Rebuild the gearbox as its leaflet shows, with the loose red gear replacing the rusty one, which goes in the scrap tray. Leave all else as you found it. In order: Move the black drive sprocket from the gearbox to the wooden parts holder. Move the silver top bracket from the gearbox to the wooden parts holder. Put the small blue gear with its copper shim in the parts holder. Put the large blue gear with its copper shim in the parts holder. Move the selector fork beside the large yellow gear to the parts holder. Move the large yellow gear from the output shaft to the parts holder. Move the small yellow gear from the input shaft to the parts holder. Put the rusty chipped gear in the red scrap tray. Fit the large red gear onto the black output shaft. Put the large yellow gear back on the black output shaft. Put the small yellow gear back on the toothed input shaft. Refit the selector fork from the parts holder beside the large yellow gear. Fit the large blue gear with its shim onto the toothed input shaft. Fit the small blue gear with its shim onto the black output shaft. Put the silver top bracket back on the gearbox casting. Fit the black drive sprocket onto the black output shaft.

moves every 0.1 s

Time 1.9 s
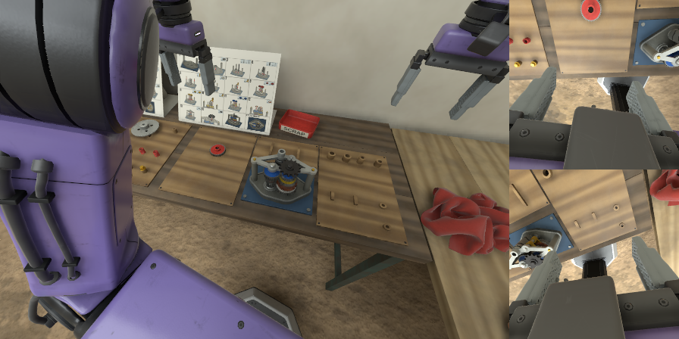C551 R585556335501600500589500455094e571520254 L462559362500600500589500455094e474508279 E527551

hold
L500501499
L502506497497502500500
L504514494493505499500e492498505
L507524489488508498500e486497509
L510532483484512498500e479496512
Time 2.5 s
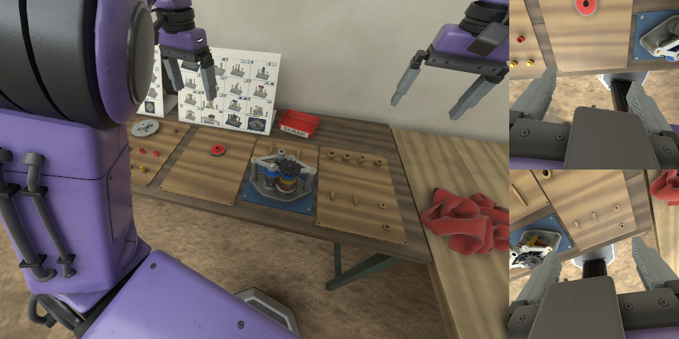C551 R585556335500600500589500455094e571520255 L463563360501600493587496451094e471508281 E527551

L514537476480517497500e474497515
L519538469478522496500e468497518
L522536463476527495500e463499520
L525530458477532493500e459500521
L525523456478537492500e455503522
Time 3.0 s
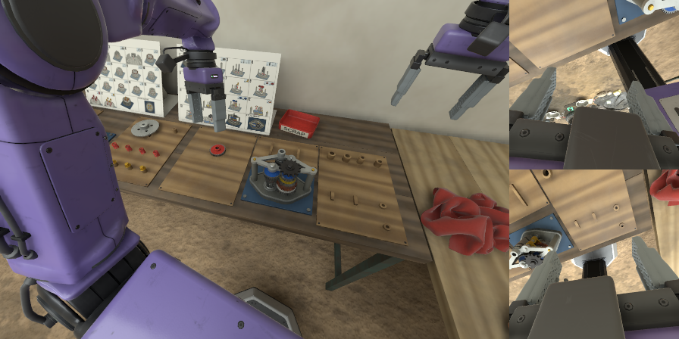C551 R585556335500600500589500455094e571520254 L471579347499592462566472430094e458507288 E527551

L525513456482540491500e452506522
L523504459487542490500e450509521
L521496463492542489500e449513520
L518492471499540489500e450516519
L517491480507535490500e452520518
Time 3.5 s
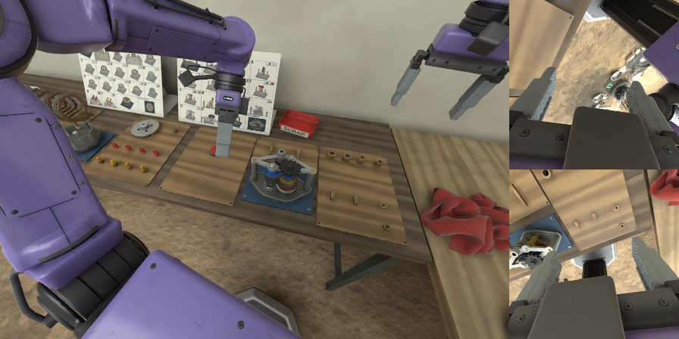C551 R585556335500600500589500455094e571520254 L481581330482586451510452413094e437511296 E527551

L517491490515527489500e455522517
L518490497520519488500e459524516
L519487503522513487500e463524513
L518484505521509486500e468523511
L515483506519506486500e473521508
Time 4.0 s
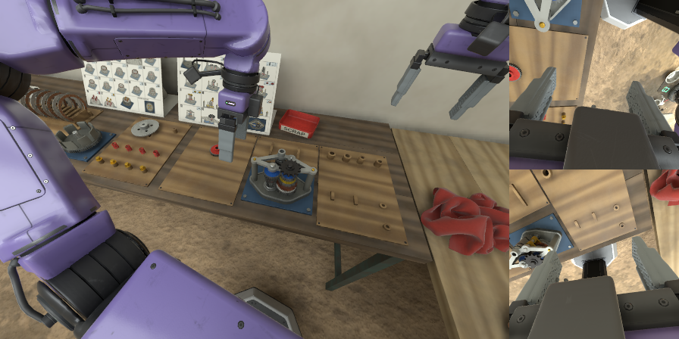C551 R585556335500600500589500455094e571520254 L489576329487598482476479405094e420520303 E527551

L512483506516504488500e478517506
L508486505513502490500e484513504
L505491504508501494500e490508502
L503495502e495505501
L501499501501500499500e499502501
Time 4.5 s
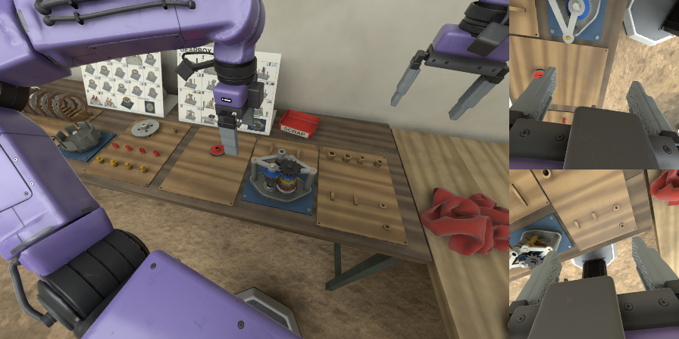C551 R585556335501600500589499455094e571520254 L492571331500600500471500404094e413526304 E527551

hold
L500500500
hold
B501500501
B506500509
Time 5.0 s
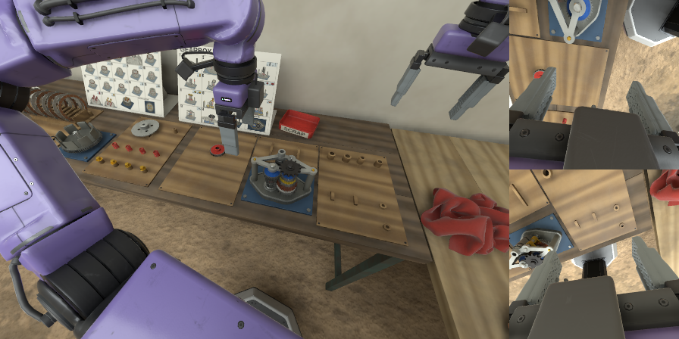C551 R585556335501600500589500455094e571520254 L492571331500600500471500404094e413526305 E527551

B516500525
B527501543
R499502505 L499502504 B535502557
R498502505 B541502565
L498501501 B544503568
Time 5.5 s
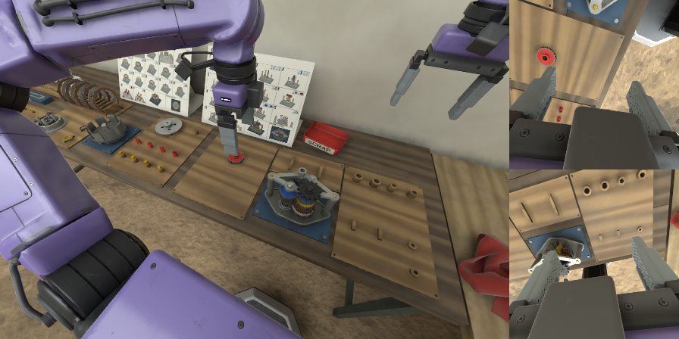C551 R585556335500600500589499455094e570520250 L492571331500600500471500404094e414526304 E527551

B543503567
B538502559
B530501545
B520501531
R501498496 L501498497 B509500515
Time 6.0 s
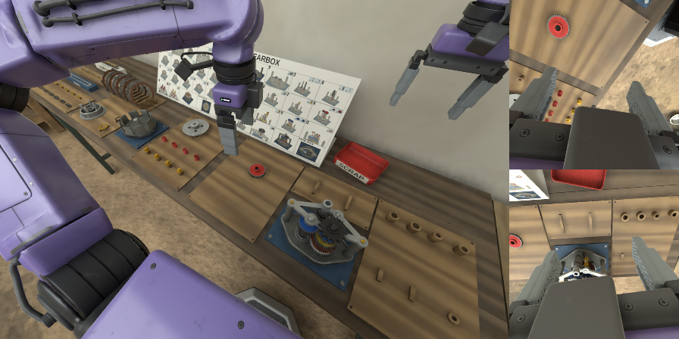C551 R585556335501600499589499455094e570520253 L492572330500600500471500404094e413526303 E527551

hold
R501498496
hold
hold
hold
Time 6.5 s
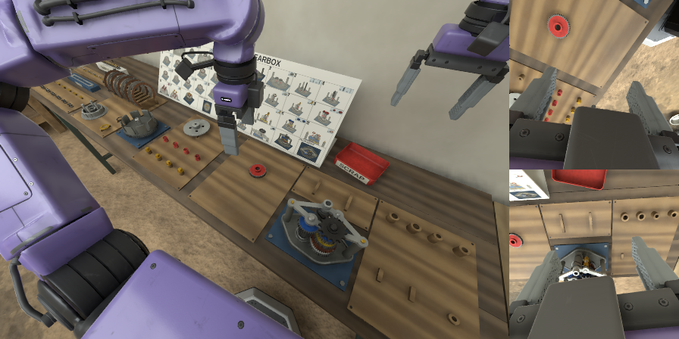C551 R585556335500600500589500455094e571520254 L492571331500600500471500404094e413526304 E527551

R500500500 L500500500
hold
hold
hold
hold
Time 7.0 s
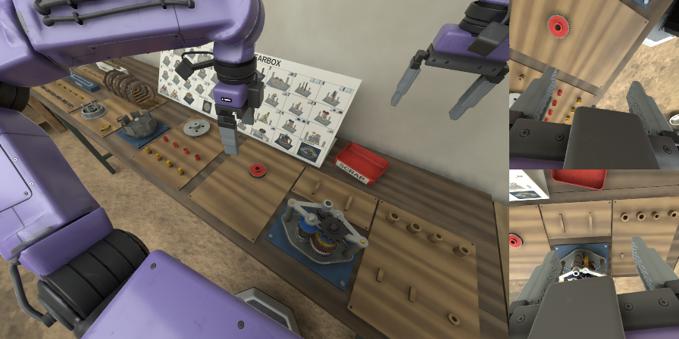C551 R585556335500600500589500455094e571520254 L492571331500600500471500404094e413526304 E527551

E491500
E468499
E435498
E407497
E394497
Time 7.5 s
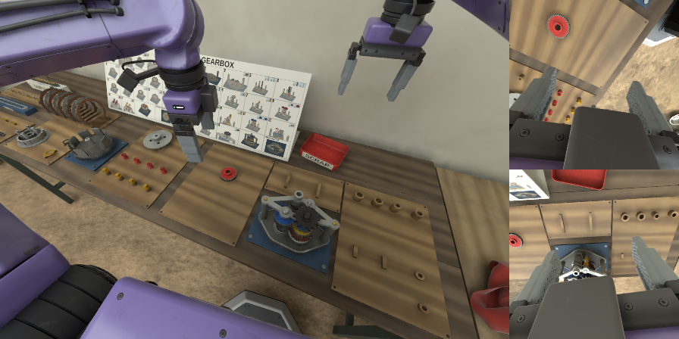C550 R555556353501600500598500480094e562520272 L466571325500600500498500400094e397526279 E512550

E403497
E431498
hold
hold
hold
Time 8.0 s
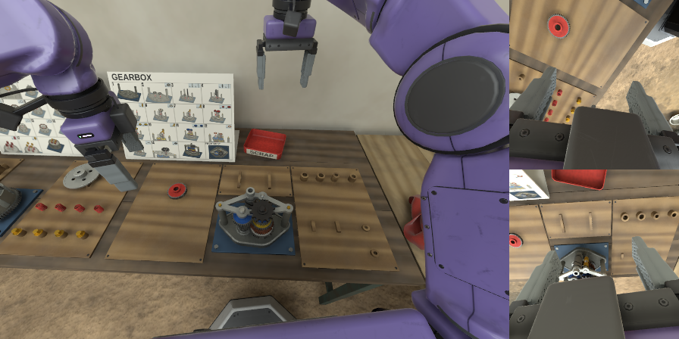C550 R516556364500600500600500510094e547521288 L440571310500600500527500404094e387526246 E495550

hold
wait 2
R499500494500498500500 L503505504500501500460e499504507
R497500486500494500478 L506511508500502500460e498508515
R494499471500489500500 L511523515500503500460e500510523
R491499458500483500500 L514532519500503500471e503510526
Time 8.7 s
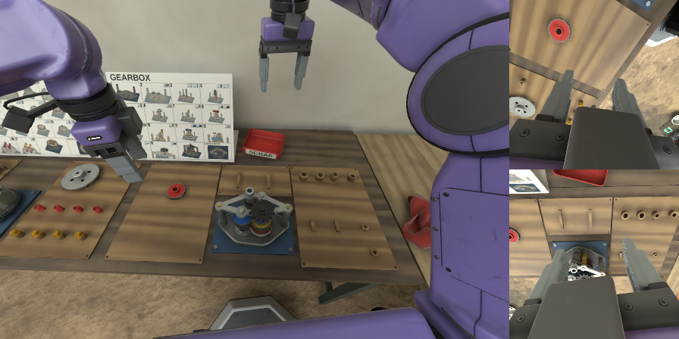C550 R515556359501600500599499516072e548517284 L441575313500600500525500403052e387528250 E494550

R489499447500480500500 L513540516
R489500442500477500500 L509540511
R489506440500477500500 L504533505501501500500
R488514440499476500500e530483465 L501523502
R489527443499478500500e541490481 L500513500
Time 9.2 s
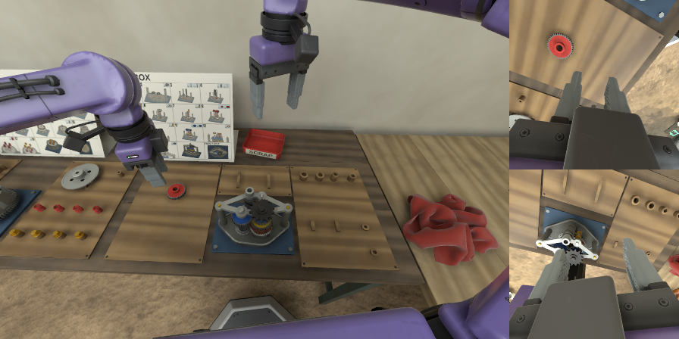C550 R510558336501600501589499546072e555506265 L445590318500600500523500403032e387532257 E494550

R490538447499479500500e549498497
R491547451499480501500e548505508
R491550453499481501500e544512518
R491551454499482501500e538516525
R491549456500483500500e532520530
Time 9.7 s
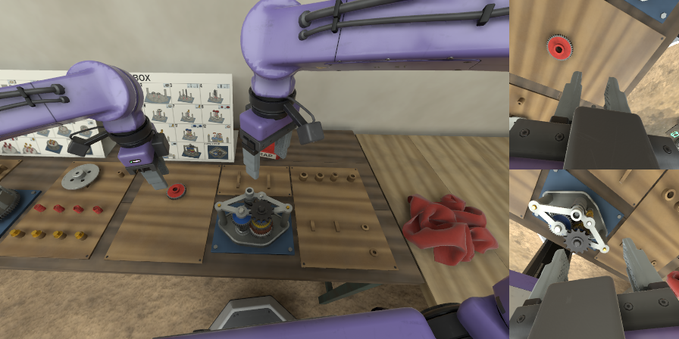C550 R506578314500600500571499571072e574508268 L445591317500600500523500403032e386532257 E494550

R493541464500486500500e523519529
R495530474500490501500e515516524
R497516486499494501500e508510515
R498507493e504505507
Re501502502
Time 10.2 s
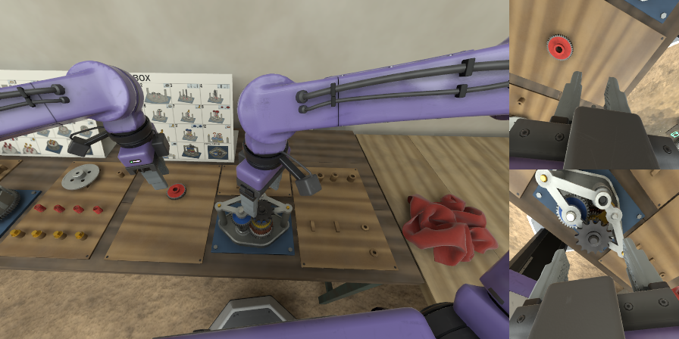C550 R504590303500600500560500580072e581514276 L445591317500600500523500403032e386532257 E494550

hold
hold
R501505500
R501511500
R501522500
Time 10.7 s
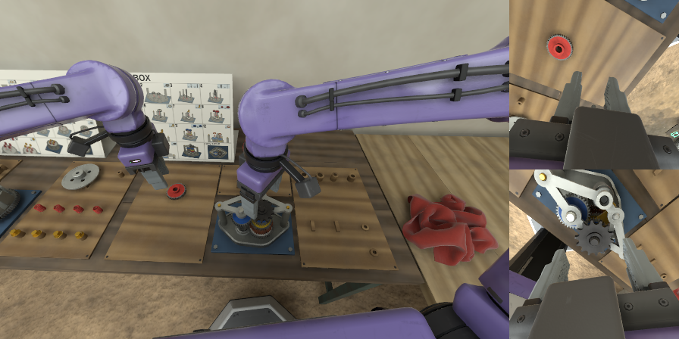C550 R504592303500600500559500580072e581514277 L445591317500600500523500403032e387532257 E494550

R500529500
R500529500
R500523500e496505509
R500515499e498504507
R501509500e499503505
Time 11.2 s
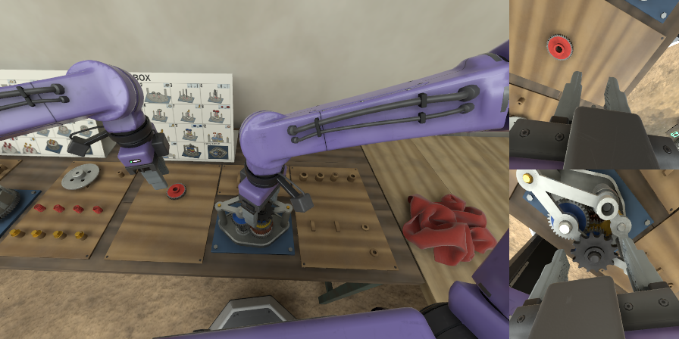C550 R504602303500600500559500580072e579516280 L445591317500600500523500403032e387532257 E494550

Re500501502
R500502500
hold
R500500500500500500460
R500500500500500500460
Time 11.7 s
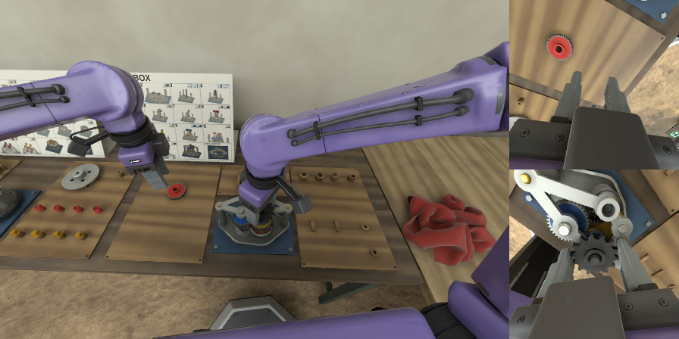C550 R504603303500600500559500580058e579516281 L445591317500600500523500403032e387532257 E494550

R501500500500500500460
R500500500500500500490
R500500500500500500490
R500500500500500500490
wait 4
R500493500 L507500500
R500486500 L516500500
R501477500 L532499499
R503474500 L546499498e526487520
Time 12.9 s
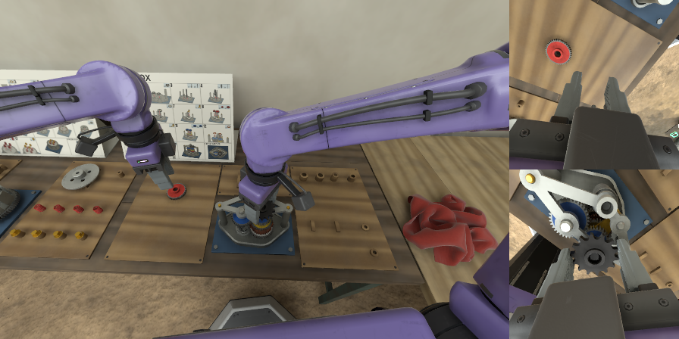C550 R505600303500600500560500580058e580515279 L450591317500600500523500403032e390530259 E494550

R511479503 L558499498e535485525
R521488508 L565500497e541485527
R537496514 L568500497
R550499519e542515492 L569500497500500499500
R559502522e548521490 L567500497
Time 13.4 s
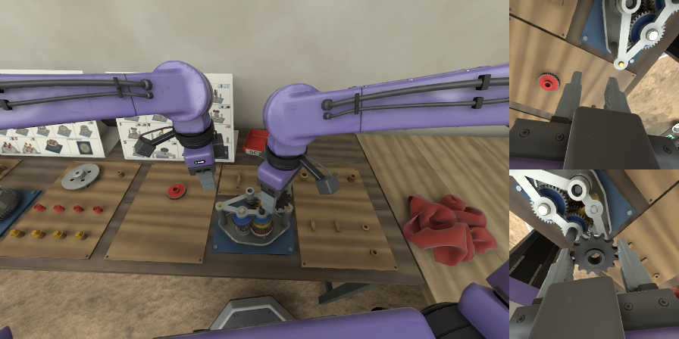C550 R515594307499600500559501580058e590517276 L476591317499600500523500403032e408523270 E494550

R562506522e551530494 L563503498
R560516522e550537497 L551511498
R557526521501500498500e545540498 L538520499
R553537520 L521526499
R549543519 L509527500
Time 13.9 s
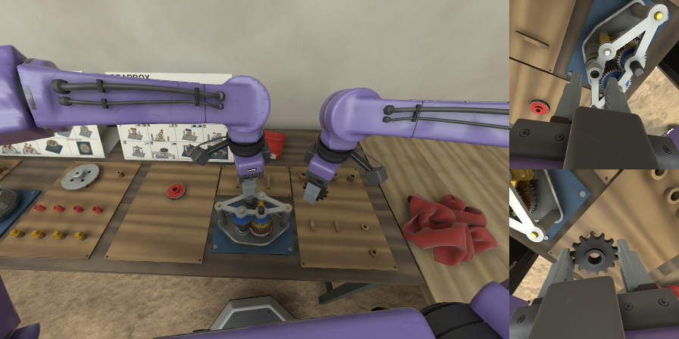C550 R540602317499600500559500581058e611532274 L496597316499600500523500403032e424523278 E494550

R546546518 L502521500
R545548517 L500514500
R546548516e524540494
R545548516
R540541514
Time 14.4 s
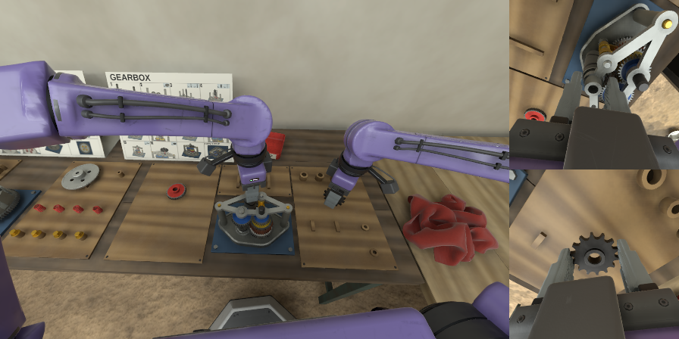C550 R559622324500600500559500581058e622549271 L497603316500600500523500403032e425524280 E494550

R532534511
R520523507
R510514504
hold
R500502500
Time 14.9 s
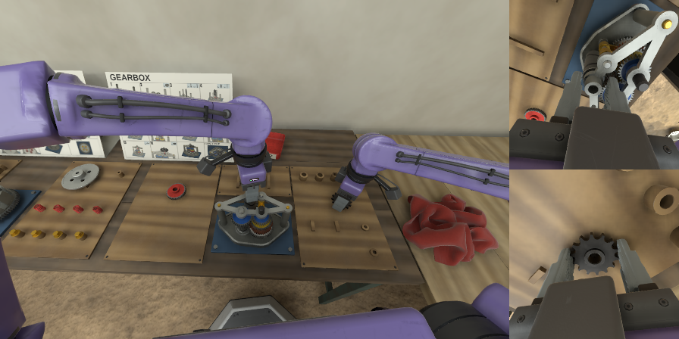C550 R568632328500600500559500581058e625555270 L497602316500600500523500403032e425524280 E494550

hold
R500501500500500500514 L500500500500500500468
hold
hold
hold
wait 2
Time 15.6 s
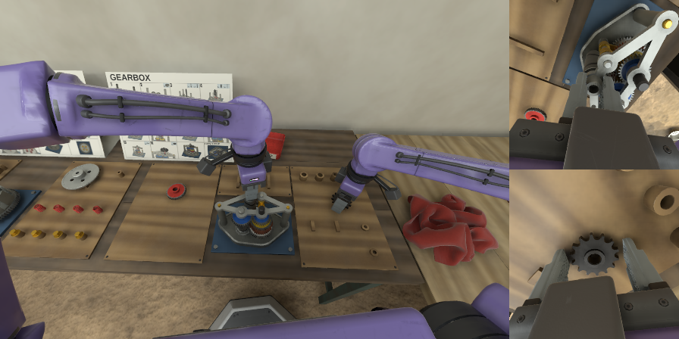C550 R568632328500600500559500581072e625555270 L497602316500600500523500403020e425524280 E494550

R499493499 L500493500
R496484499 L500484500
R488469496500499500500 L500472500
R479457492500498500462e493481500 L498466499e496492491
R468450488500497500500e488473503 L488472498
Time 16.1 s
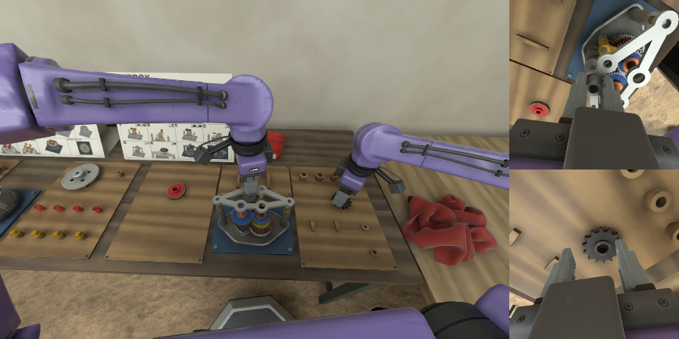C550 R564621326500600501558499581039e624551269 L497593316500600500523500403020e424522277 E494550

R461449485500496500500e483468505 L476482497
R456451484499496500500e478463507 L458492495
R454452482499495500500 L444497494
R451456481499495500500 L434499493
R447461480499495501500 L431501492e444512473
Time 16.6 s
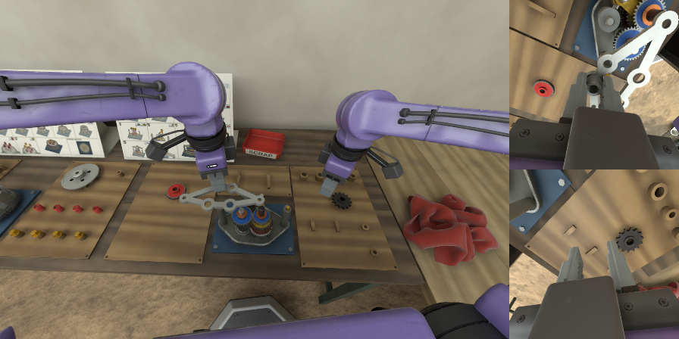C550 R545601319501600501553499585034e615536272 L477590314501600501523500403020e409522270 E494550

R442472478499494501500 L431506492e445518472
R439483477500494501500 L432514492e448524472
R436493476500493501500 L436526493e452529474
R436497476500493501500 L441537493e457534478
R438499477499494501500 L449547494
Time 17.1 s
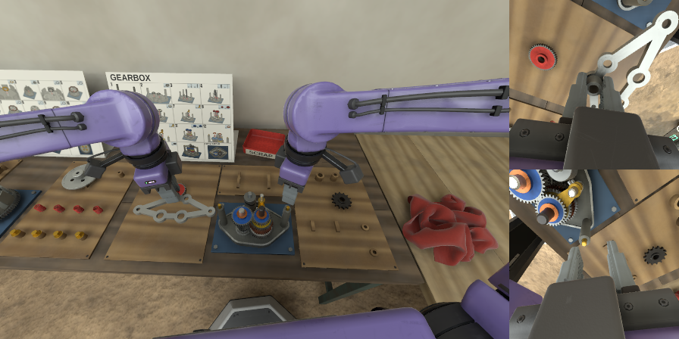C550 R519595309501600501544499590034e597522277 L449600311501600501523500403020e387533258 E494550

R444501479499495501500e455486516 L456554495
R458502484499496501500e465492513 L468560496
R472506489e477498510 L479561497
R486516495500498501500e487502510 L490553498
R494527498500499501500 L497541499
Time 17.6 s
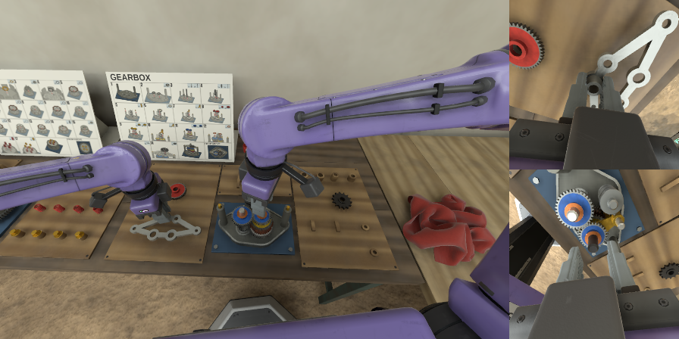C550 R505598303501600500540500592034e583518283 L438624309500600500523500403020e377547255 E494550

R499531500 L500527499
R500530500 L500516499
R500521500 L500507499
R500514499
hold
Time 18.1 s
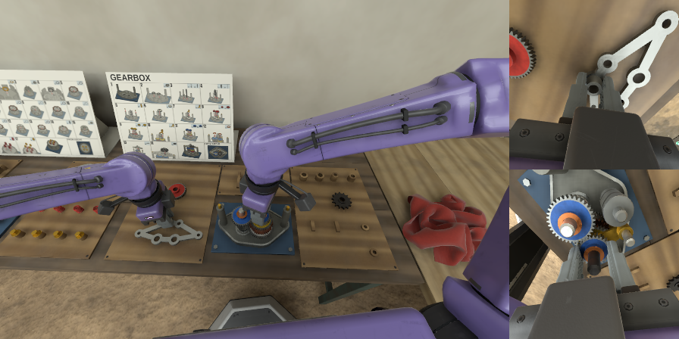C550 R504608303500600500540500592034e580520287 L438630309500600500523500403020e377549257 E494550

hold
hold
R500500500500500500466 L500501500500500500512
hold
hold
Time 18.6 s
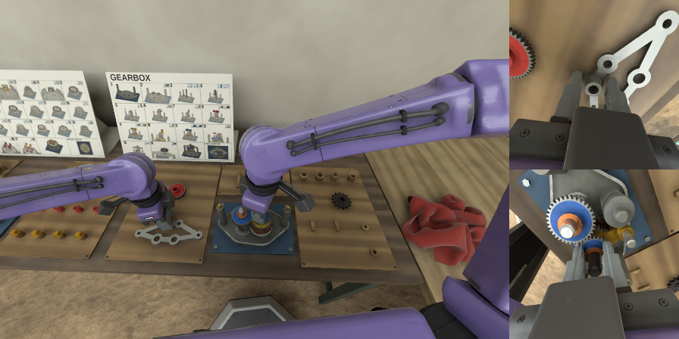C550 R504608303500600500540500592024e580521287 L438630309500600500523500403032e377549257 E494550

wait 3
R500493500 L501492500
R500484500 L502483500
R500469500e508495490 L509467499
R501459500 L517455498500499500503
R501460500 L529447497499498500500e517471504
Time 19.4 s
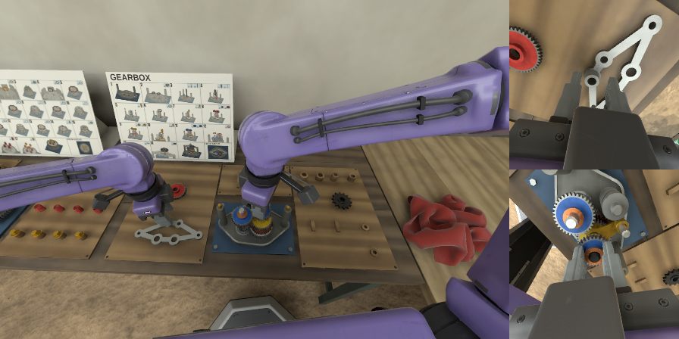C550 R504600303500600500540500592024e582519284 L440620309500600501523500403035e378545256 E494550

R503469500 L539446496499498500500
R511482502 L547450495499497500500
R521492506 L553455494500497500500
R538498510 L559464493500496500500e542465517
R551502514 L565475493500496500500e547470521
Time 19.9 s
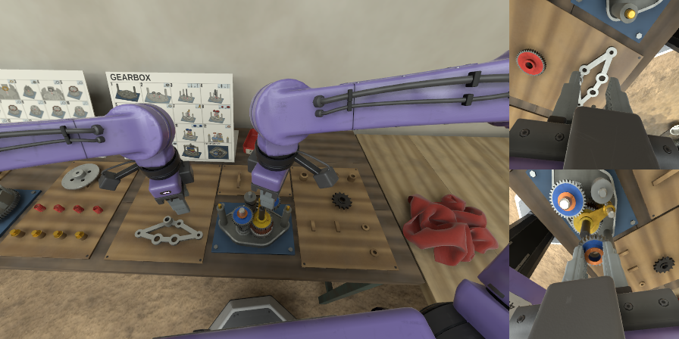C550 R511592305500600500540500592024e589519279 L460600307500600500528501404035e392529261 E494550

R560510515 L569486492499496499500e551475524
R561520516 L569495493499496499500e554479524
R558531515 L563499493500496499500e551484521
R553540513 L553503494500496499500
R549546512e538541494 L536511496
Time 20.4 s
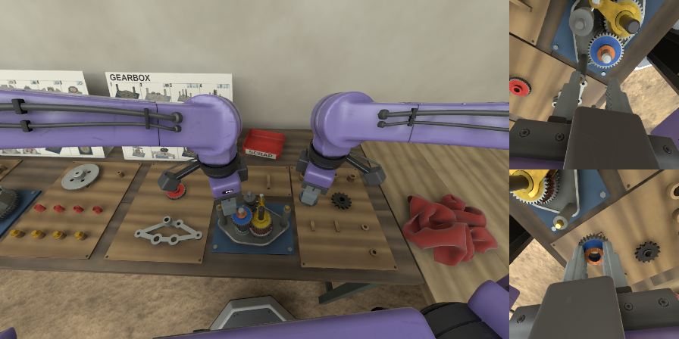C550 R535601312499600500540501592024e609531275 L487596304499600500533500406035e413520270 E494550

R545550511e534542494 L521521498
R539554510e527541497 L508528499
R531556508e520535499 L502529500
R519549505e511526503 L500523500
R509538502 L500515500
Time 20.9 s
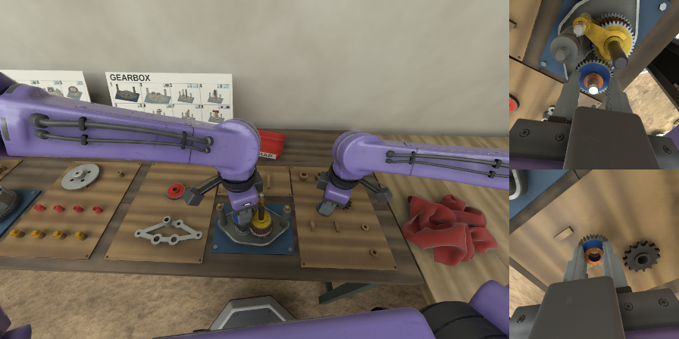C550 R551623316500600499540501592024e620548274 L492606304500600500534500406035e419522275 E494550

R503524500 L500507499
R501514499
hold
R500502500
hold
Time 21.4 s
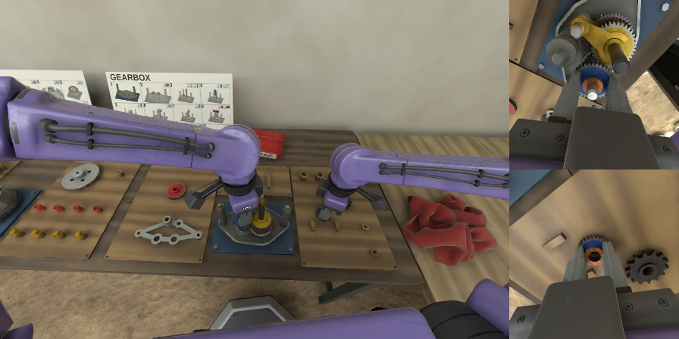C550 R552630316500600500540500592024e621550275 L492608303500600500534500406035e419522276 E494550

R500502500500500500511 L500500501500500500465
hold
hold
hold
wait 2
R500494500 L500493500
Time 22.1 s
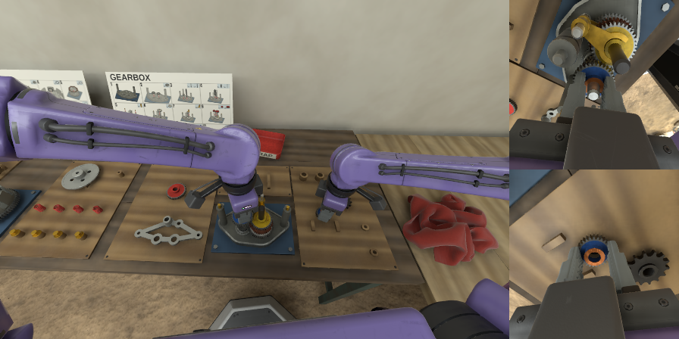C550 R552630316500600500540500592035e621550275 L492608304500600500534500406024e419522276 E494550

R499485500 L500484500
R494470500 L500470500
R487457499500499500493 L499463499
R476449499500498500500e484471503 L496467501
R466447499500496500500e476466507 L490478503e490498493
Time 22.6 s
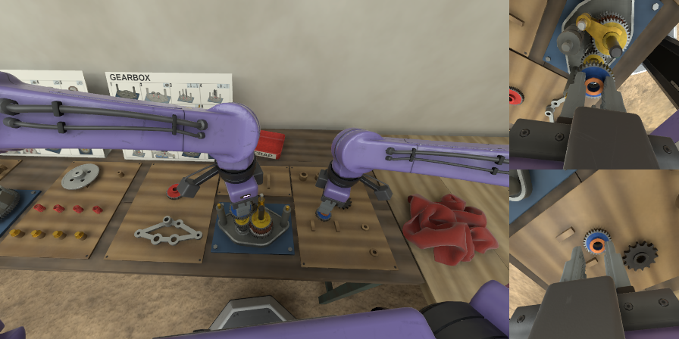C550 R548617316500600500539500592028e618543274 L492597304500600500534500406024e418519271 E494550

R458450499500495500500e469464512 L477490509e480504495
R452455499499494500500e463464514 L462496515e470510494
R446462498499494500500e457466517 L448499520e461513490
R440471498500494500500e452470519 L439501523e457516488
R437482498500493501500e449476522 L438510523e458520489
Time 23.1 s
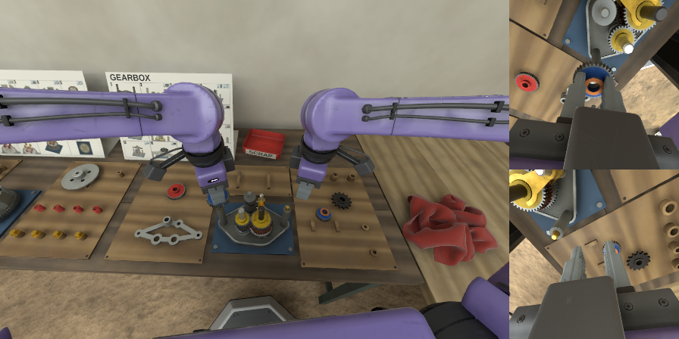C550 R528599315501600500532500595028e602528280 L476595310501600500534499406024e405523268 E494550

R438492498500493501500e448483523 L442522521e463523492
R447501498500494501500e455490521 L456539516e472525500
R458509499500496501500 L470554511e481526508
R475521499 L485563506e491525516
R488532500500499501500 L495565502e497524520
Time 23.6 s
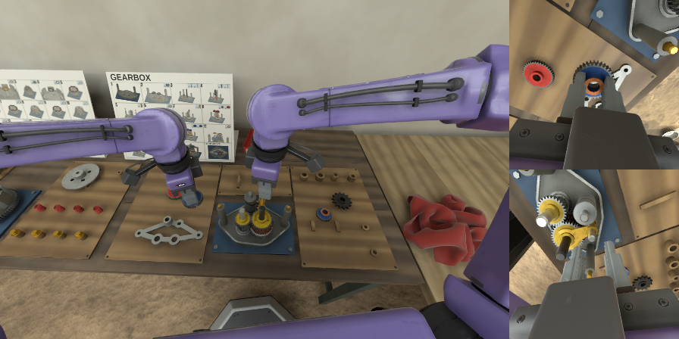C550 R507599314501600500524500597028e584524288 L458612317500600499535499406024e394534268 E494550

R497536500 L500555500e500520518
R500531500 L501543499
R500521500 L501527499
R500513500 L501516499
R500506500
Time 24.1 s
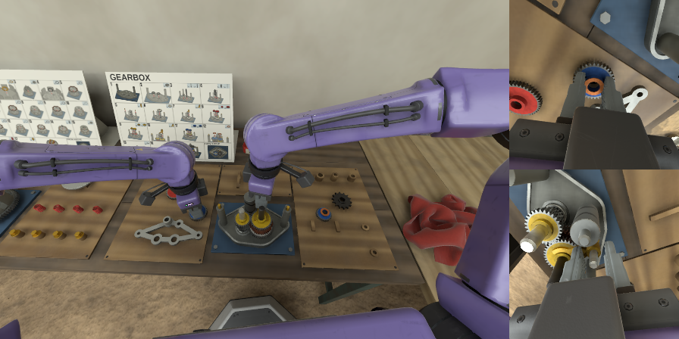C550 R506611314500600500524500597028e581527293 L458629317500600500535500406024e394540274 E494550

hold
hold
R500500500500500500472 L500501500500500500510
R500500500
hold
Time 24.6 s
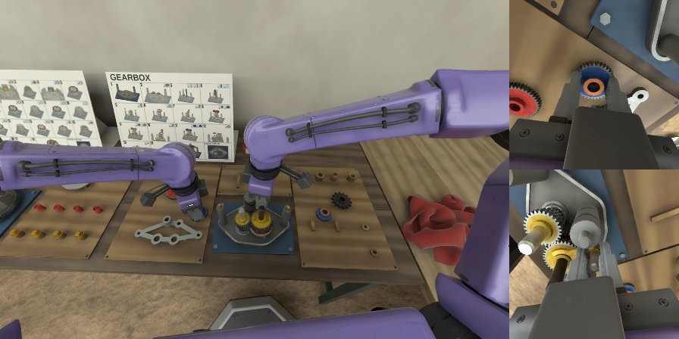C550 R505611314500600500524500597017e581527293 L458630317500600500534500406034e394540275 E494550

hold
hold
hold
R500494500
R500486500
R500471500
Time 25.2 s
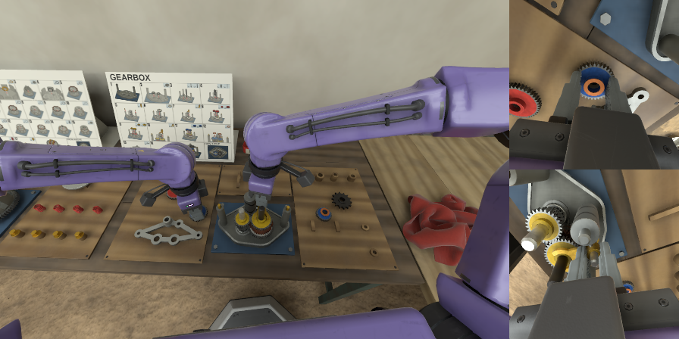C550 R506609314500600500524500597017e581527292 L458630317500600500534500406034e394540274 E494550

R500460499
R500457499e505490487
R501463500
R506476503
R513488507
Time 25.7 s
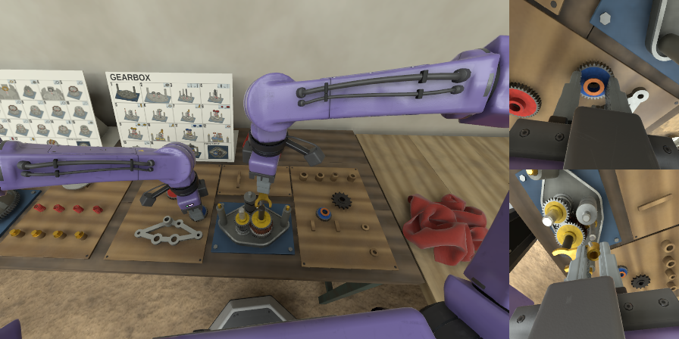C550 R507594315500600500524500597017e584522287 L458630317500600500534500406034e394540275 E494550

R526497514
R538502520
R548510525
R552519526e537523498
R550530525
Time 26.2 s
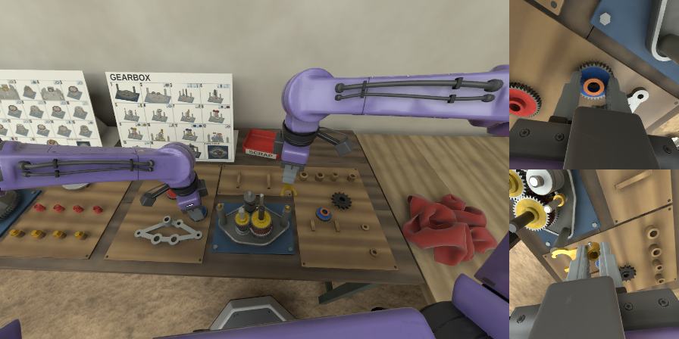C550 R524597324500600500524500597017e595528285 L458630317500600500534500406034e394540275 E494550

R545539523
R539548520
R532553516e519529506
R522556511e513528510
R513556506e507525512
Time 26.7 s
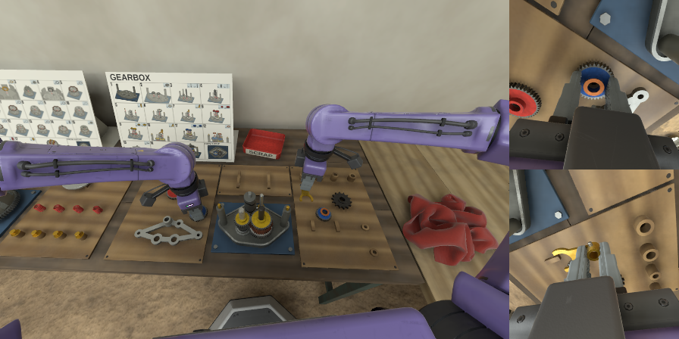C550 R538618332500600499524501597017e606540287 L457630317500600500534500406034e394540275 E494550

R505547502e501519512
R501536500
R499522500 L500500499
R500513500501500500511
R500506500
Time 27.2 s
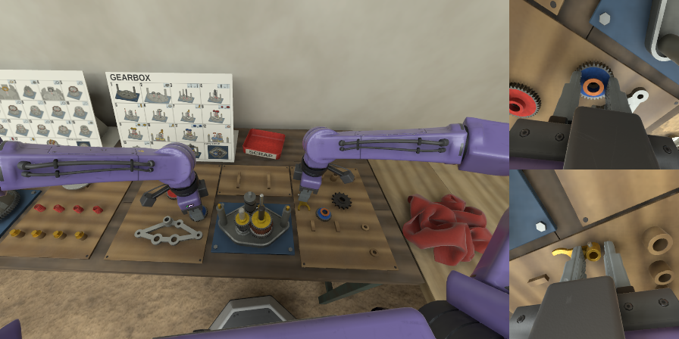C550 R539631332500600500523500597028e606546291 L458630317500600500534500406034e394540275 E494550

R500502499500500500500
hold
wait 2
R499493500
R498483499
R492467494500501500500
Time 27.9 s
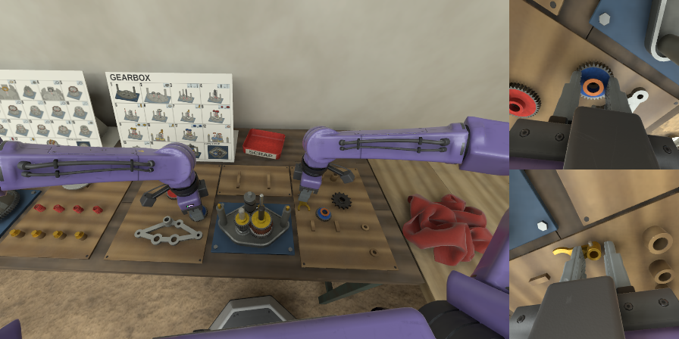C550 R539629332500600500524500597028e606545291 L458630317500600500534500406034e394540275 E494550

R484454487500502500507e496479490
R474446479500504500500e490473489
R467445473500505500500e485469490
R463447469500505500500e479467489
R460449467499505500500e476466489
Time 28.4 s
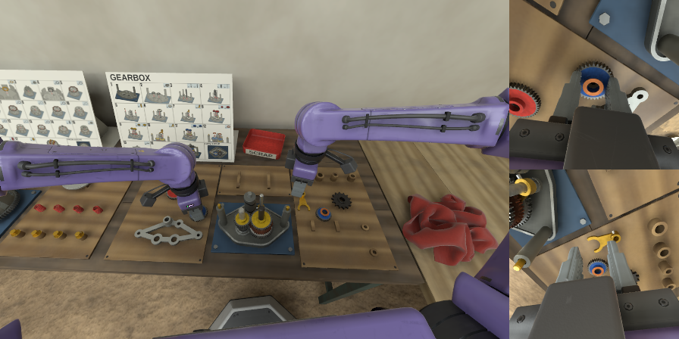C550 R528608323500600501529499596035e601533286 L458630317500600500534500406034e394540275 E494550

R458454464499506500500e472467489
R455459462499506500500e469468490
R454471462499506500500
R456484464499506501500
R466500472499505501500
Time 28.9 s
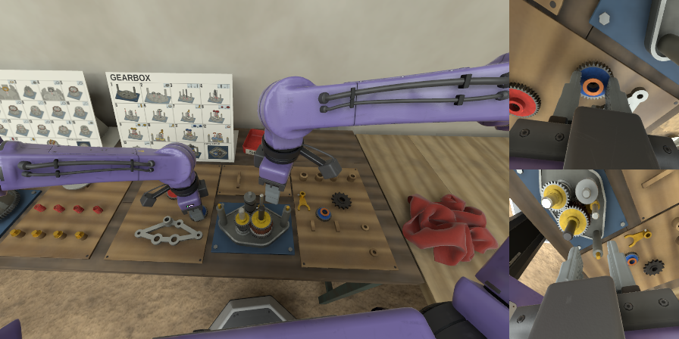C550 R510593308500600500537499593035e588520282 L458630317500600500534500406034e394540275 E494550

R478514482
R490532491
R496545497e490510517
R499547499e492512519
R499540500e493511516
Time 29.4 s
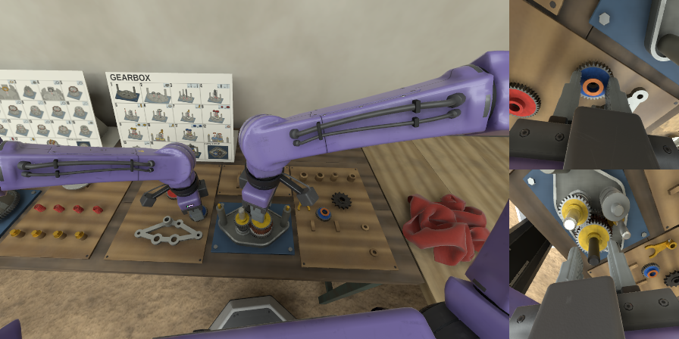C550 R504606303500600499540500592035e581521286 L458630317500600500534500406034e394540275 E494550

R500527499e495507510
R500516499e497504506
Re499502503
hold
hold
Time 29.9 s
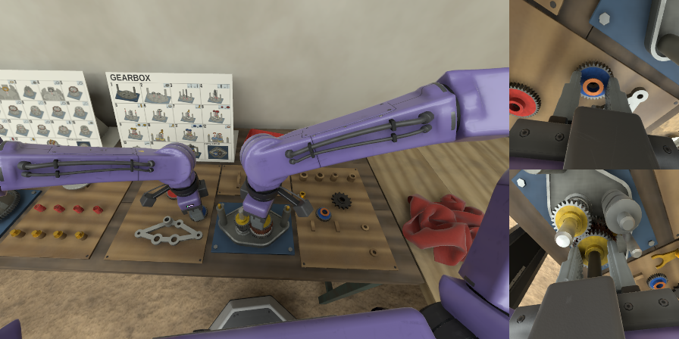C550 R504613303500600500540500592035e579523289 L458630317500600500534500406034e394540275 E494550

R500500500500501500465
hold
hold
hold
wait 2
R500493500
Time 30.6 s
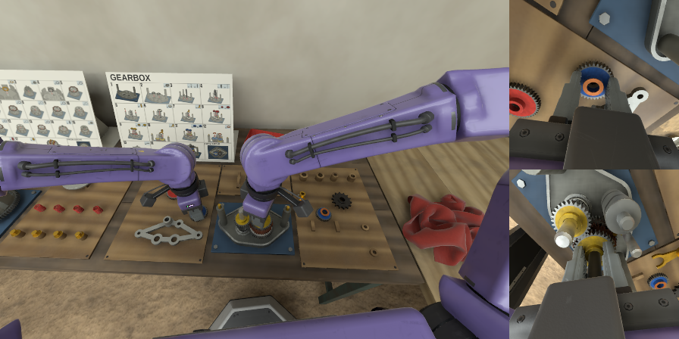C550 R504613303500600500540501592024e579523289 L458630317500600500534500406034e394540275 E494550

R500484500 L500499500
R500468500 L500493500
R500456500e510491484 L500484500
R500452500e509490483 L500468500
R501456500e508492486 L501454500
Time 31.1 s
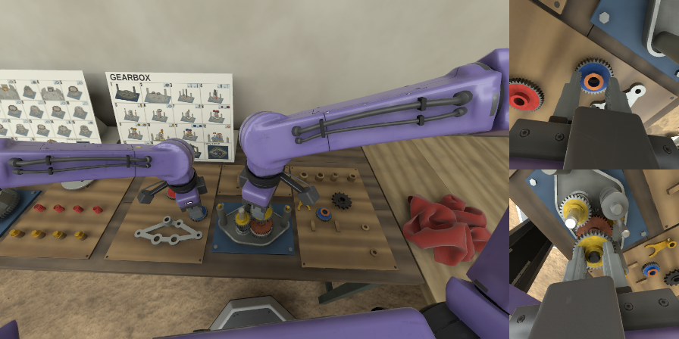C550 R504600303499600500541500591024e582519284 L458625317500600500534500406034e393538273 E494550

R505469502 L505443498
R510482507 L513439495e507476484
R522493516 L526443490e516475490
R534498525 L539452485e525474497
R546501532 L551467481e534475504
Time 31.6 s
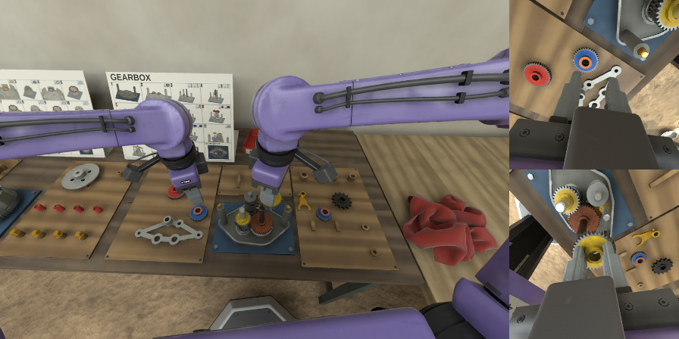C550 R511592308500600499540501591024e589520281 L465601314500600500534500406034e398528267 E494550

R551505536501499500500 L559480478e541477509
R552515536 L560491477e543482511
R550525536 L556498478500499500500e542486511
R546536533 L543504483
R543542531 L529511488
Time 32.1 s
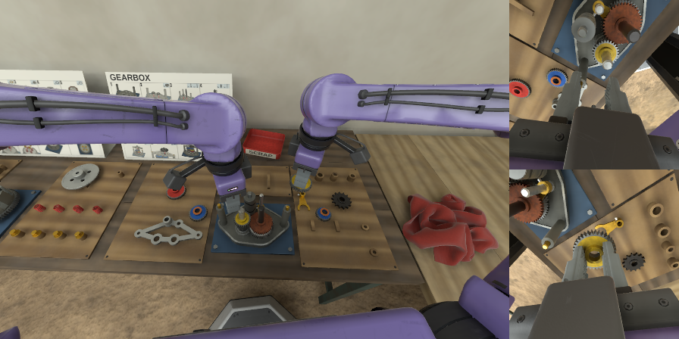C550 R531599323499600500540501592024e603531281 L488596305499600500535500406034e415520271 E494550

R540546528 L515524494
R538548527 L506535497
R537549526e516530507 L501538499
R534550524e512529508 L500533500
R526544518e509524507 L500523500
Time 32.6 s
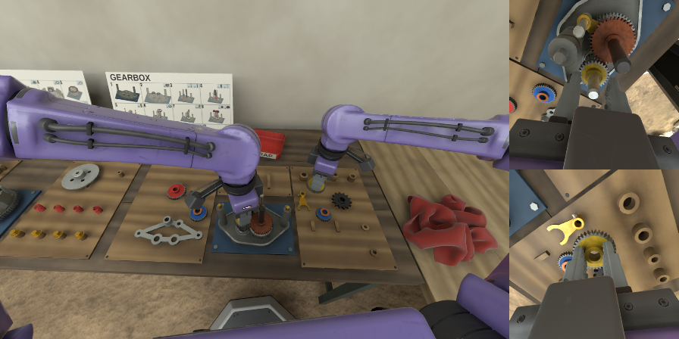C550 R548620335499600500539501592024e611543284 L492609304500600500535500406034e420522276 E494550

R518535512501500499500e504517506 L500514500
R509522506e502510504
R503513502e500506503
hold
L500500500
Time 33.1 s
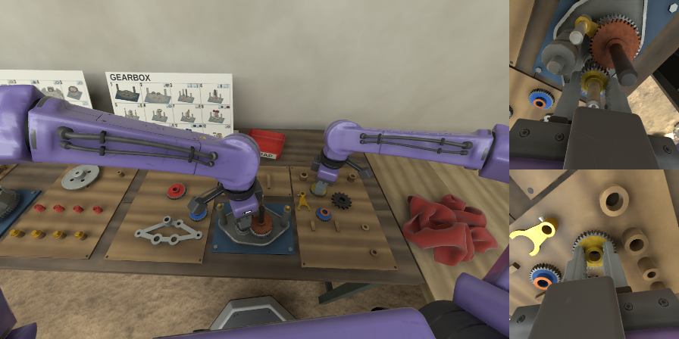C550 R552630338500600500539500592024e613548286 L492613304500600500535500406034e420523277 E494550

hold
R500501500500500500511 L500500500500500500466
hold
hold
hold
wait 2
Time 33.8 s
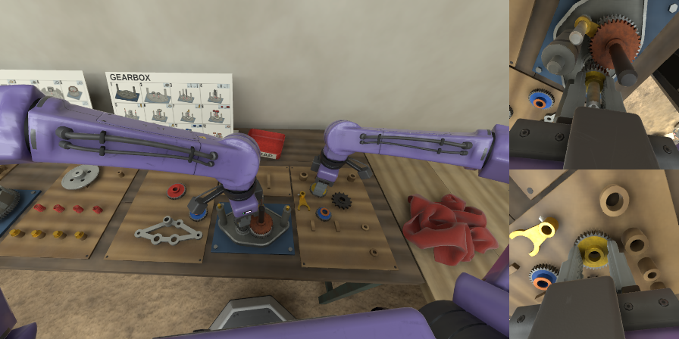C550 R552630338500600500539500592035e613548286 L492613304500600500535500406024e420523277 E494550

R498493499 L500492500
R496485497 L500483500
R488470492 L500465500e492492489
R479459485 L499452499
R470452479 L498447500
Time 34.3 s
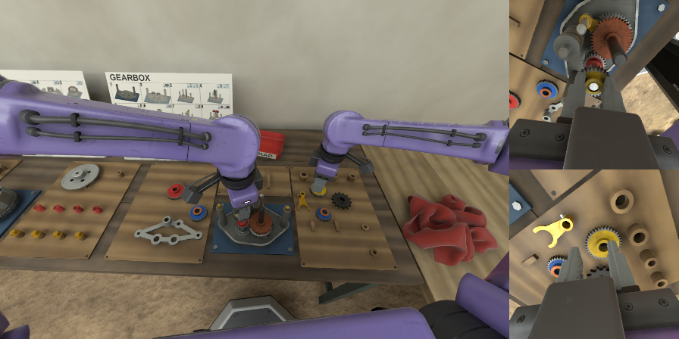C550 R548620335500600501539499592035e612544284 L492601304500600500535500406024e418521274 E494550

R465450475e486473495 L496453503
R462451472e483472495 L489470511
R460453471e480472495 L480487522
R457459469e476471496 L469506533
R453465467 L462521540
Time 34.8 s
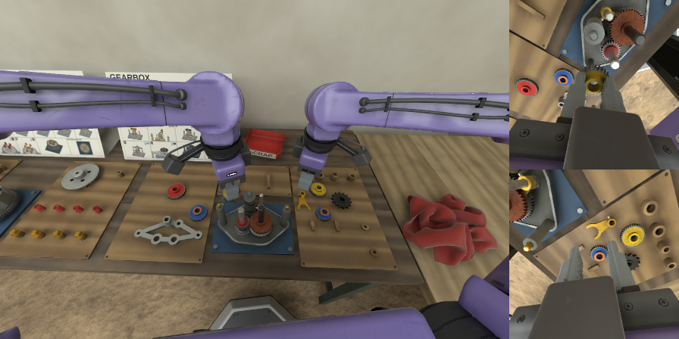C550 R531600323500600501540499592035e604532282 L485592312500600500535500406024e414520271 E494550

R449476465 L459534541
R447486463 L461543540e479528517
R448494462 L463548538e481531518
R450499464 L465550536e483532518
R460501471499500501500 L466552534
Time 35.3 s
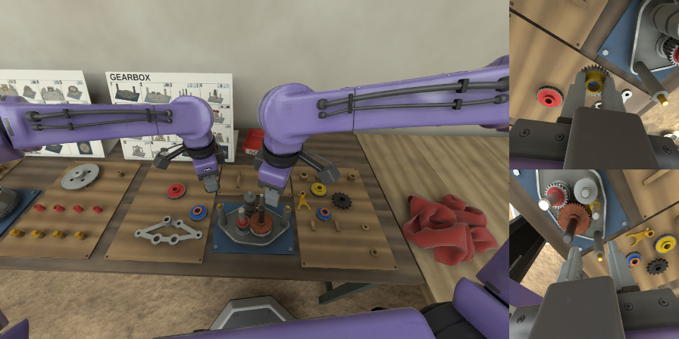C550 R510595307501600501540499592035e589521282 L468611328500600499535499406024e406532278 E494550

R471504479 L469553531501501500500
R484513488 L477548524
R493525494e492505512 L486539516
R498539498e493511517 L493527508
R500549499e491513520 L498516503
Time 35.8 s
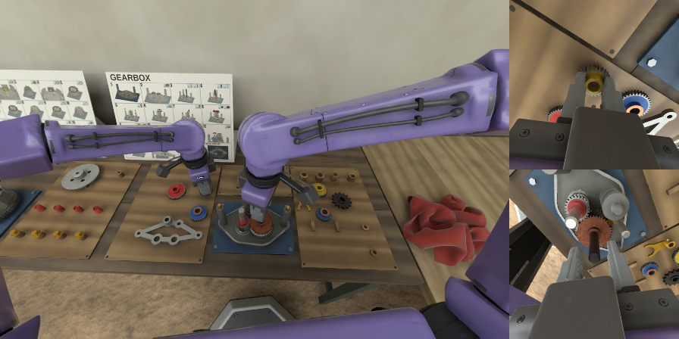C550 R504605303500600500540500592035e582520285 L460629336500600500534500406024e403542283 E494550

R500546500e490512518 L500507501
R500536500e492510514
R500523500 L500500500
R501514500
hold
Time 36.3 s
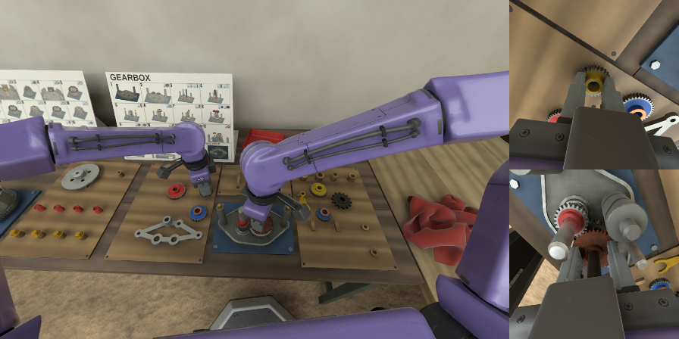C550 R504617303500600500540500592035e578524291 L460630337500600500534500406024e403543284 E494550

R500502500
hold
R500500500500500500465 L500500500500500500511
hold
R500500500
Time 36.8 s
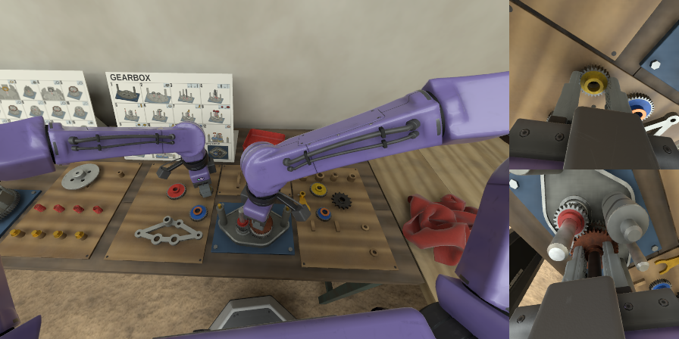C550 R504618303500600500540500592024e578524291 L460630337500600500534500406035e403543284 E494550

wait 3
R500493500 L500495500
R500484500 L498489500
R500466500 L491477500e491494490
R500453500 L481469499
R500445499 L467469499
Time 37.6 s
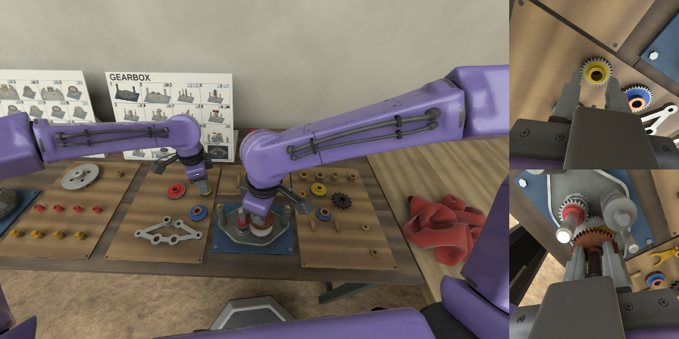C550 R504609303500600500540500592024e580521287 L457623337500600500534500406035e401541281 E494550

R500445499e510488482 L456476499
R500457500 L452487499
R500472503 L453494499e473507479
R501487512 L463499499e480509485
R502495525 L474500500
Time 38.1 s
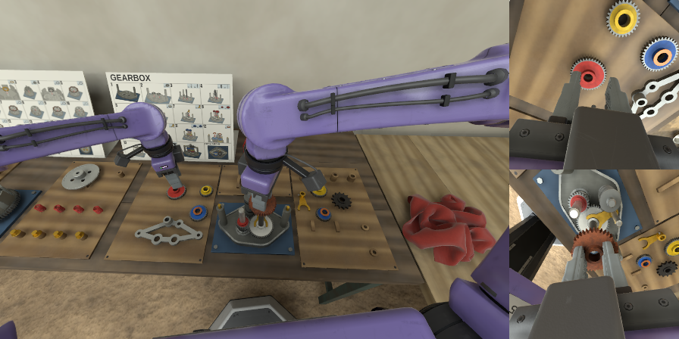C550 R505592304500600500540500592024e583518282 L439617336500600500534500406035e390542271 E494550

R504499541501500500500 L487500500
R506499554
R507499563e494515520 L499500500
R508500567502500501500e492518523
R507501569e490519524
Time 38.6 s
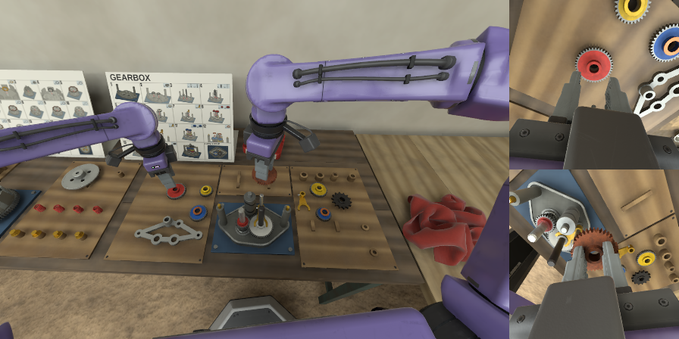C550 R506592326500600500539500592024e581523289 L436617336500600500534500406035e388543270 E494550

R507501569e486518523
R507502569502500500500e482519523
R507505568e480522523
R507515565503501500500e479526524
R507526561
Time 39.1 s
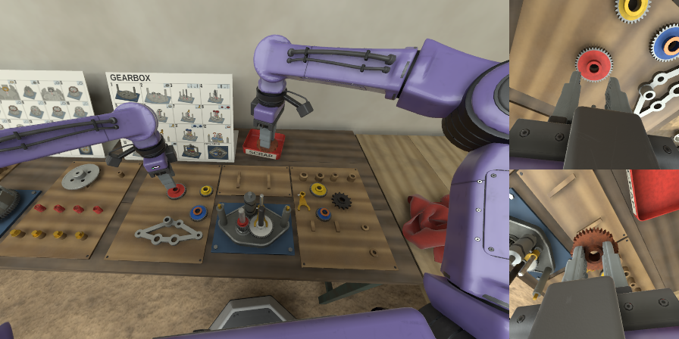C550 R509594356499600502540499592024e573533300 L436618336500600500534500406035e388543270 E494550

R506537556
R506543552502500501500
R505546550
R505546547
R504539539502500500500
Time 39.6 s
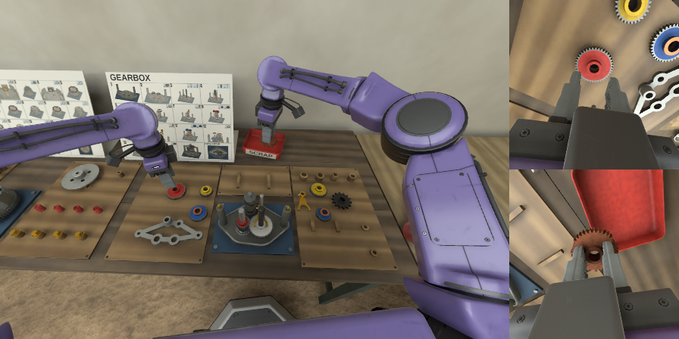C550 R511612379499600503540498592024e562549309 L436617336500600500534500406035e388543270 E494550

R503529528
R501516516
hold
hold
hold
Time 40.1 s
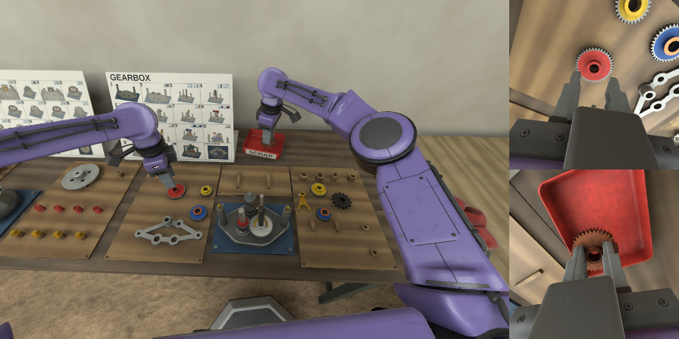C550 R512619386499600505540496592024e556557312 L436617336500600500534500406035e388543270 E494550

hold
R503503501 L500505500
R506509501 L501511500500499500500
R506518501 L501521500
R504524501 L500527500
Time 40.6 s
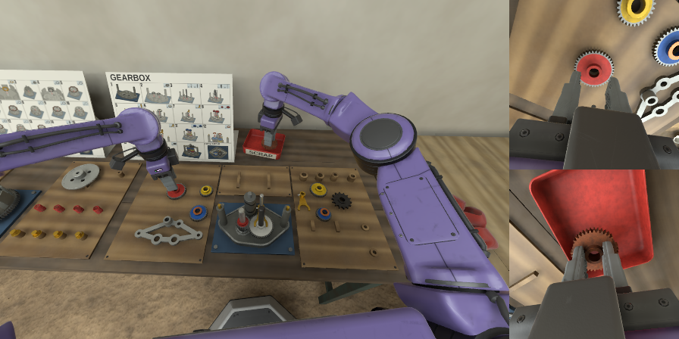C550 R514623387499600505540496592024e556558312 L436622336500600500535500406035e388544271 E494550

R501523500 L500527499
R500518500e503510501 L499521499
R500511499 L500514499
R500507499 L501508499
L501504500
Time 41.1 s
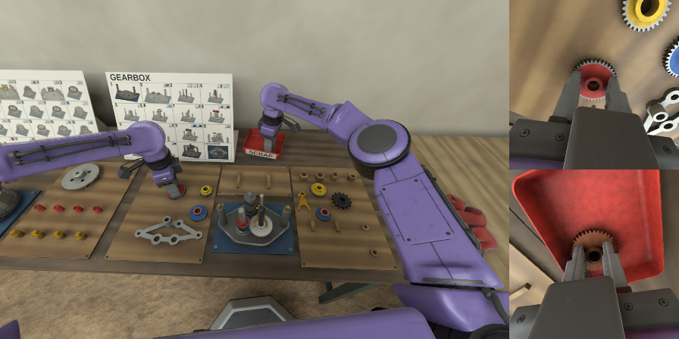C550 R514630387499600505540496592024e557562313 L436629336500600500535500406035e388546273 E494550

L500502500
hold
R500501500501500500510 L500500500500500500465
hold
hold
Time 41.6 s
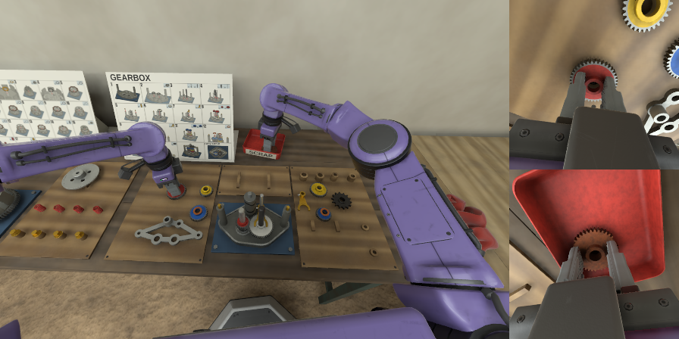C550 R514630387499600505540496592034e557562313 L436630336500600500535500406024e388546273 E494550

hold
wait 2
R500494500 L505493497
R501485499 L511484494e501494497
R503472496 L523469489e505486496
R507464490 L533457484
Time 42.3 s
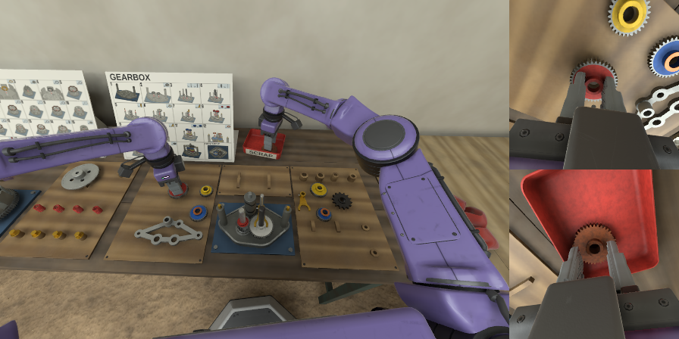C550 R514624386499600505540495592034e559559312 L441624334500600500535500406024e389544272 E494550

R515469480499500500500 L540451480
R525479469 L543449479
R534490458498500500500 L545450478
R540496450498500500500e563474477 L546450478e522473496
R543499444497500500500e564480473 L548454476
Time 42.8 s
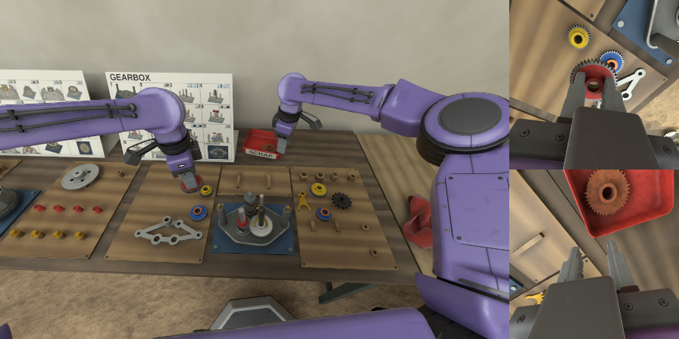C550 R527617371499600505540496592034e577546306 L459602325500600500535500406024e397532270 E494550

R544500443e561485469 L551459475
R543500443497499499500e557489466 L555471473
R543501444 L559482471
R542501446497500499500 L562491470
R539501450 L563496470
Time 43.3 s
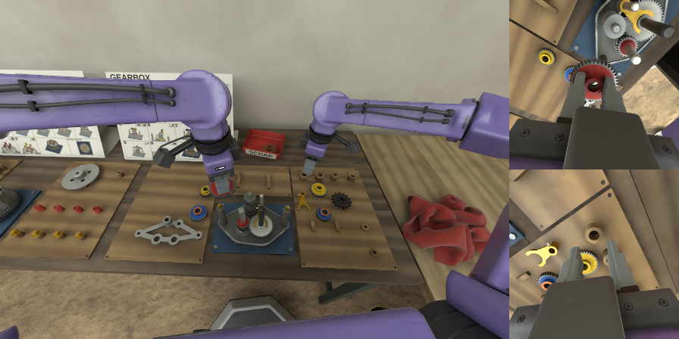C550 R545617347499600502540498592034e602541292 L483593313499600500535500406024e411522271 E494550

R531500461497500499500 L561498471
R522500472 L556499473e540492506
R511501485 L544499479e531495505
L530500485e521498504
L516499492e511498501
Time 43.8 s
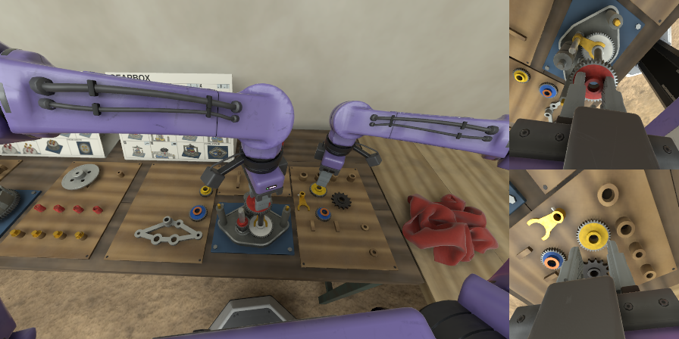C550 R552618338500600500539500592034e612542282 L503593304499600500535500406024e427518273 E494550

R500500499 Le505500500
hold
hold
hold
R501504500 L500505500
R501510500 L500511500
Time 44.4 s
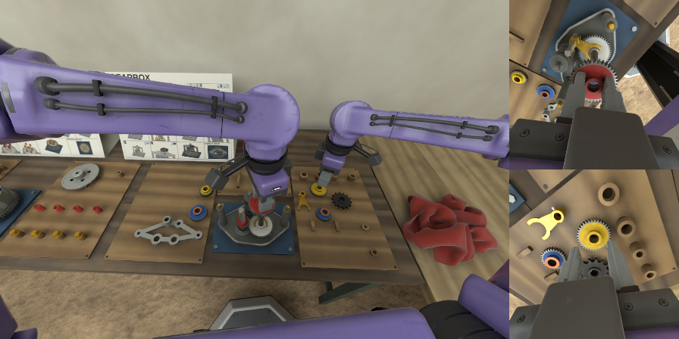C550 R552618338500600500539500592034e612542282 L504593303500600500535500406024e429518273 E494550

R501520499e502510505 L500517500
R501527500 L500519500
R500527500 L500521500
R500521500 L500523500
R499513500 L500529500
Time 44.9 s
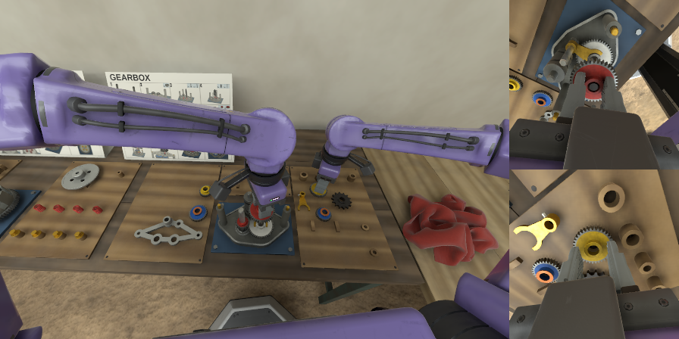C550 R553627338500600500539500592034e612546285 L504601303500600500535500406024e430519276 E494550

R500508499 L500535499
R500504500 L500536499
L500532500e505511512
L500523500500500499500e502509510
L500514500
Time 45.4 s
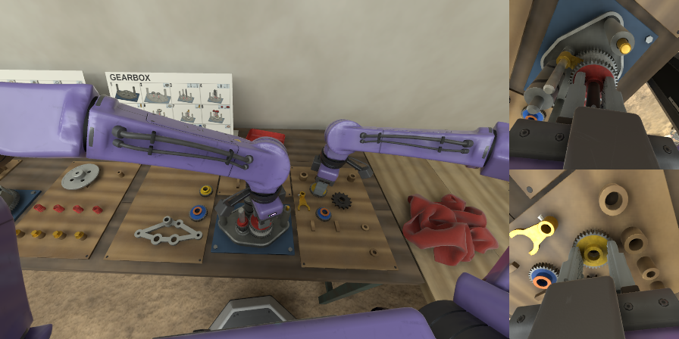C550 R553630338500600500539500592034e612547285 L504615303500600500535500406024e433524280 E494550

hold
L500502499
hold
R500500500500500500466 L500500500500500500510
hold
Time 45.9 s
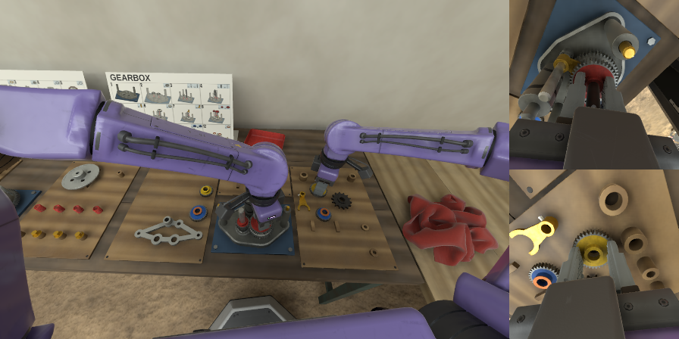C550 R553630338500600500539500592024e612547286 L504617303500600500535500406026e433524281 E494550

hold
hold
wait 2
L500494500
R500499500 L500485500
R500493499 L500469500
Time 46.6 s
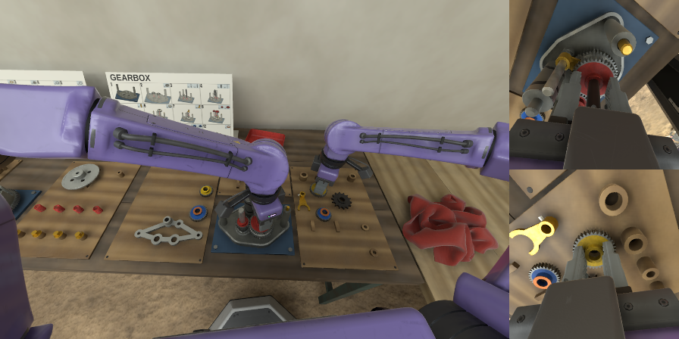C550 R553630338500600500539500592024e612547286 L505614303501600500535500406034e432524280 E494550

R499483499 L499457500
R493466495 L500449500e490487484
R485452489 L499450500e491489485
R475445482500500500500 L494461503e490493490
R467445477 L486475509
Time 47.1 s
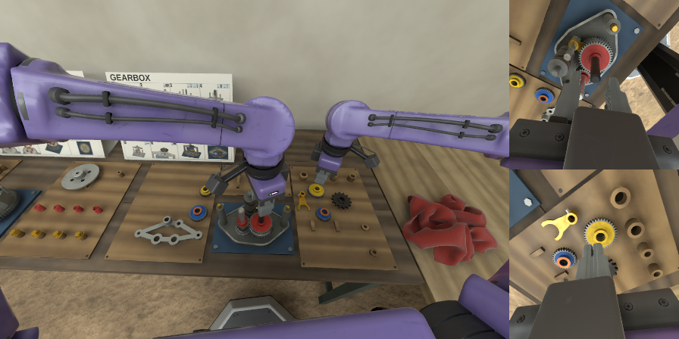C550 R547613334500600501540499592000e611541282 L503595304501600500535500406034e428519274 E494550

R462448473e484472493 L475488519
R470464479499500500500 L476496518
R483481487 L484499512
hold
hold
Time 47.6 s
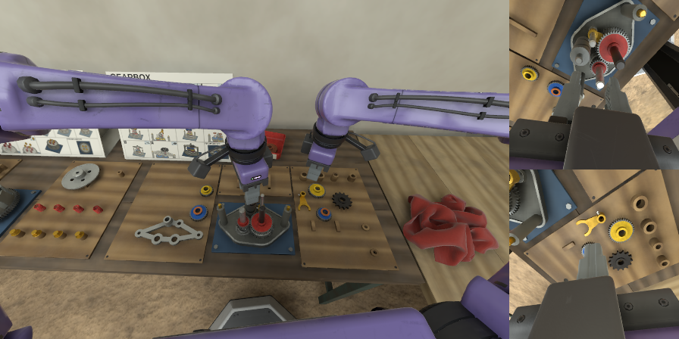C550 R539601328500600500540500592000e607533280 L497593309501600500535499406034e423519274 E494550

R501500500
hold
R499500500500500500534
R503504502 L496500502
R509511506 L491500507
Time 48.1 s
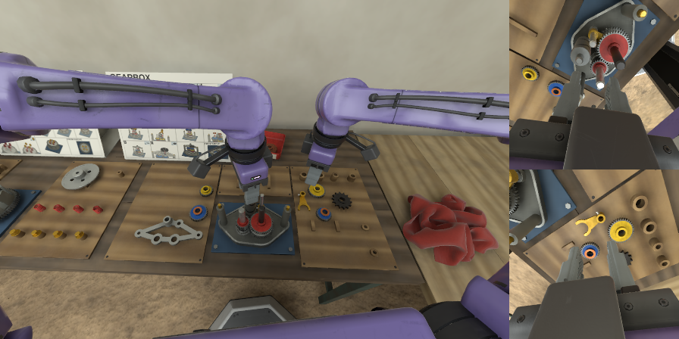C550 R539602328500600500540500592034e607533280 L496593310501600500535500406034e423519274 E494550

R518523513 L480500515
R526536521 L467500525
R528547523 L457506533
R526554521e510527511 L452514537e471518505
R518550514e507524511 L452525536e472522509
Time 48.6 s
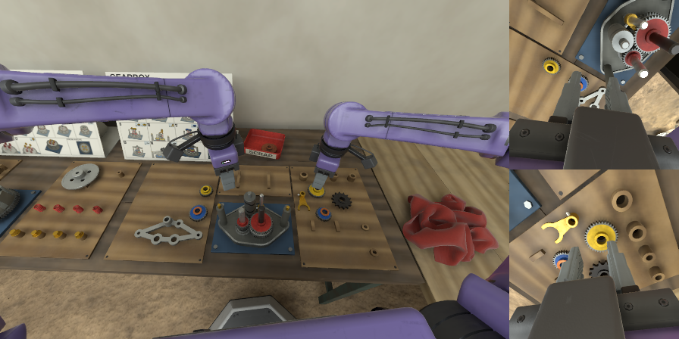C550 R549619336500600499540501592034e610541283 L481596321501600500535499406034e414523274 E494550

R511542507e504519510 L454535534e475525511
R504528502e501511507 L457542531e478526511
R501517500e499506504 L459546530e481527512
R500509500e499503502 L465542526e485525510
Re499502501 L473533520e489520508
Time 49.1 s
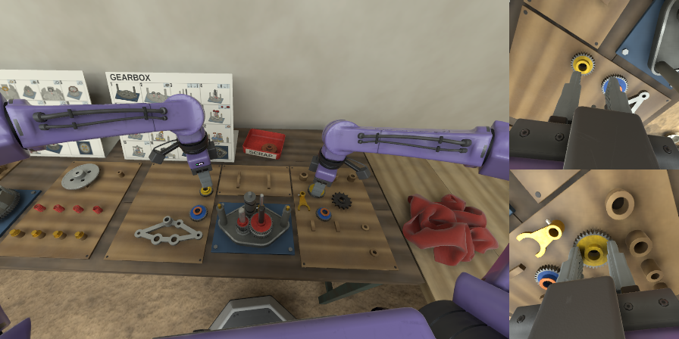C550 R551629337500600500540500592034e611546286 L463613334501600499535499406034e404534279 E494550

L483521512
L492510506
hold
R500500499500500500466
hold
hold
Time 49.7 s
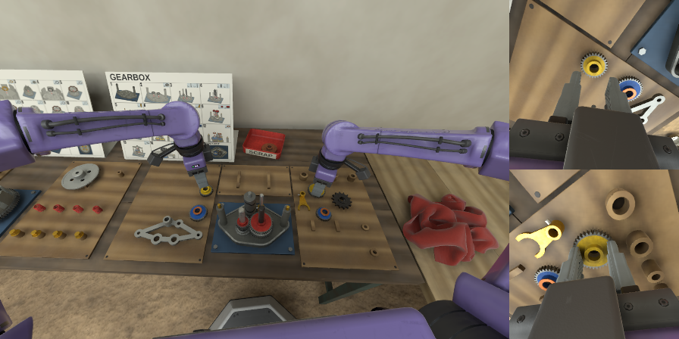C550 R551630337500600500540500592034e611546286 L460617337501600500535500406034e403538280 E494550

hold
R500499500
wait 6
R499499500
hold
hold
hold
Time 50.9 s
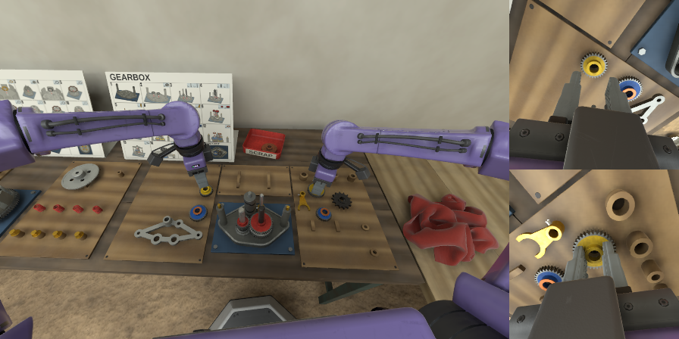C550 R551630337500600500540500592024e611546286 L460617337500600500535500406034e403538280 E494550

R500492499
R499482499
R495466496
R489452492e497482490
R479445484e493476490
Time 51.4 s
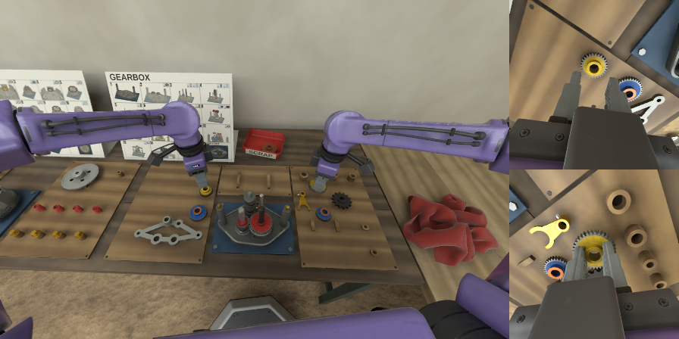C550 R549620336499600500540500592024e611543283 L460617336500600500535500406034e403538280 E494550

R470443478e488473492
R463446473e482470493
R459450470
R454458467
R451466464
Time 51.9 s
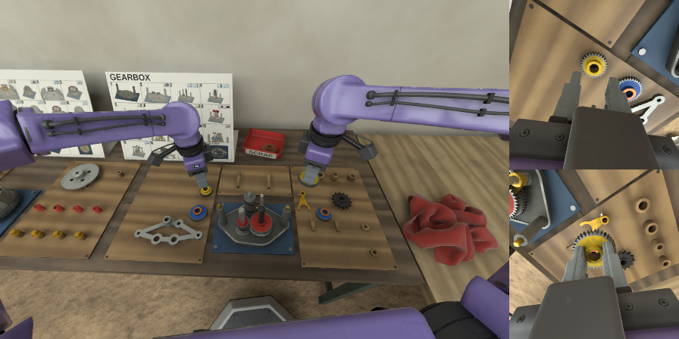C550 R534598325500600500540500592024e604530280 L460617336500600500535500406034e403538280 E494550

R447478461e467473500
R445488459e464476503
R445496459e462479505
R448499461e462482504
R459500469
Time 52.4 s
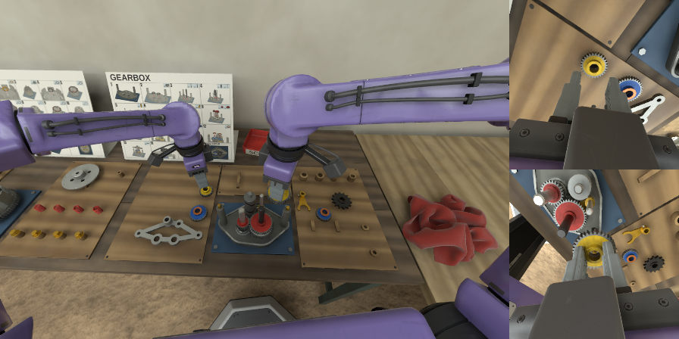C550 R512593309501600500540499592024e589520280 L460617337500600500535500406034e403538280 E494550

R471500478
R485499488
hold
R498499499
hold
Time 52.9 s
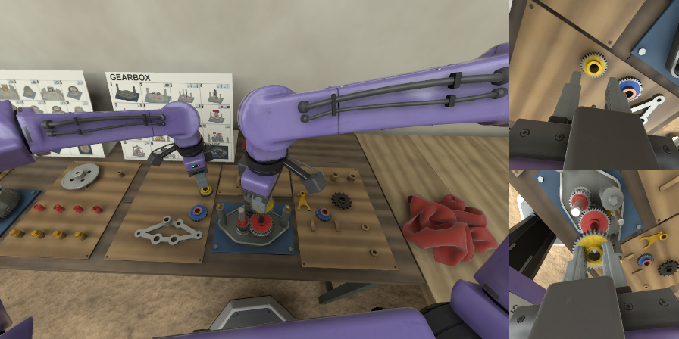C550 R505593303500600500540500592024e583517280 L460617337500600500535500406034e403538280 E494550

hold
hold
hold
R501504500 L500505500
R501509500 L500511500
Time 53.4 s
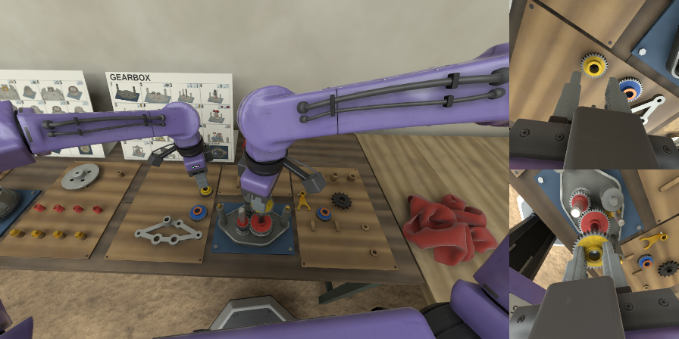C550 R504593303500600500540500592024e583517281 L460618337500600500535500406034e403538280 E494550

R500515500 L500521500
R500518500 L500527500
R500519500 L500527500
R500520500 L500522500
R500523500 L500514499
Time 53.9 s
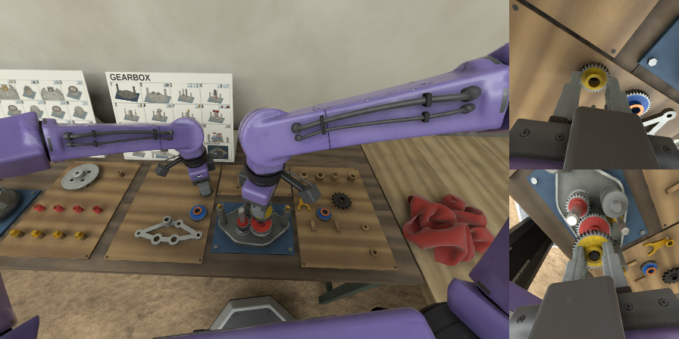C550 R504602303500600500540500592024e581518283 L460628337500600500535499406034e403541283 E494550

R500528500e495507512 L500509499
R500528500e494508512 Le498504501
R500525500e495507511
R500517500e496505507
R500511499
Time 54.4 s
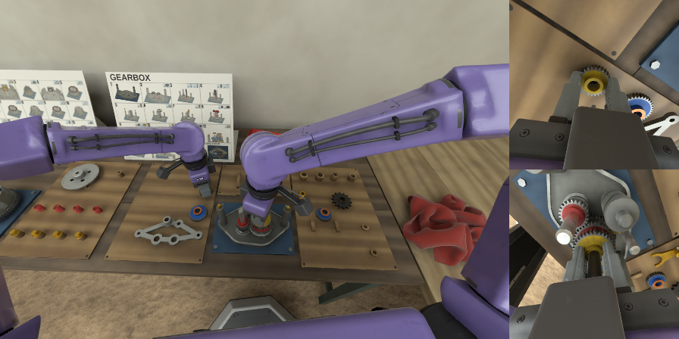C550 R504612303500600500540500592024e579521288 L460630336500600500535500406034e403543284 E494550

R500505499 L500500500
hold
hold
R500500500500500500511 L500500500500500501466
hold
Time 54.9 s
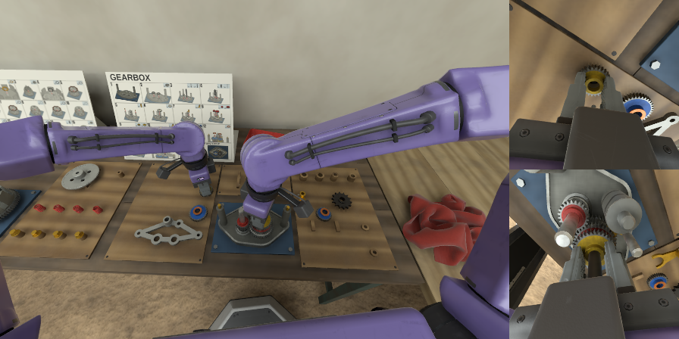C550 R505613303500600500540500592035e579521288 L460630337500600500535500406023e403543284 E494550

hold
hold
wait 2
R500493500 L500493500
R500483500 L501483499
R500466500 L505467494
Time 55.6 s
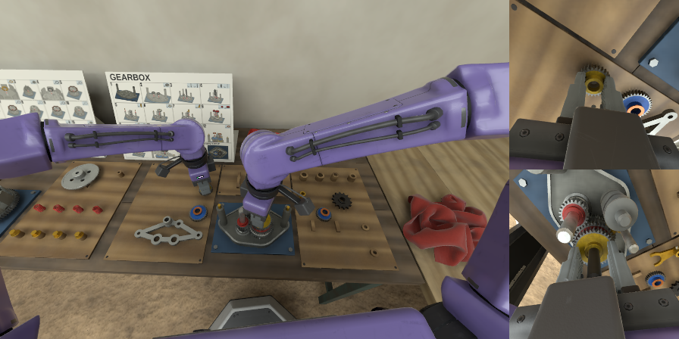C550 R504610303500600500540500592035e579521287 L460627336500600500535500406024e404541283 E494550

R501454499 L512454487e500479486
R504454501 L520447478e503474483
R508462506500499500493 L527446471500500500500e507473483
R519478516500497499500 L532448467
R531490527500494499500e527513501 L535452464
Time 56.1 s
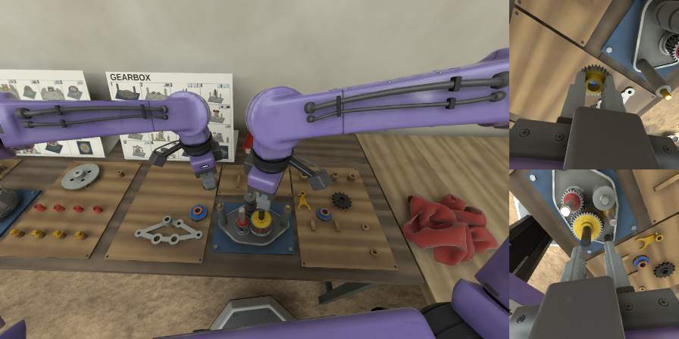C550 R508594306500600500538500593028e585518281 L470605326500600501535501406024e406531276 E494550

R543505535500493499500 L538459460
R548517539499493500500 L542468457
R548530539500493500500 L544480455
R545540537500493499500 L542490456e523484494
R542547535501493499500 L533500464
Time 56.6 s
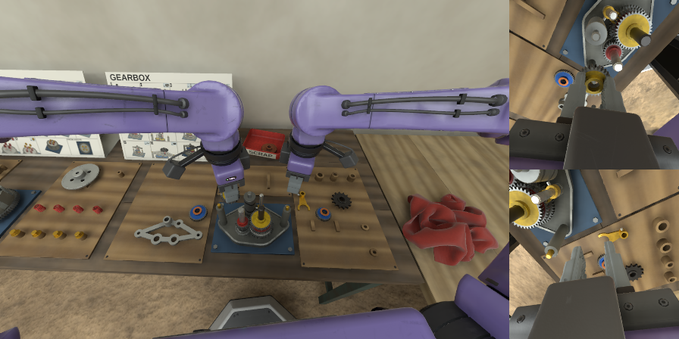C550 R527604323500600499528501596028e598529284 L487594308499600501535501406024e414520270 E494550

R539549533501494499500e523534511 L523505475
R532542527501495500500 L513505486
R524532519500496500500
R514518511
hold
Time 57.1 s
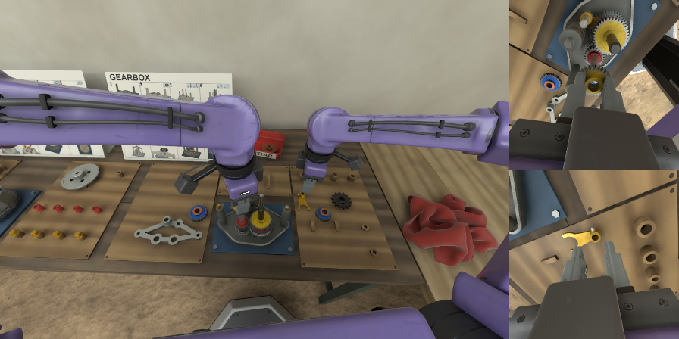C550 R539618332500600499521501598028e606540287 L492595303500600500535500406024e418519270 E494550

R501502501501500499500
hold
L500500500
R500501500 L500501500
R500505500 L500504500500500501500
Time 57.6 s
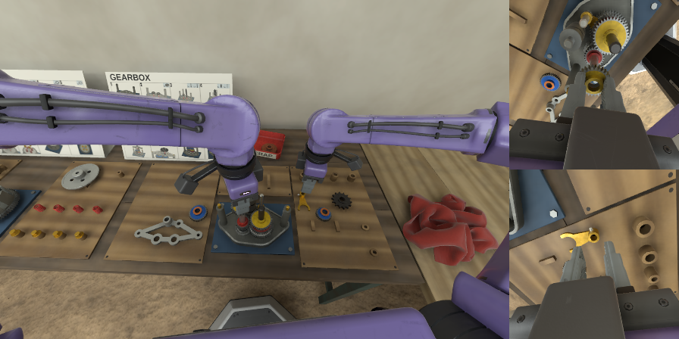C550 R539619332500600500522500598028e606540287 L492596303500600500535500406024e418519271 E494550

R500511500 L499509500499501502500
R500520500 L499513500
R501527500 L500516501
R501527500 L500517501500500501500
R500521499e501510506 L500518500
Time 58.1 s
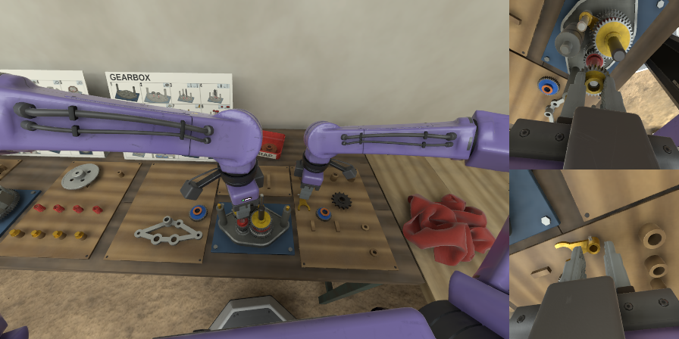C550 R539628332501600500522500598028e605542290 L492602304498600499535500406024e420520273 E494550

R500514499 L500520499
R500508500 L500522499
R500504500 L499522500
L499519500e502507509
L500514500
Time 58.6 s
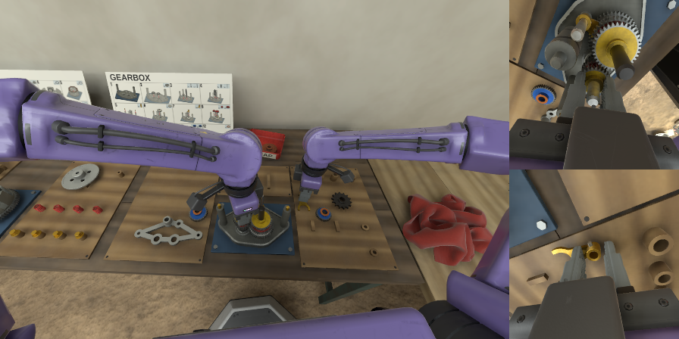C550 R539631332500600500521500598028e605545291 L492611304498600499535500406024e421522276 E494550

L500509500
hold
R500500500
hold
R499500500500500500473 L499501500500500500511
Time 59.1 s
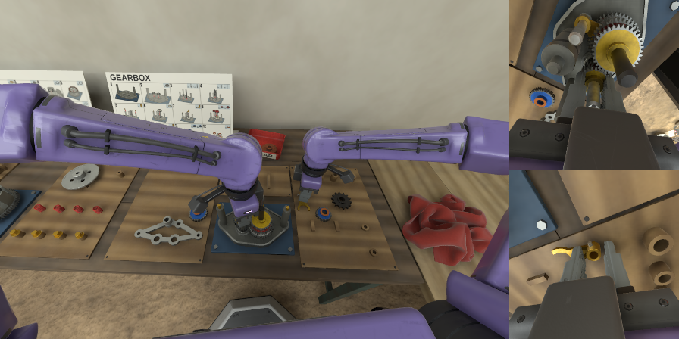C550 R539631332500600500522500598028e605545291 L492613304498600499535500406024e422523277 E494550

hold
hold
R500500500
L500500499
hold
hold
L500500500
hold
hold
R501501500
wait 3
R500494500 L500494500
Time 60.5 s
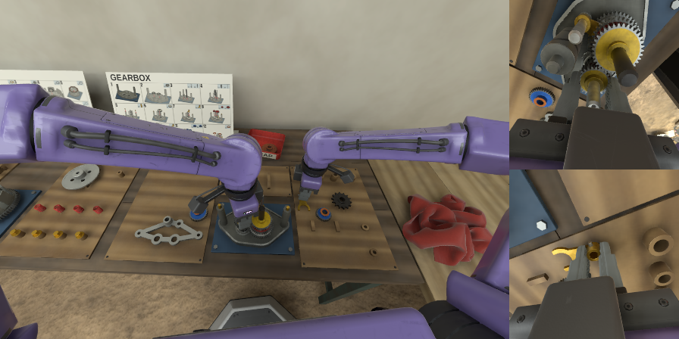C550 R539631332500600500522500598017e605545291 L492613304498600499535500406035e422523277 E494550

R500485500 L500485500
R499467500 L501470500
R497453498e502484487 L500460500
R491442495e498479486 L495458502
R483440490e492476488 L487464505
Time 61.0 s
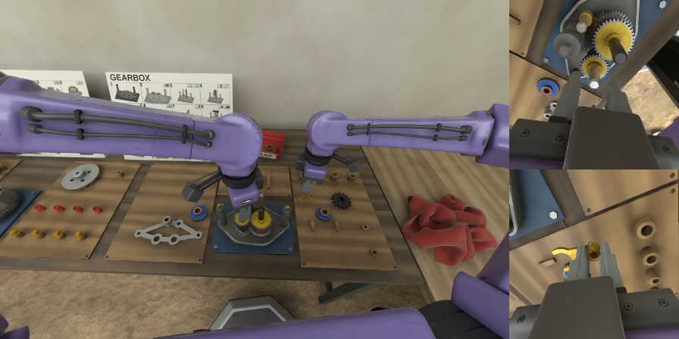C550 R538617332500600500522500598017e606540287 L492601304498600500535500406035e420519273 E494550

R471442486e483471491 L473477511
R462448481e476470494 L459489516500500499500
R453456477e469470498 L448502520
R448465473500501500500e465472500 L443511521
R446478472 L445523521500500499500
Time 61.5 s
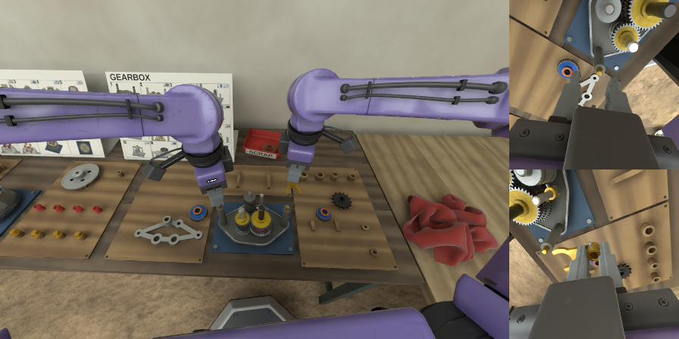C550 R523595323501600501522499598017e595527285 L475596310499600499535500406035e406522268 E494550

R448490473 L451534518e464527499
R458500478 L460544515e471528504
R470505485499500501500 L470548511501500500500e479526507
R484505492 L482541507e488519507
L492529503
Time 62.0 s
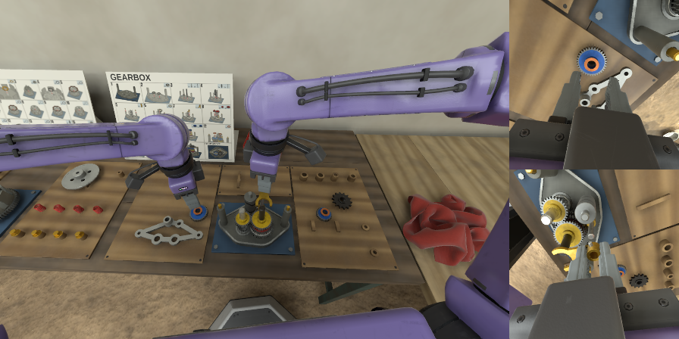C550 R506594315501600500523500597017e583521286 L459613316501600500535499406035e394533269 E494550

L498516501
R501500499
hold
hold
hold
R500504500 L500504500
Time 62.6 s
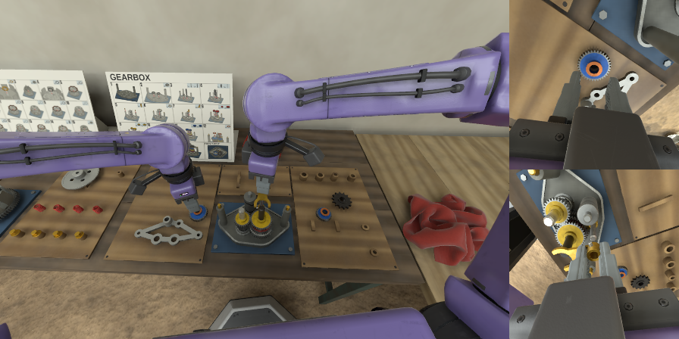C550 R506594314500600500523500597017e583522286 L458617317500600500535500406035e394535270 E494550

R500509499 L500510500
R500514499 L500521500
R500517500 L500528500
R500518501 L500528500
R500519500 L500522499
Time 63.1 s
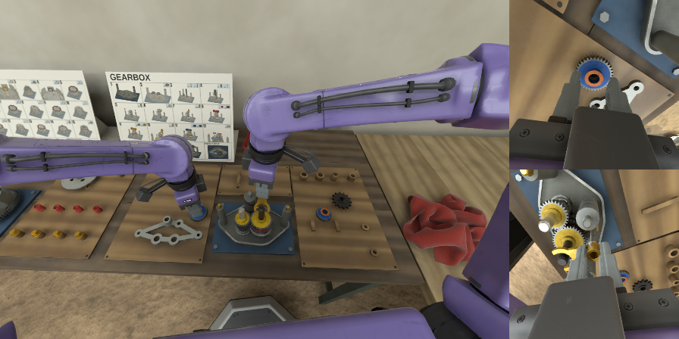C550 R506600314500600500523500597017e582523288 L458626317500600500535500406035e394537273 E494550

R500521500 L500514499500500500500e500508506
R500523499 L500509499
R500522500
R500520500e499508508
R500515500
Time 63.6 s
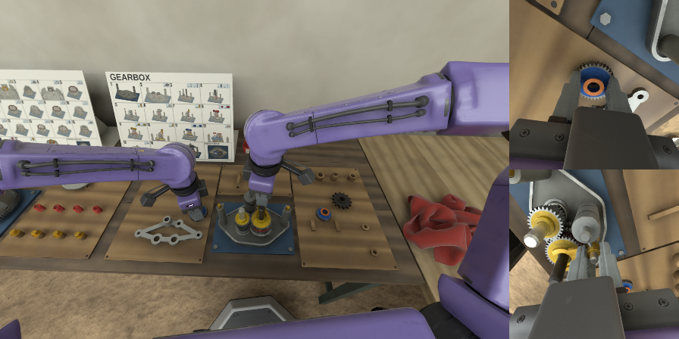C550 R506609314500600500523500597017e581525291 L458630317500600500535500406035e394539274 E494550

R500510499 L500500500
hold
hold
R500502500 L500500500500500500465
hold
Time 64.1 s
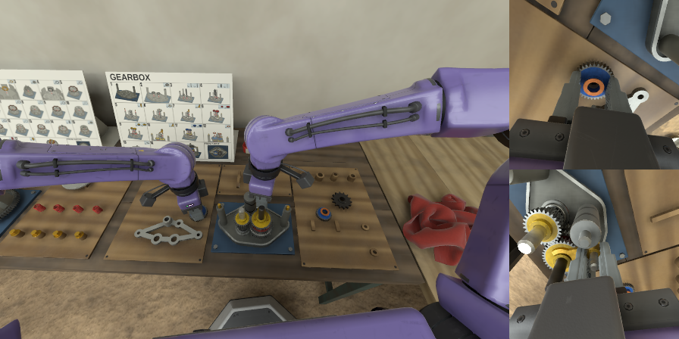C550 R506611315500600500523500597017e581526292 L458630317500600500535500406030e394539274 E494550

hold
hold
hold
hold
R500500500
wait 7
R500500500500500500511
hold
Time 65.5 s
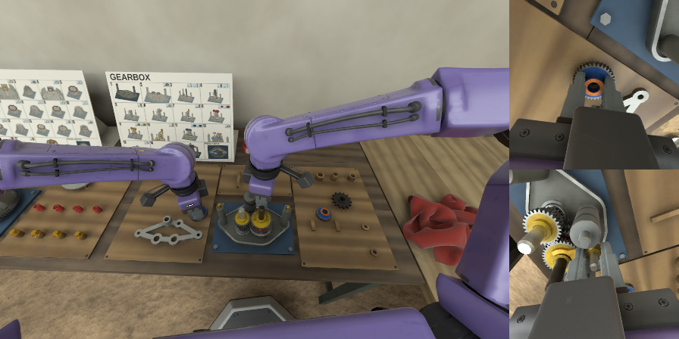C550 R506611315500600500523500597028e581526292 L458630317500600500535500406024e394539274 E494550

hold
hold
R500498500 L500498500
R500493500 L500492500
R500486499 L500481500
R501474499 L500464500
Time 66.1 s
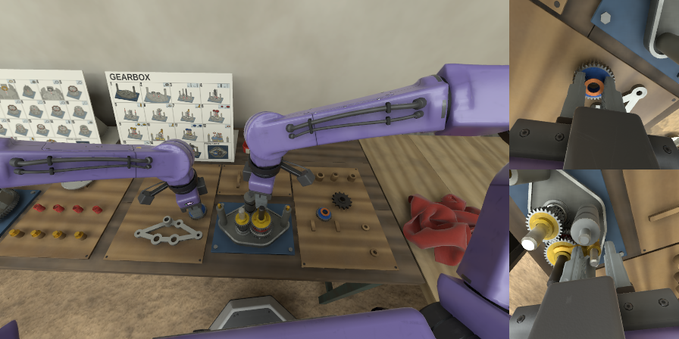C550 R506609314500600500523500597028e581525291 L458626317500600500535500406024e394538273 E494550

R502466499 L501448499e498482482
R507468500501501500500 L503436498e500479480
R515478500500502500507 L509433496e505477481
R530490500500504500500 L522438492e515474487
R545497501500505500500 L537449487e525473494
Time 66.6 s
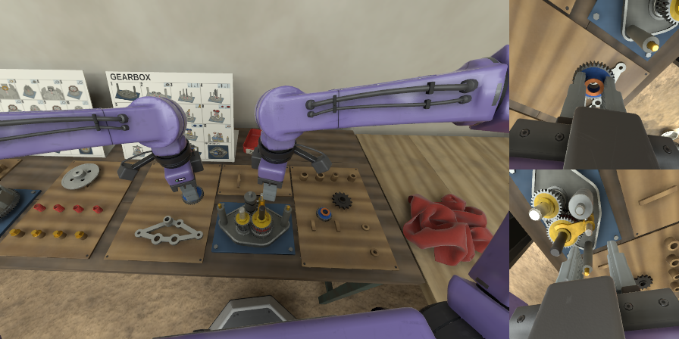C550 R512599315500600500526500597035e587523286 L462601315500600500535500406024e396529266 E494550

R558502502500506500500 L551466481e535474503
R564507502500507500500 L560482477e541477508
R564517501500507500500 L563493476e544481511
R561528501500507499500 L559499477e543486511
R555538501499506499500 L546502482e534491510
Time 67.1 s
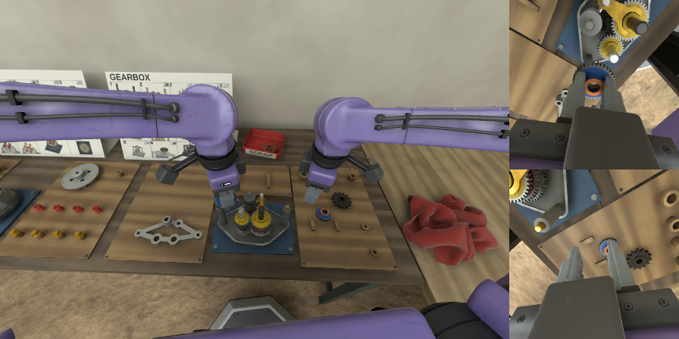C550 R538605316499600501535500594035e608531276 L486594306499600500535500406024e412520269 E494550

R549542501499505499500 L531505488
R539537500500504499500e528535489 L516504493
R528528500500503499500 L506503497
R515516500
R506507500500501499500
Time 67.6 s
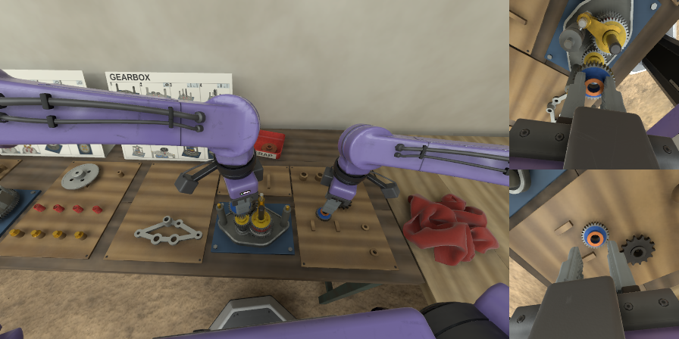C550 R551617316499600500540500592035e621545271 L492596304500600500535500406024e418518270 E494550

hold
hold
hold
R501505500 L500504500
R501510500 L500508500
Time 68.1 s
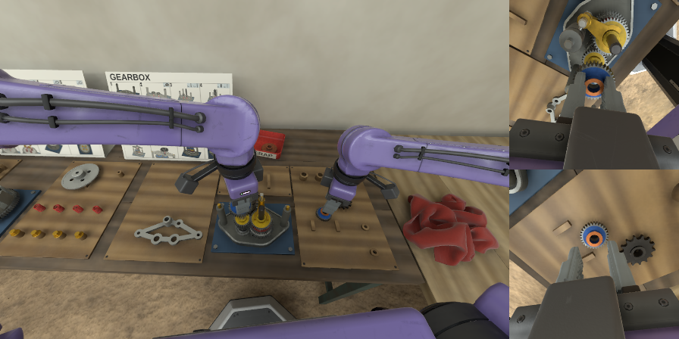C550 R552618316500600500540500592035e621545271 L492596304500600500535500406024e418519271 E494550

R501520500 L500514500
R500527500 L500516500
R500527500 L500518500
R500521500 L500517500
R500513500 L500517499
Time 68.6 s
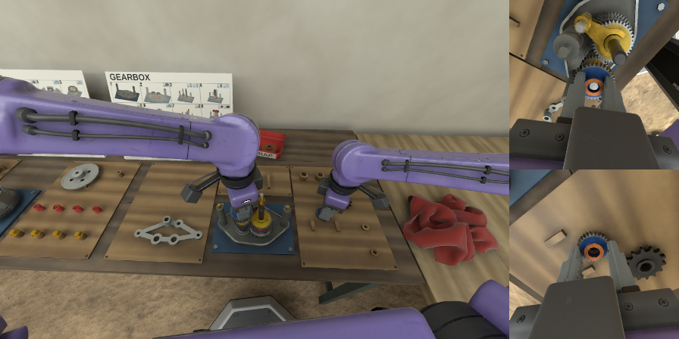C550 R552628316500600500540500592035e620547274 L492604304500600500535500406024e419520273 E494550

R500508500 L500516499
R500504500 L499512500
R500502500 L500508500
L500504500
hold
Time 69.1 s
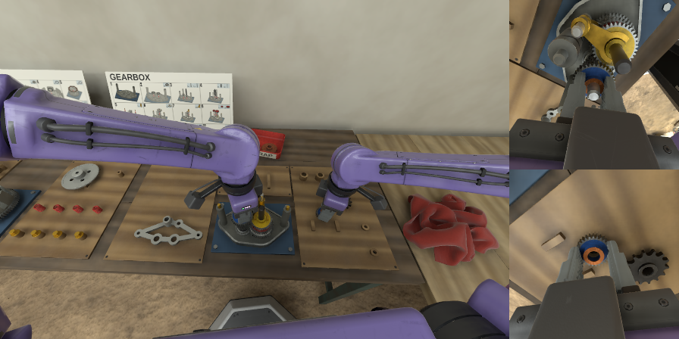C550 R552630316500600500540500592035e620548275 L492608304500600500535500406024e420521275 E494550

hold
R500500500500500499465 L500500500500500500510
hold
hold
hold
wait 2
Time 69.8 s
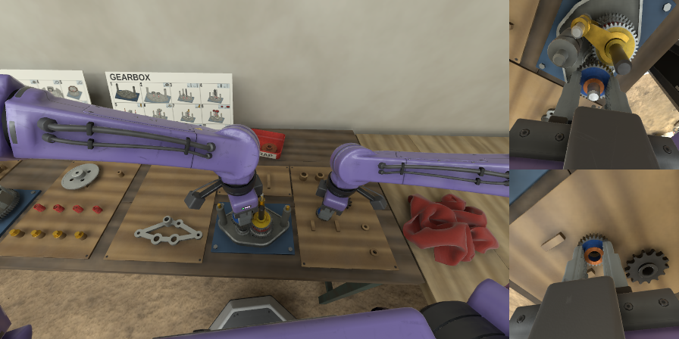C550 R552630316501600500540500592024e620547275 L492608304500600500535500406034e420521275 E494550

R500494500 L499493500
R499486499e503500495 L499484500e496498496
R494471498 L499472500e493495491
R487459496 L495466500e491494488
R477451494500500500500 L484472501500501500500e483496487
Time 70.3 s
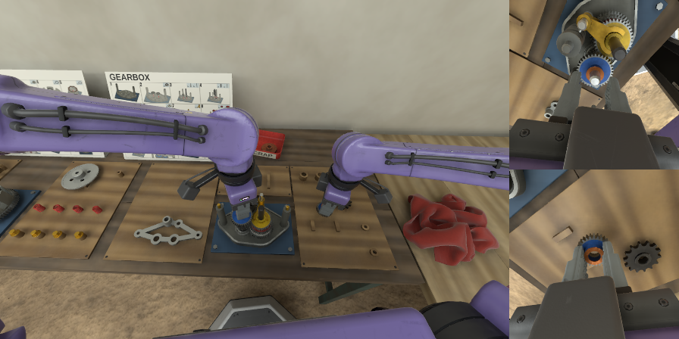C550 R549620315501600500540500592024e619545273 L491599304500600500535500406034e418520272 E494550

R469449492 L469483502500502500500e473501486
R461450490 L452493504500503500500e460508484
R457453489 L439498506500504500500e450515480
R454456487500500501500 L432502507500504500500e446520477
R451460486 L430507507500504501500e447525476
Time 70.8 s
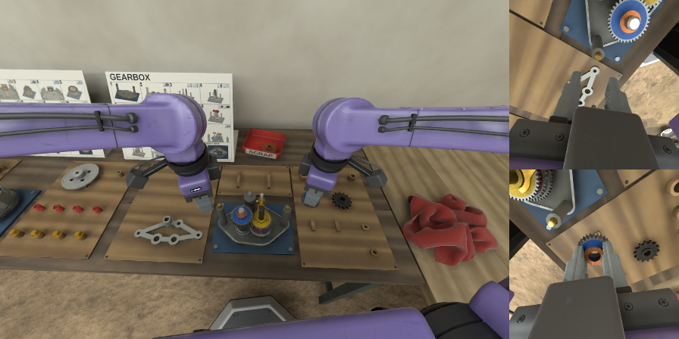C550 R533599311501600501540499592024e608530274 L469596306501600500530500405034e401523264 E494550

R447467485 L433518506500504501500e452530478
R444476485 L437529506499504501500e456534481
R444486485 L442540506499504501500e461537484
R447494486 L447544506500503501500e467538486
R458501489 L458540504500503501500
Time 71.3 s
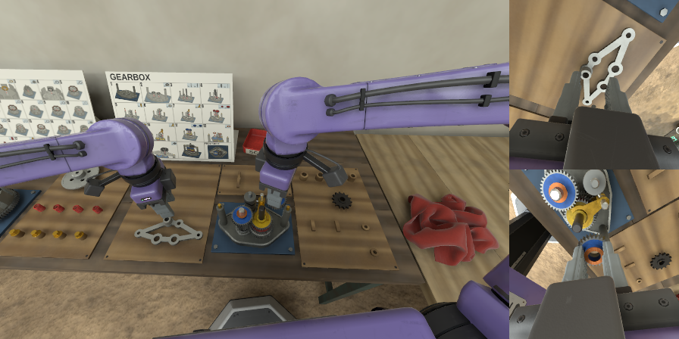C550 R510591304501600501540499592024e590518278 L444610308501600500525500403034e382538256 E494550

R471505492 L469531502
R485505496 L483518501
hold
hold
hold
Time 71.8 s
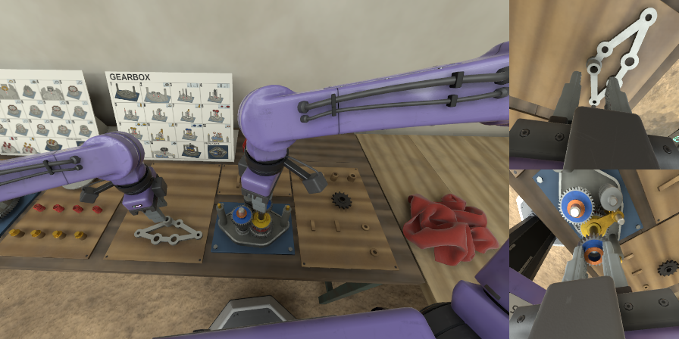C550 R505593303500600500540500592024e582516280 L437616309500600500524500403034e377544253 E494550

hold
R500505500 L500505500
R500511500 L500511500
R500516500 L500521500
R500519500 L500528500
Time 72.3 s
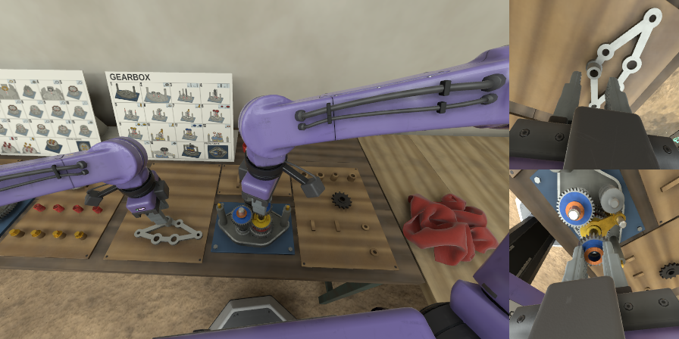C550 R505597303500600500540500592024e582517281 L437621309500600500524500403034e377545254 E494550

R500520500 L500527500
R500521500 L500521499
R500522500 L500514499
R500522499 L500509499
R500518499
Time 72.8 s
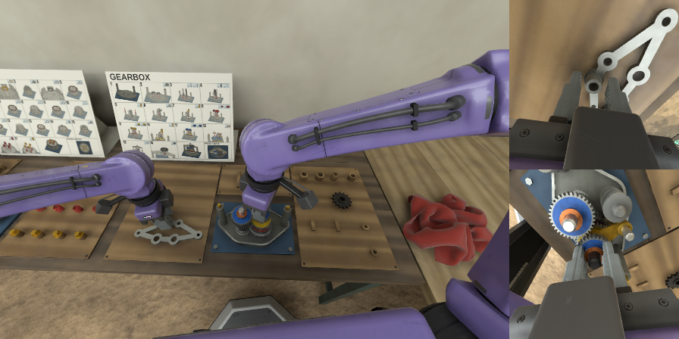C550 R505606303500600500540500592024e580518284 L437629309500600500524500403034e377547257 E494550

R500512500e499505507
R500506500
L501500500
hold
R501501500499500500511 L500500500500500500466
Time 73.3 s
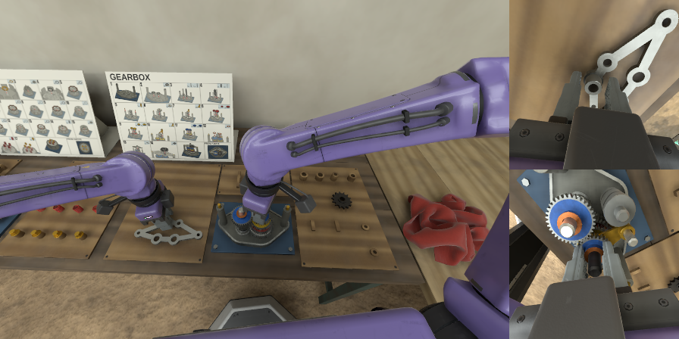C550 R505608303500600501540500592024e579519285 L437629309500600500524500403034e377548257 E494550

hold
hold
hold
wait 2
R500494500 L500493500
R500485500 L500484500e499498495
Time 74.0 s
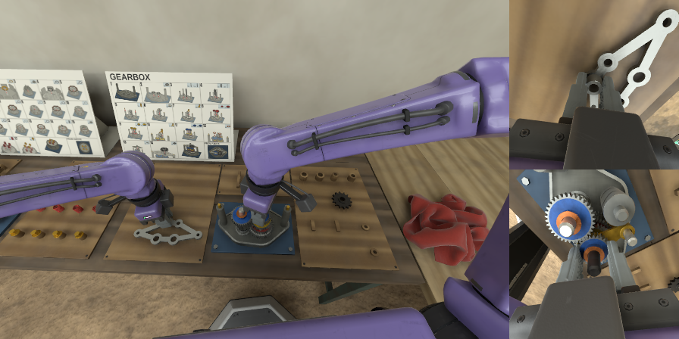C550 R505608303500600500540500592035e580520285 L437628309500600500524500403020e377547257 E494550

R500471500 L501467500e499493491
R501462499 L502453500e501487488
R507464502 L507442501e506479490
R516473505500501500537 L514438501e513473495
R531485512500503500500 L527441503e521466504
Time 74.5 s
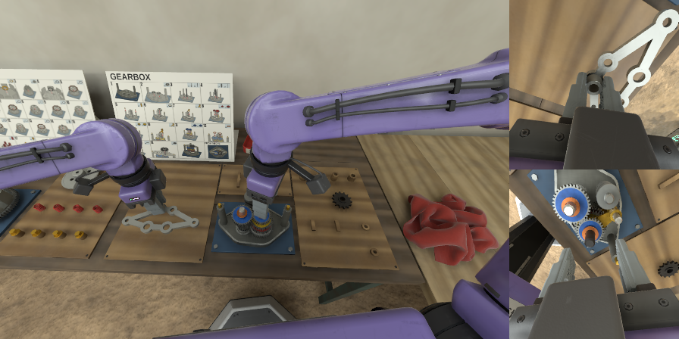C550 R508594304500600500541500591070e585517280 L440607309500600500524500403020e379541253 E494550

R545494518500505500500 L539447505e530463512
R557499521500506500500 L551459506e538463520
R562501523500506499500 L560470507e543467525
R564502523500506499500 L565483507e547472529
R563504523500506499500e547534487 L567492507e550478531
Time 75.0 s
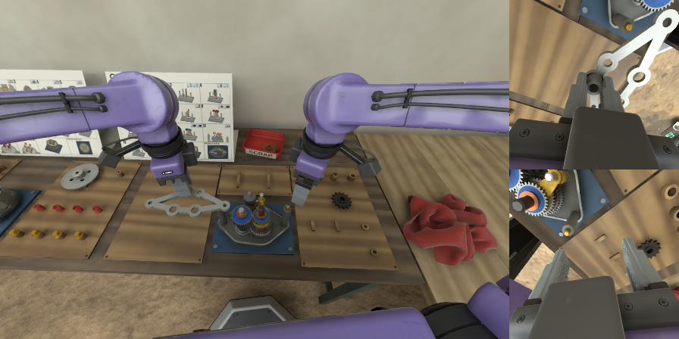C550 R532594314499600500548500588072e603524274 L463592312499600500524500403020e395526261 E494550

R562513523500506499500e545540490 L568498507e552484531
R559523522500506499500e540542491 L568500508e553488530
R555535521500506499500 L565501507e553492526
R550542519500506499500 L560501507e550495522
R547546517501505499500 L547501505e539499516
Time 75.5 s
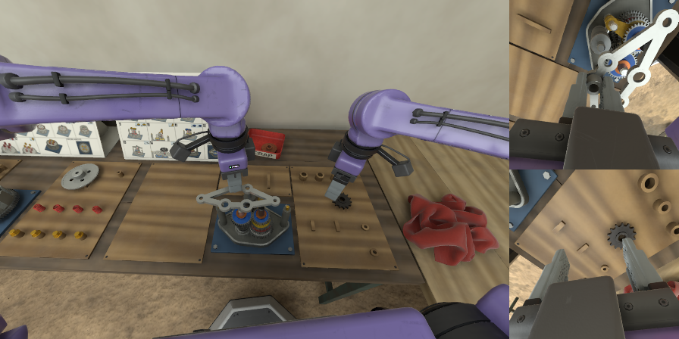C550 R555606323499600499556501583072e619542270 L490592315499600499524500403020e417521273 E494550

R544546516501505499500 L532500504
R537539513501504499500 L517500502501500499500
R527529510
R515517506 L501500500
R506508502500501499500
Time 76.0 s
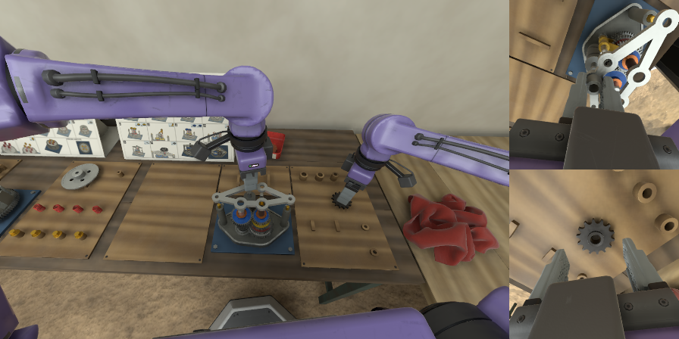C550 R568619327499600500559500581072e626554267 L497592316500600500523500403020e425521276 E494550

hold
R500500500
hold
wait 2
R500504501 L500504500
R500510501 L500509500
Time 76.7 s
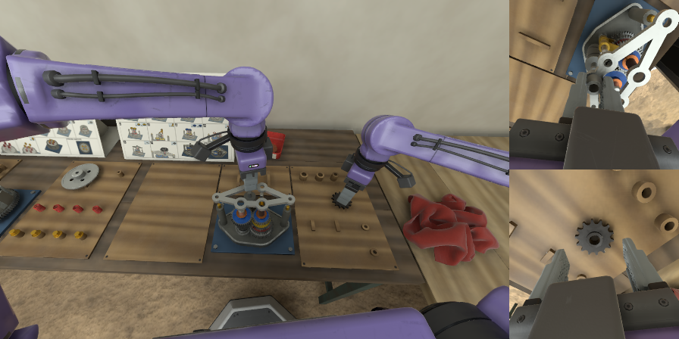C550 R568620328500600500560500580072e626554267 L497593316500600500523500403020e425521276 E494550

R500520501 L500515500
R500527500 L500518500
R500527500 L500518499
R500521500 L500517499
R500513500 L500513499
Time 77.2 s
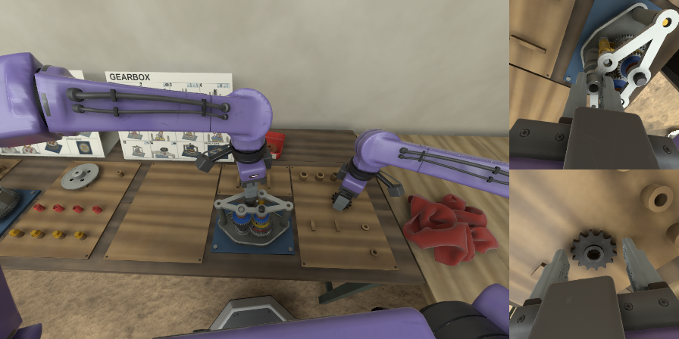C550 R568630328500600500560500580072e626556269 L497600316500600500523500403020e425522278 E494550

R500508500 L500510500
R500504500
hold
hold
R500500500500500500460 L500501500500500500500
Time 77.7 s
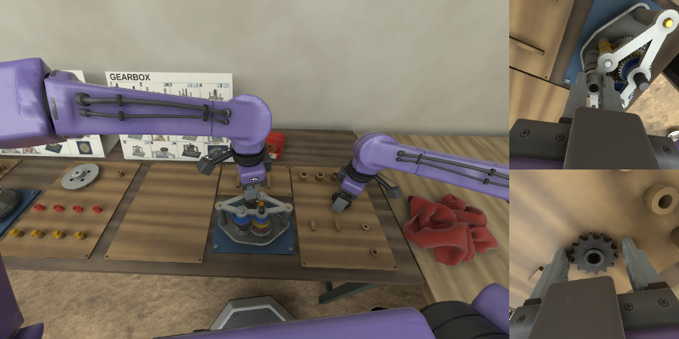C550 R568631328500600500560500580071e626556270 L497602316500600500523500403020e426523279 E494550

R500500500500500500460
R500500500500500499460
R500500500500500500490
R500500500500500500490
R500500500500500500490
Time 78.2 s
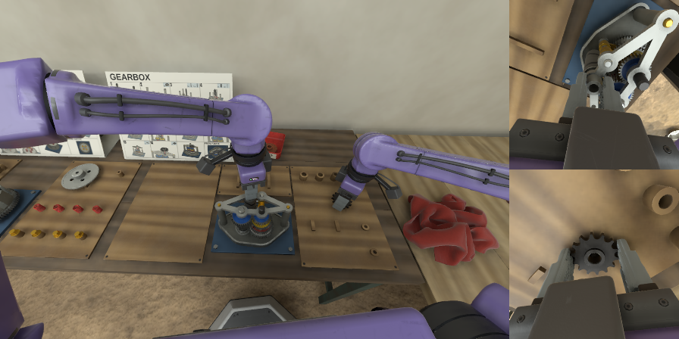C550 R568631328500600500560500580058e626556270 L497602316500600500523500403020e426523279 E494550

hold
hold
hold
hold
L500500500
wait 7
L500500500500500500512
hold
hold
hold
R499498499 L500499500
R495493498 L500494500
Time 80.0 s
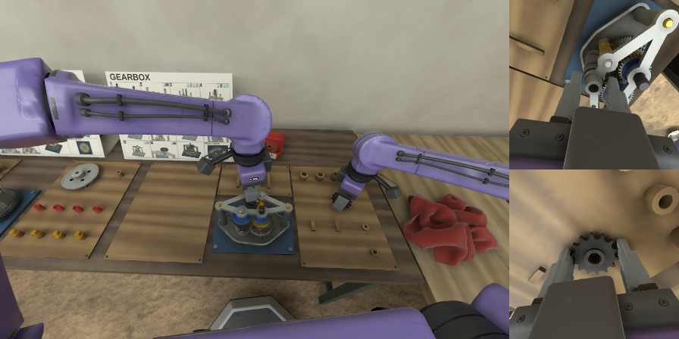C550 R568631328500600500560500580058e625556270 L497602316500600500523500403032e426523279 E494550

R489485496 L499485500
R478472492 L495470500
R468462488 L488458500
R461455485 L477451500
R458454483e481467507 L465453500500500500540e472492479
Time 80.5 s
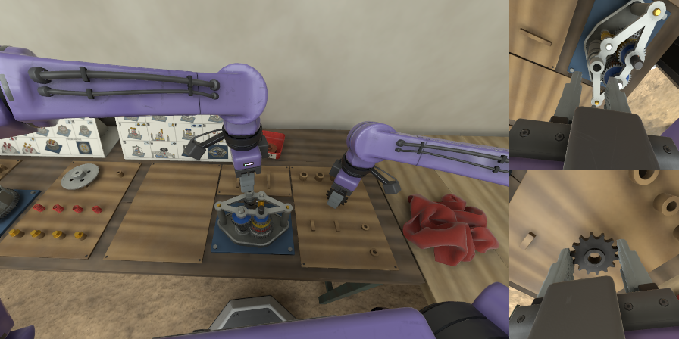C550 R559620324500600500560500580058e621547271 L493589316500600500523500403032e422519273 E494550

R457453483 L452463501500500500540e462498479
R456454483 L443476501500500500540e457503479
R454456483 L437488502499500501521e454508478
R451460482 L434495502e455512478
R447468481500499501500 L433499502e456516478
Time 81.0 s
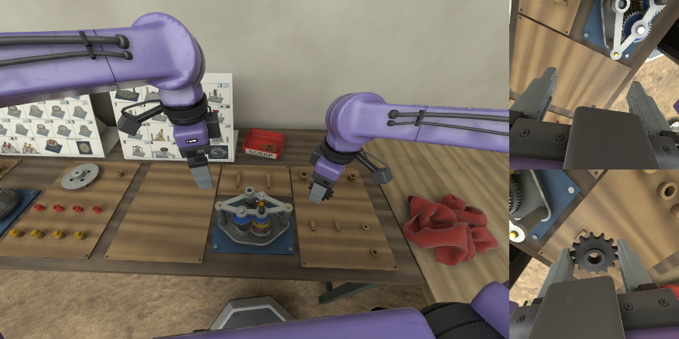C550 R540601317501600500560499580058e611532274 L470579317500600500523500403094e405521264 E494550

R444477479 L434500502e458517477
R441487477 L438501502e462518478
R440494477 L444501501e467518480
R442498478 L457501501e476515484
R448500480 L470501501e485510489
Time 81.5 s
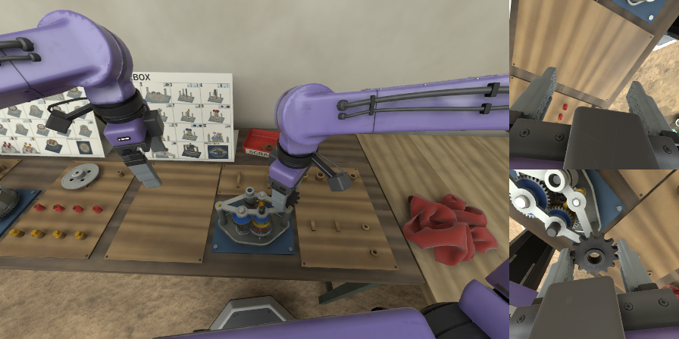C550 R516595307501600500559499581058e592520279 L445578317500600500523500403094e389528255 E494550

R460500485 L484501501
R474500490
R486499495
L501500500500500500500
hold
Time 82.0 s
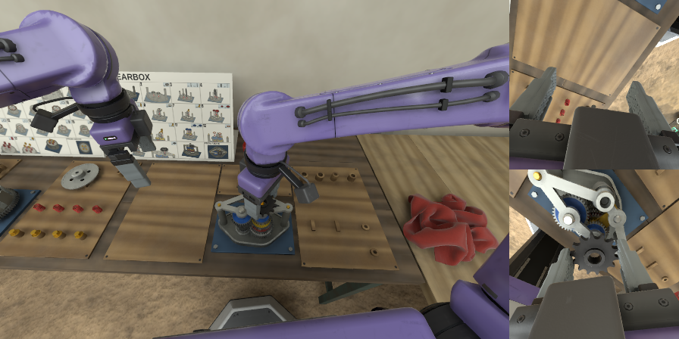C550 R504595303500600500559500581058e582517280 L441579318500600500523500403094e387529254 E494550

hold
R500500500
R500504500
R500508500
R500512500
R500514500
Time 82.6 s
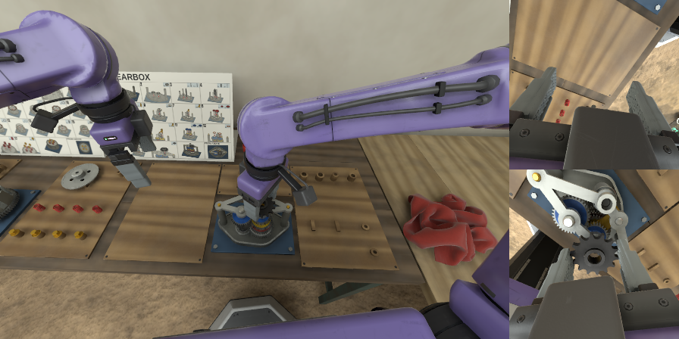C550 R504597303500600500559500581058e581517281 L441579318500600500523500403094e387530254 E494550

R500515500
R501513500
R500510500
R500507500500500500514
R500504500
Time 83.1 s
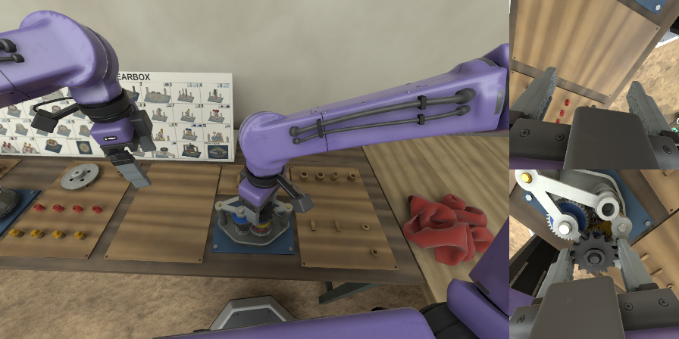C550 R504602303500600500559500581072e580518283 L441579318500600500523500403094e387530254 E494550

hold
hold
hold
hold
R501493500
R504485500
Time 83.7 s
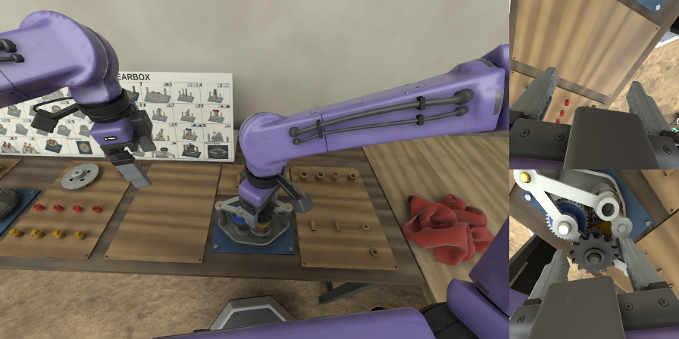C550 R505602303500600500559500581072e580518283 L441579318500600500523500403094e387530254 E494550

R513470500e520498487
R525458499500500500522e531499480
R537453499e541503475
R546455499e549513479
R554463499e556528486
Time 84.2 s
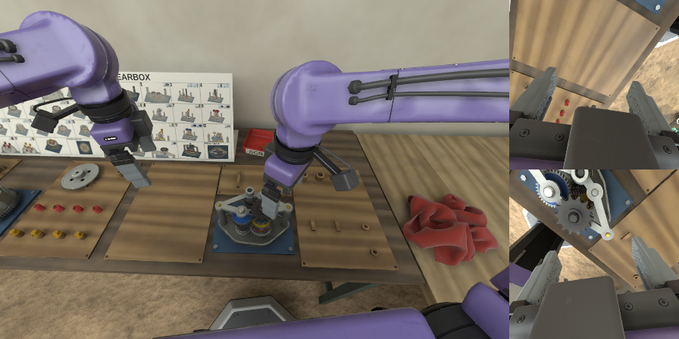C550 R517585303499600500559500581094e594519275 L441579318500600500523500403094e387530254 E494550

R561472500e559540490 L500500500
R566484500e558548488
R568494500e553550483
R566499500e546551481
R561501500e538548480
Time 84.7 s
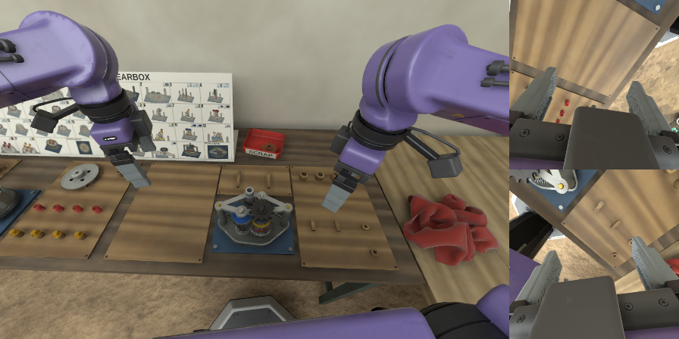C550 R545579303499600500559500581094e618538269 L441579317500600500523500403094e387530254 E494550

R548501500e527538483
R533501500
R518500500
hold
R502500500
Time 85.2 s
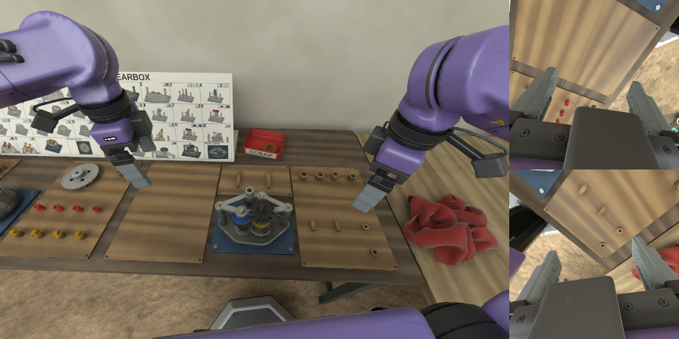C550 R556579303500600500559500581094e626550264 L441579317500600500523500403094e387530254 E494550

hold
hold
hold
hold
hold
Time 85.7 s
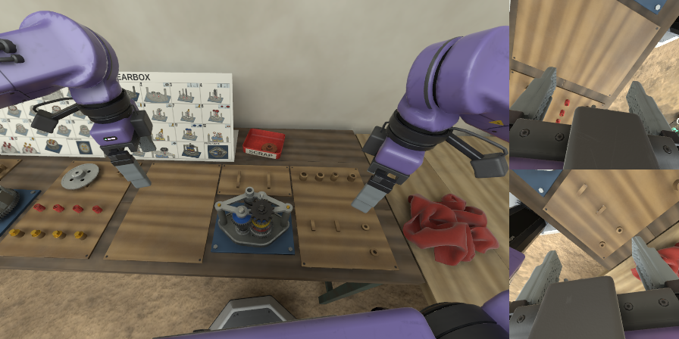C550 R556579303500600500559500581094e626549264 L441579317500600500523500403094e387530254 E494550

hold
hold
hold
hold
hold
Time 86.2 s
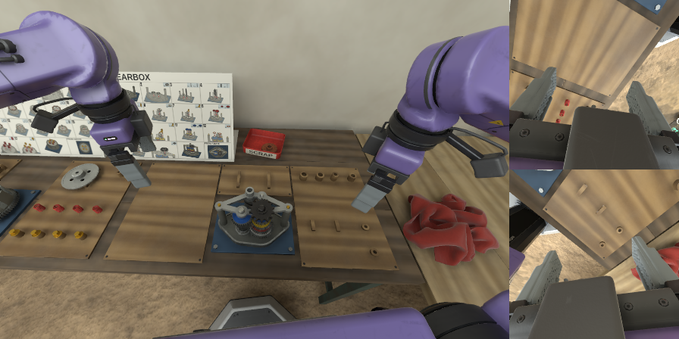C550 R556579303500600500559500581094e626549264 L441579317500600500523500403094e387530254 E494550

done
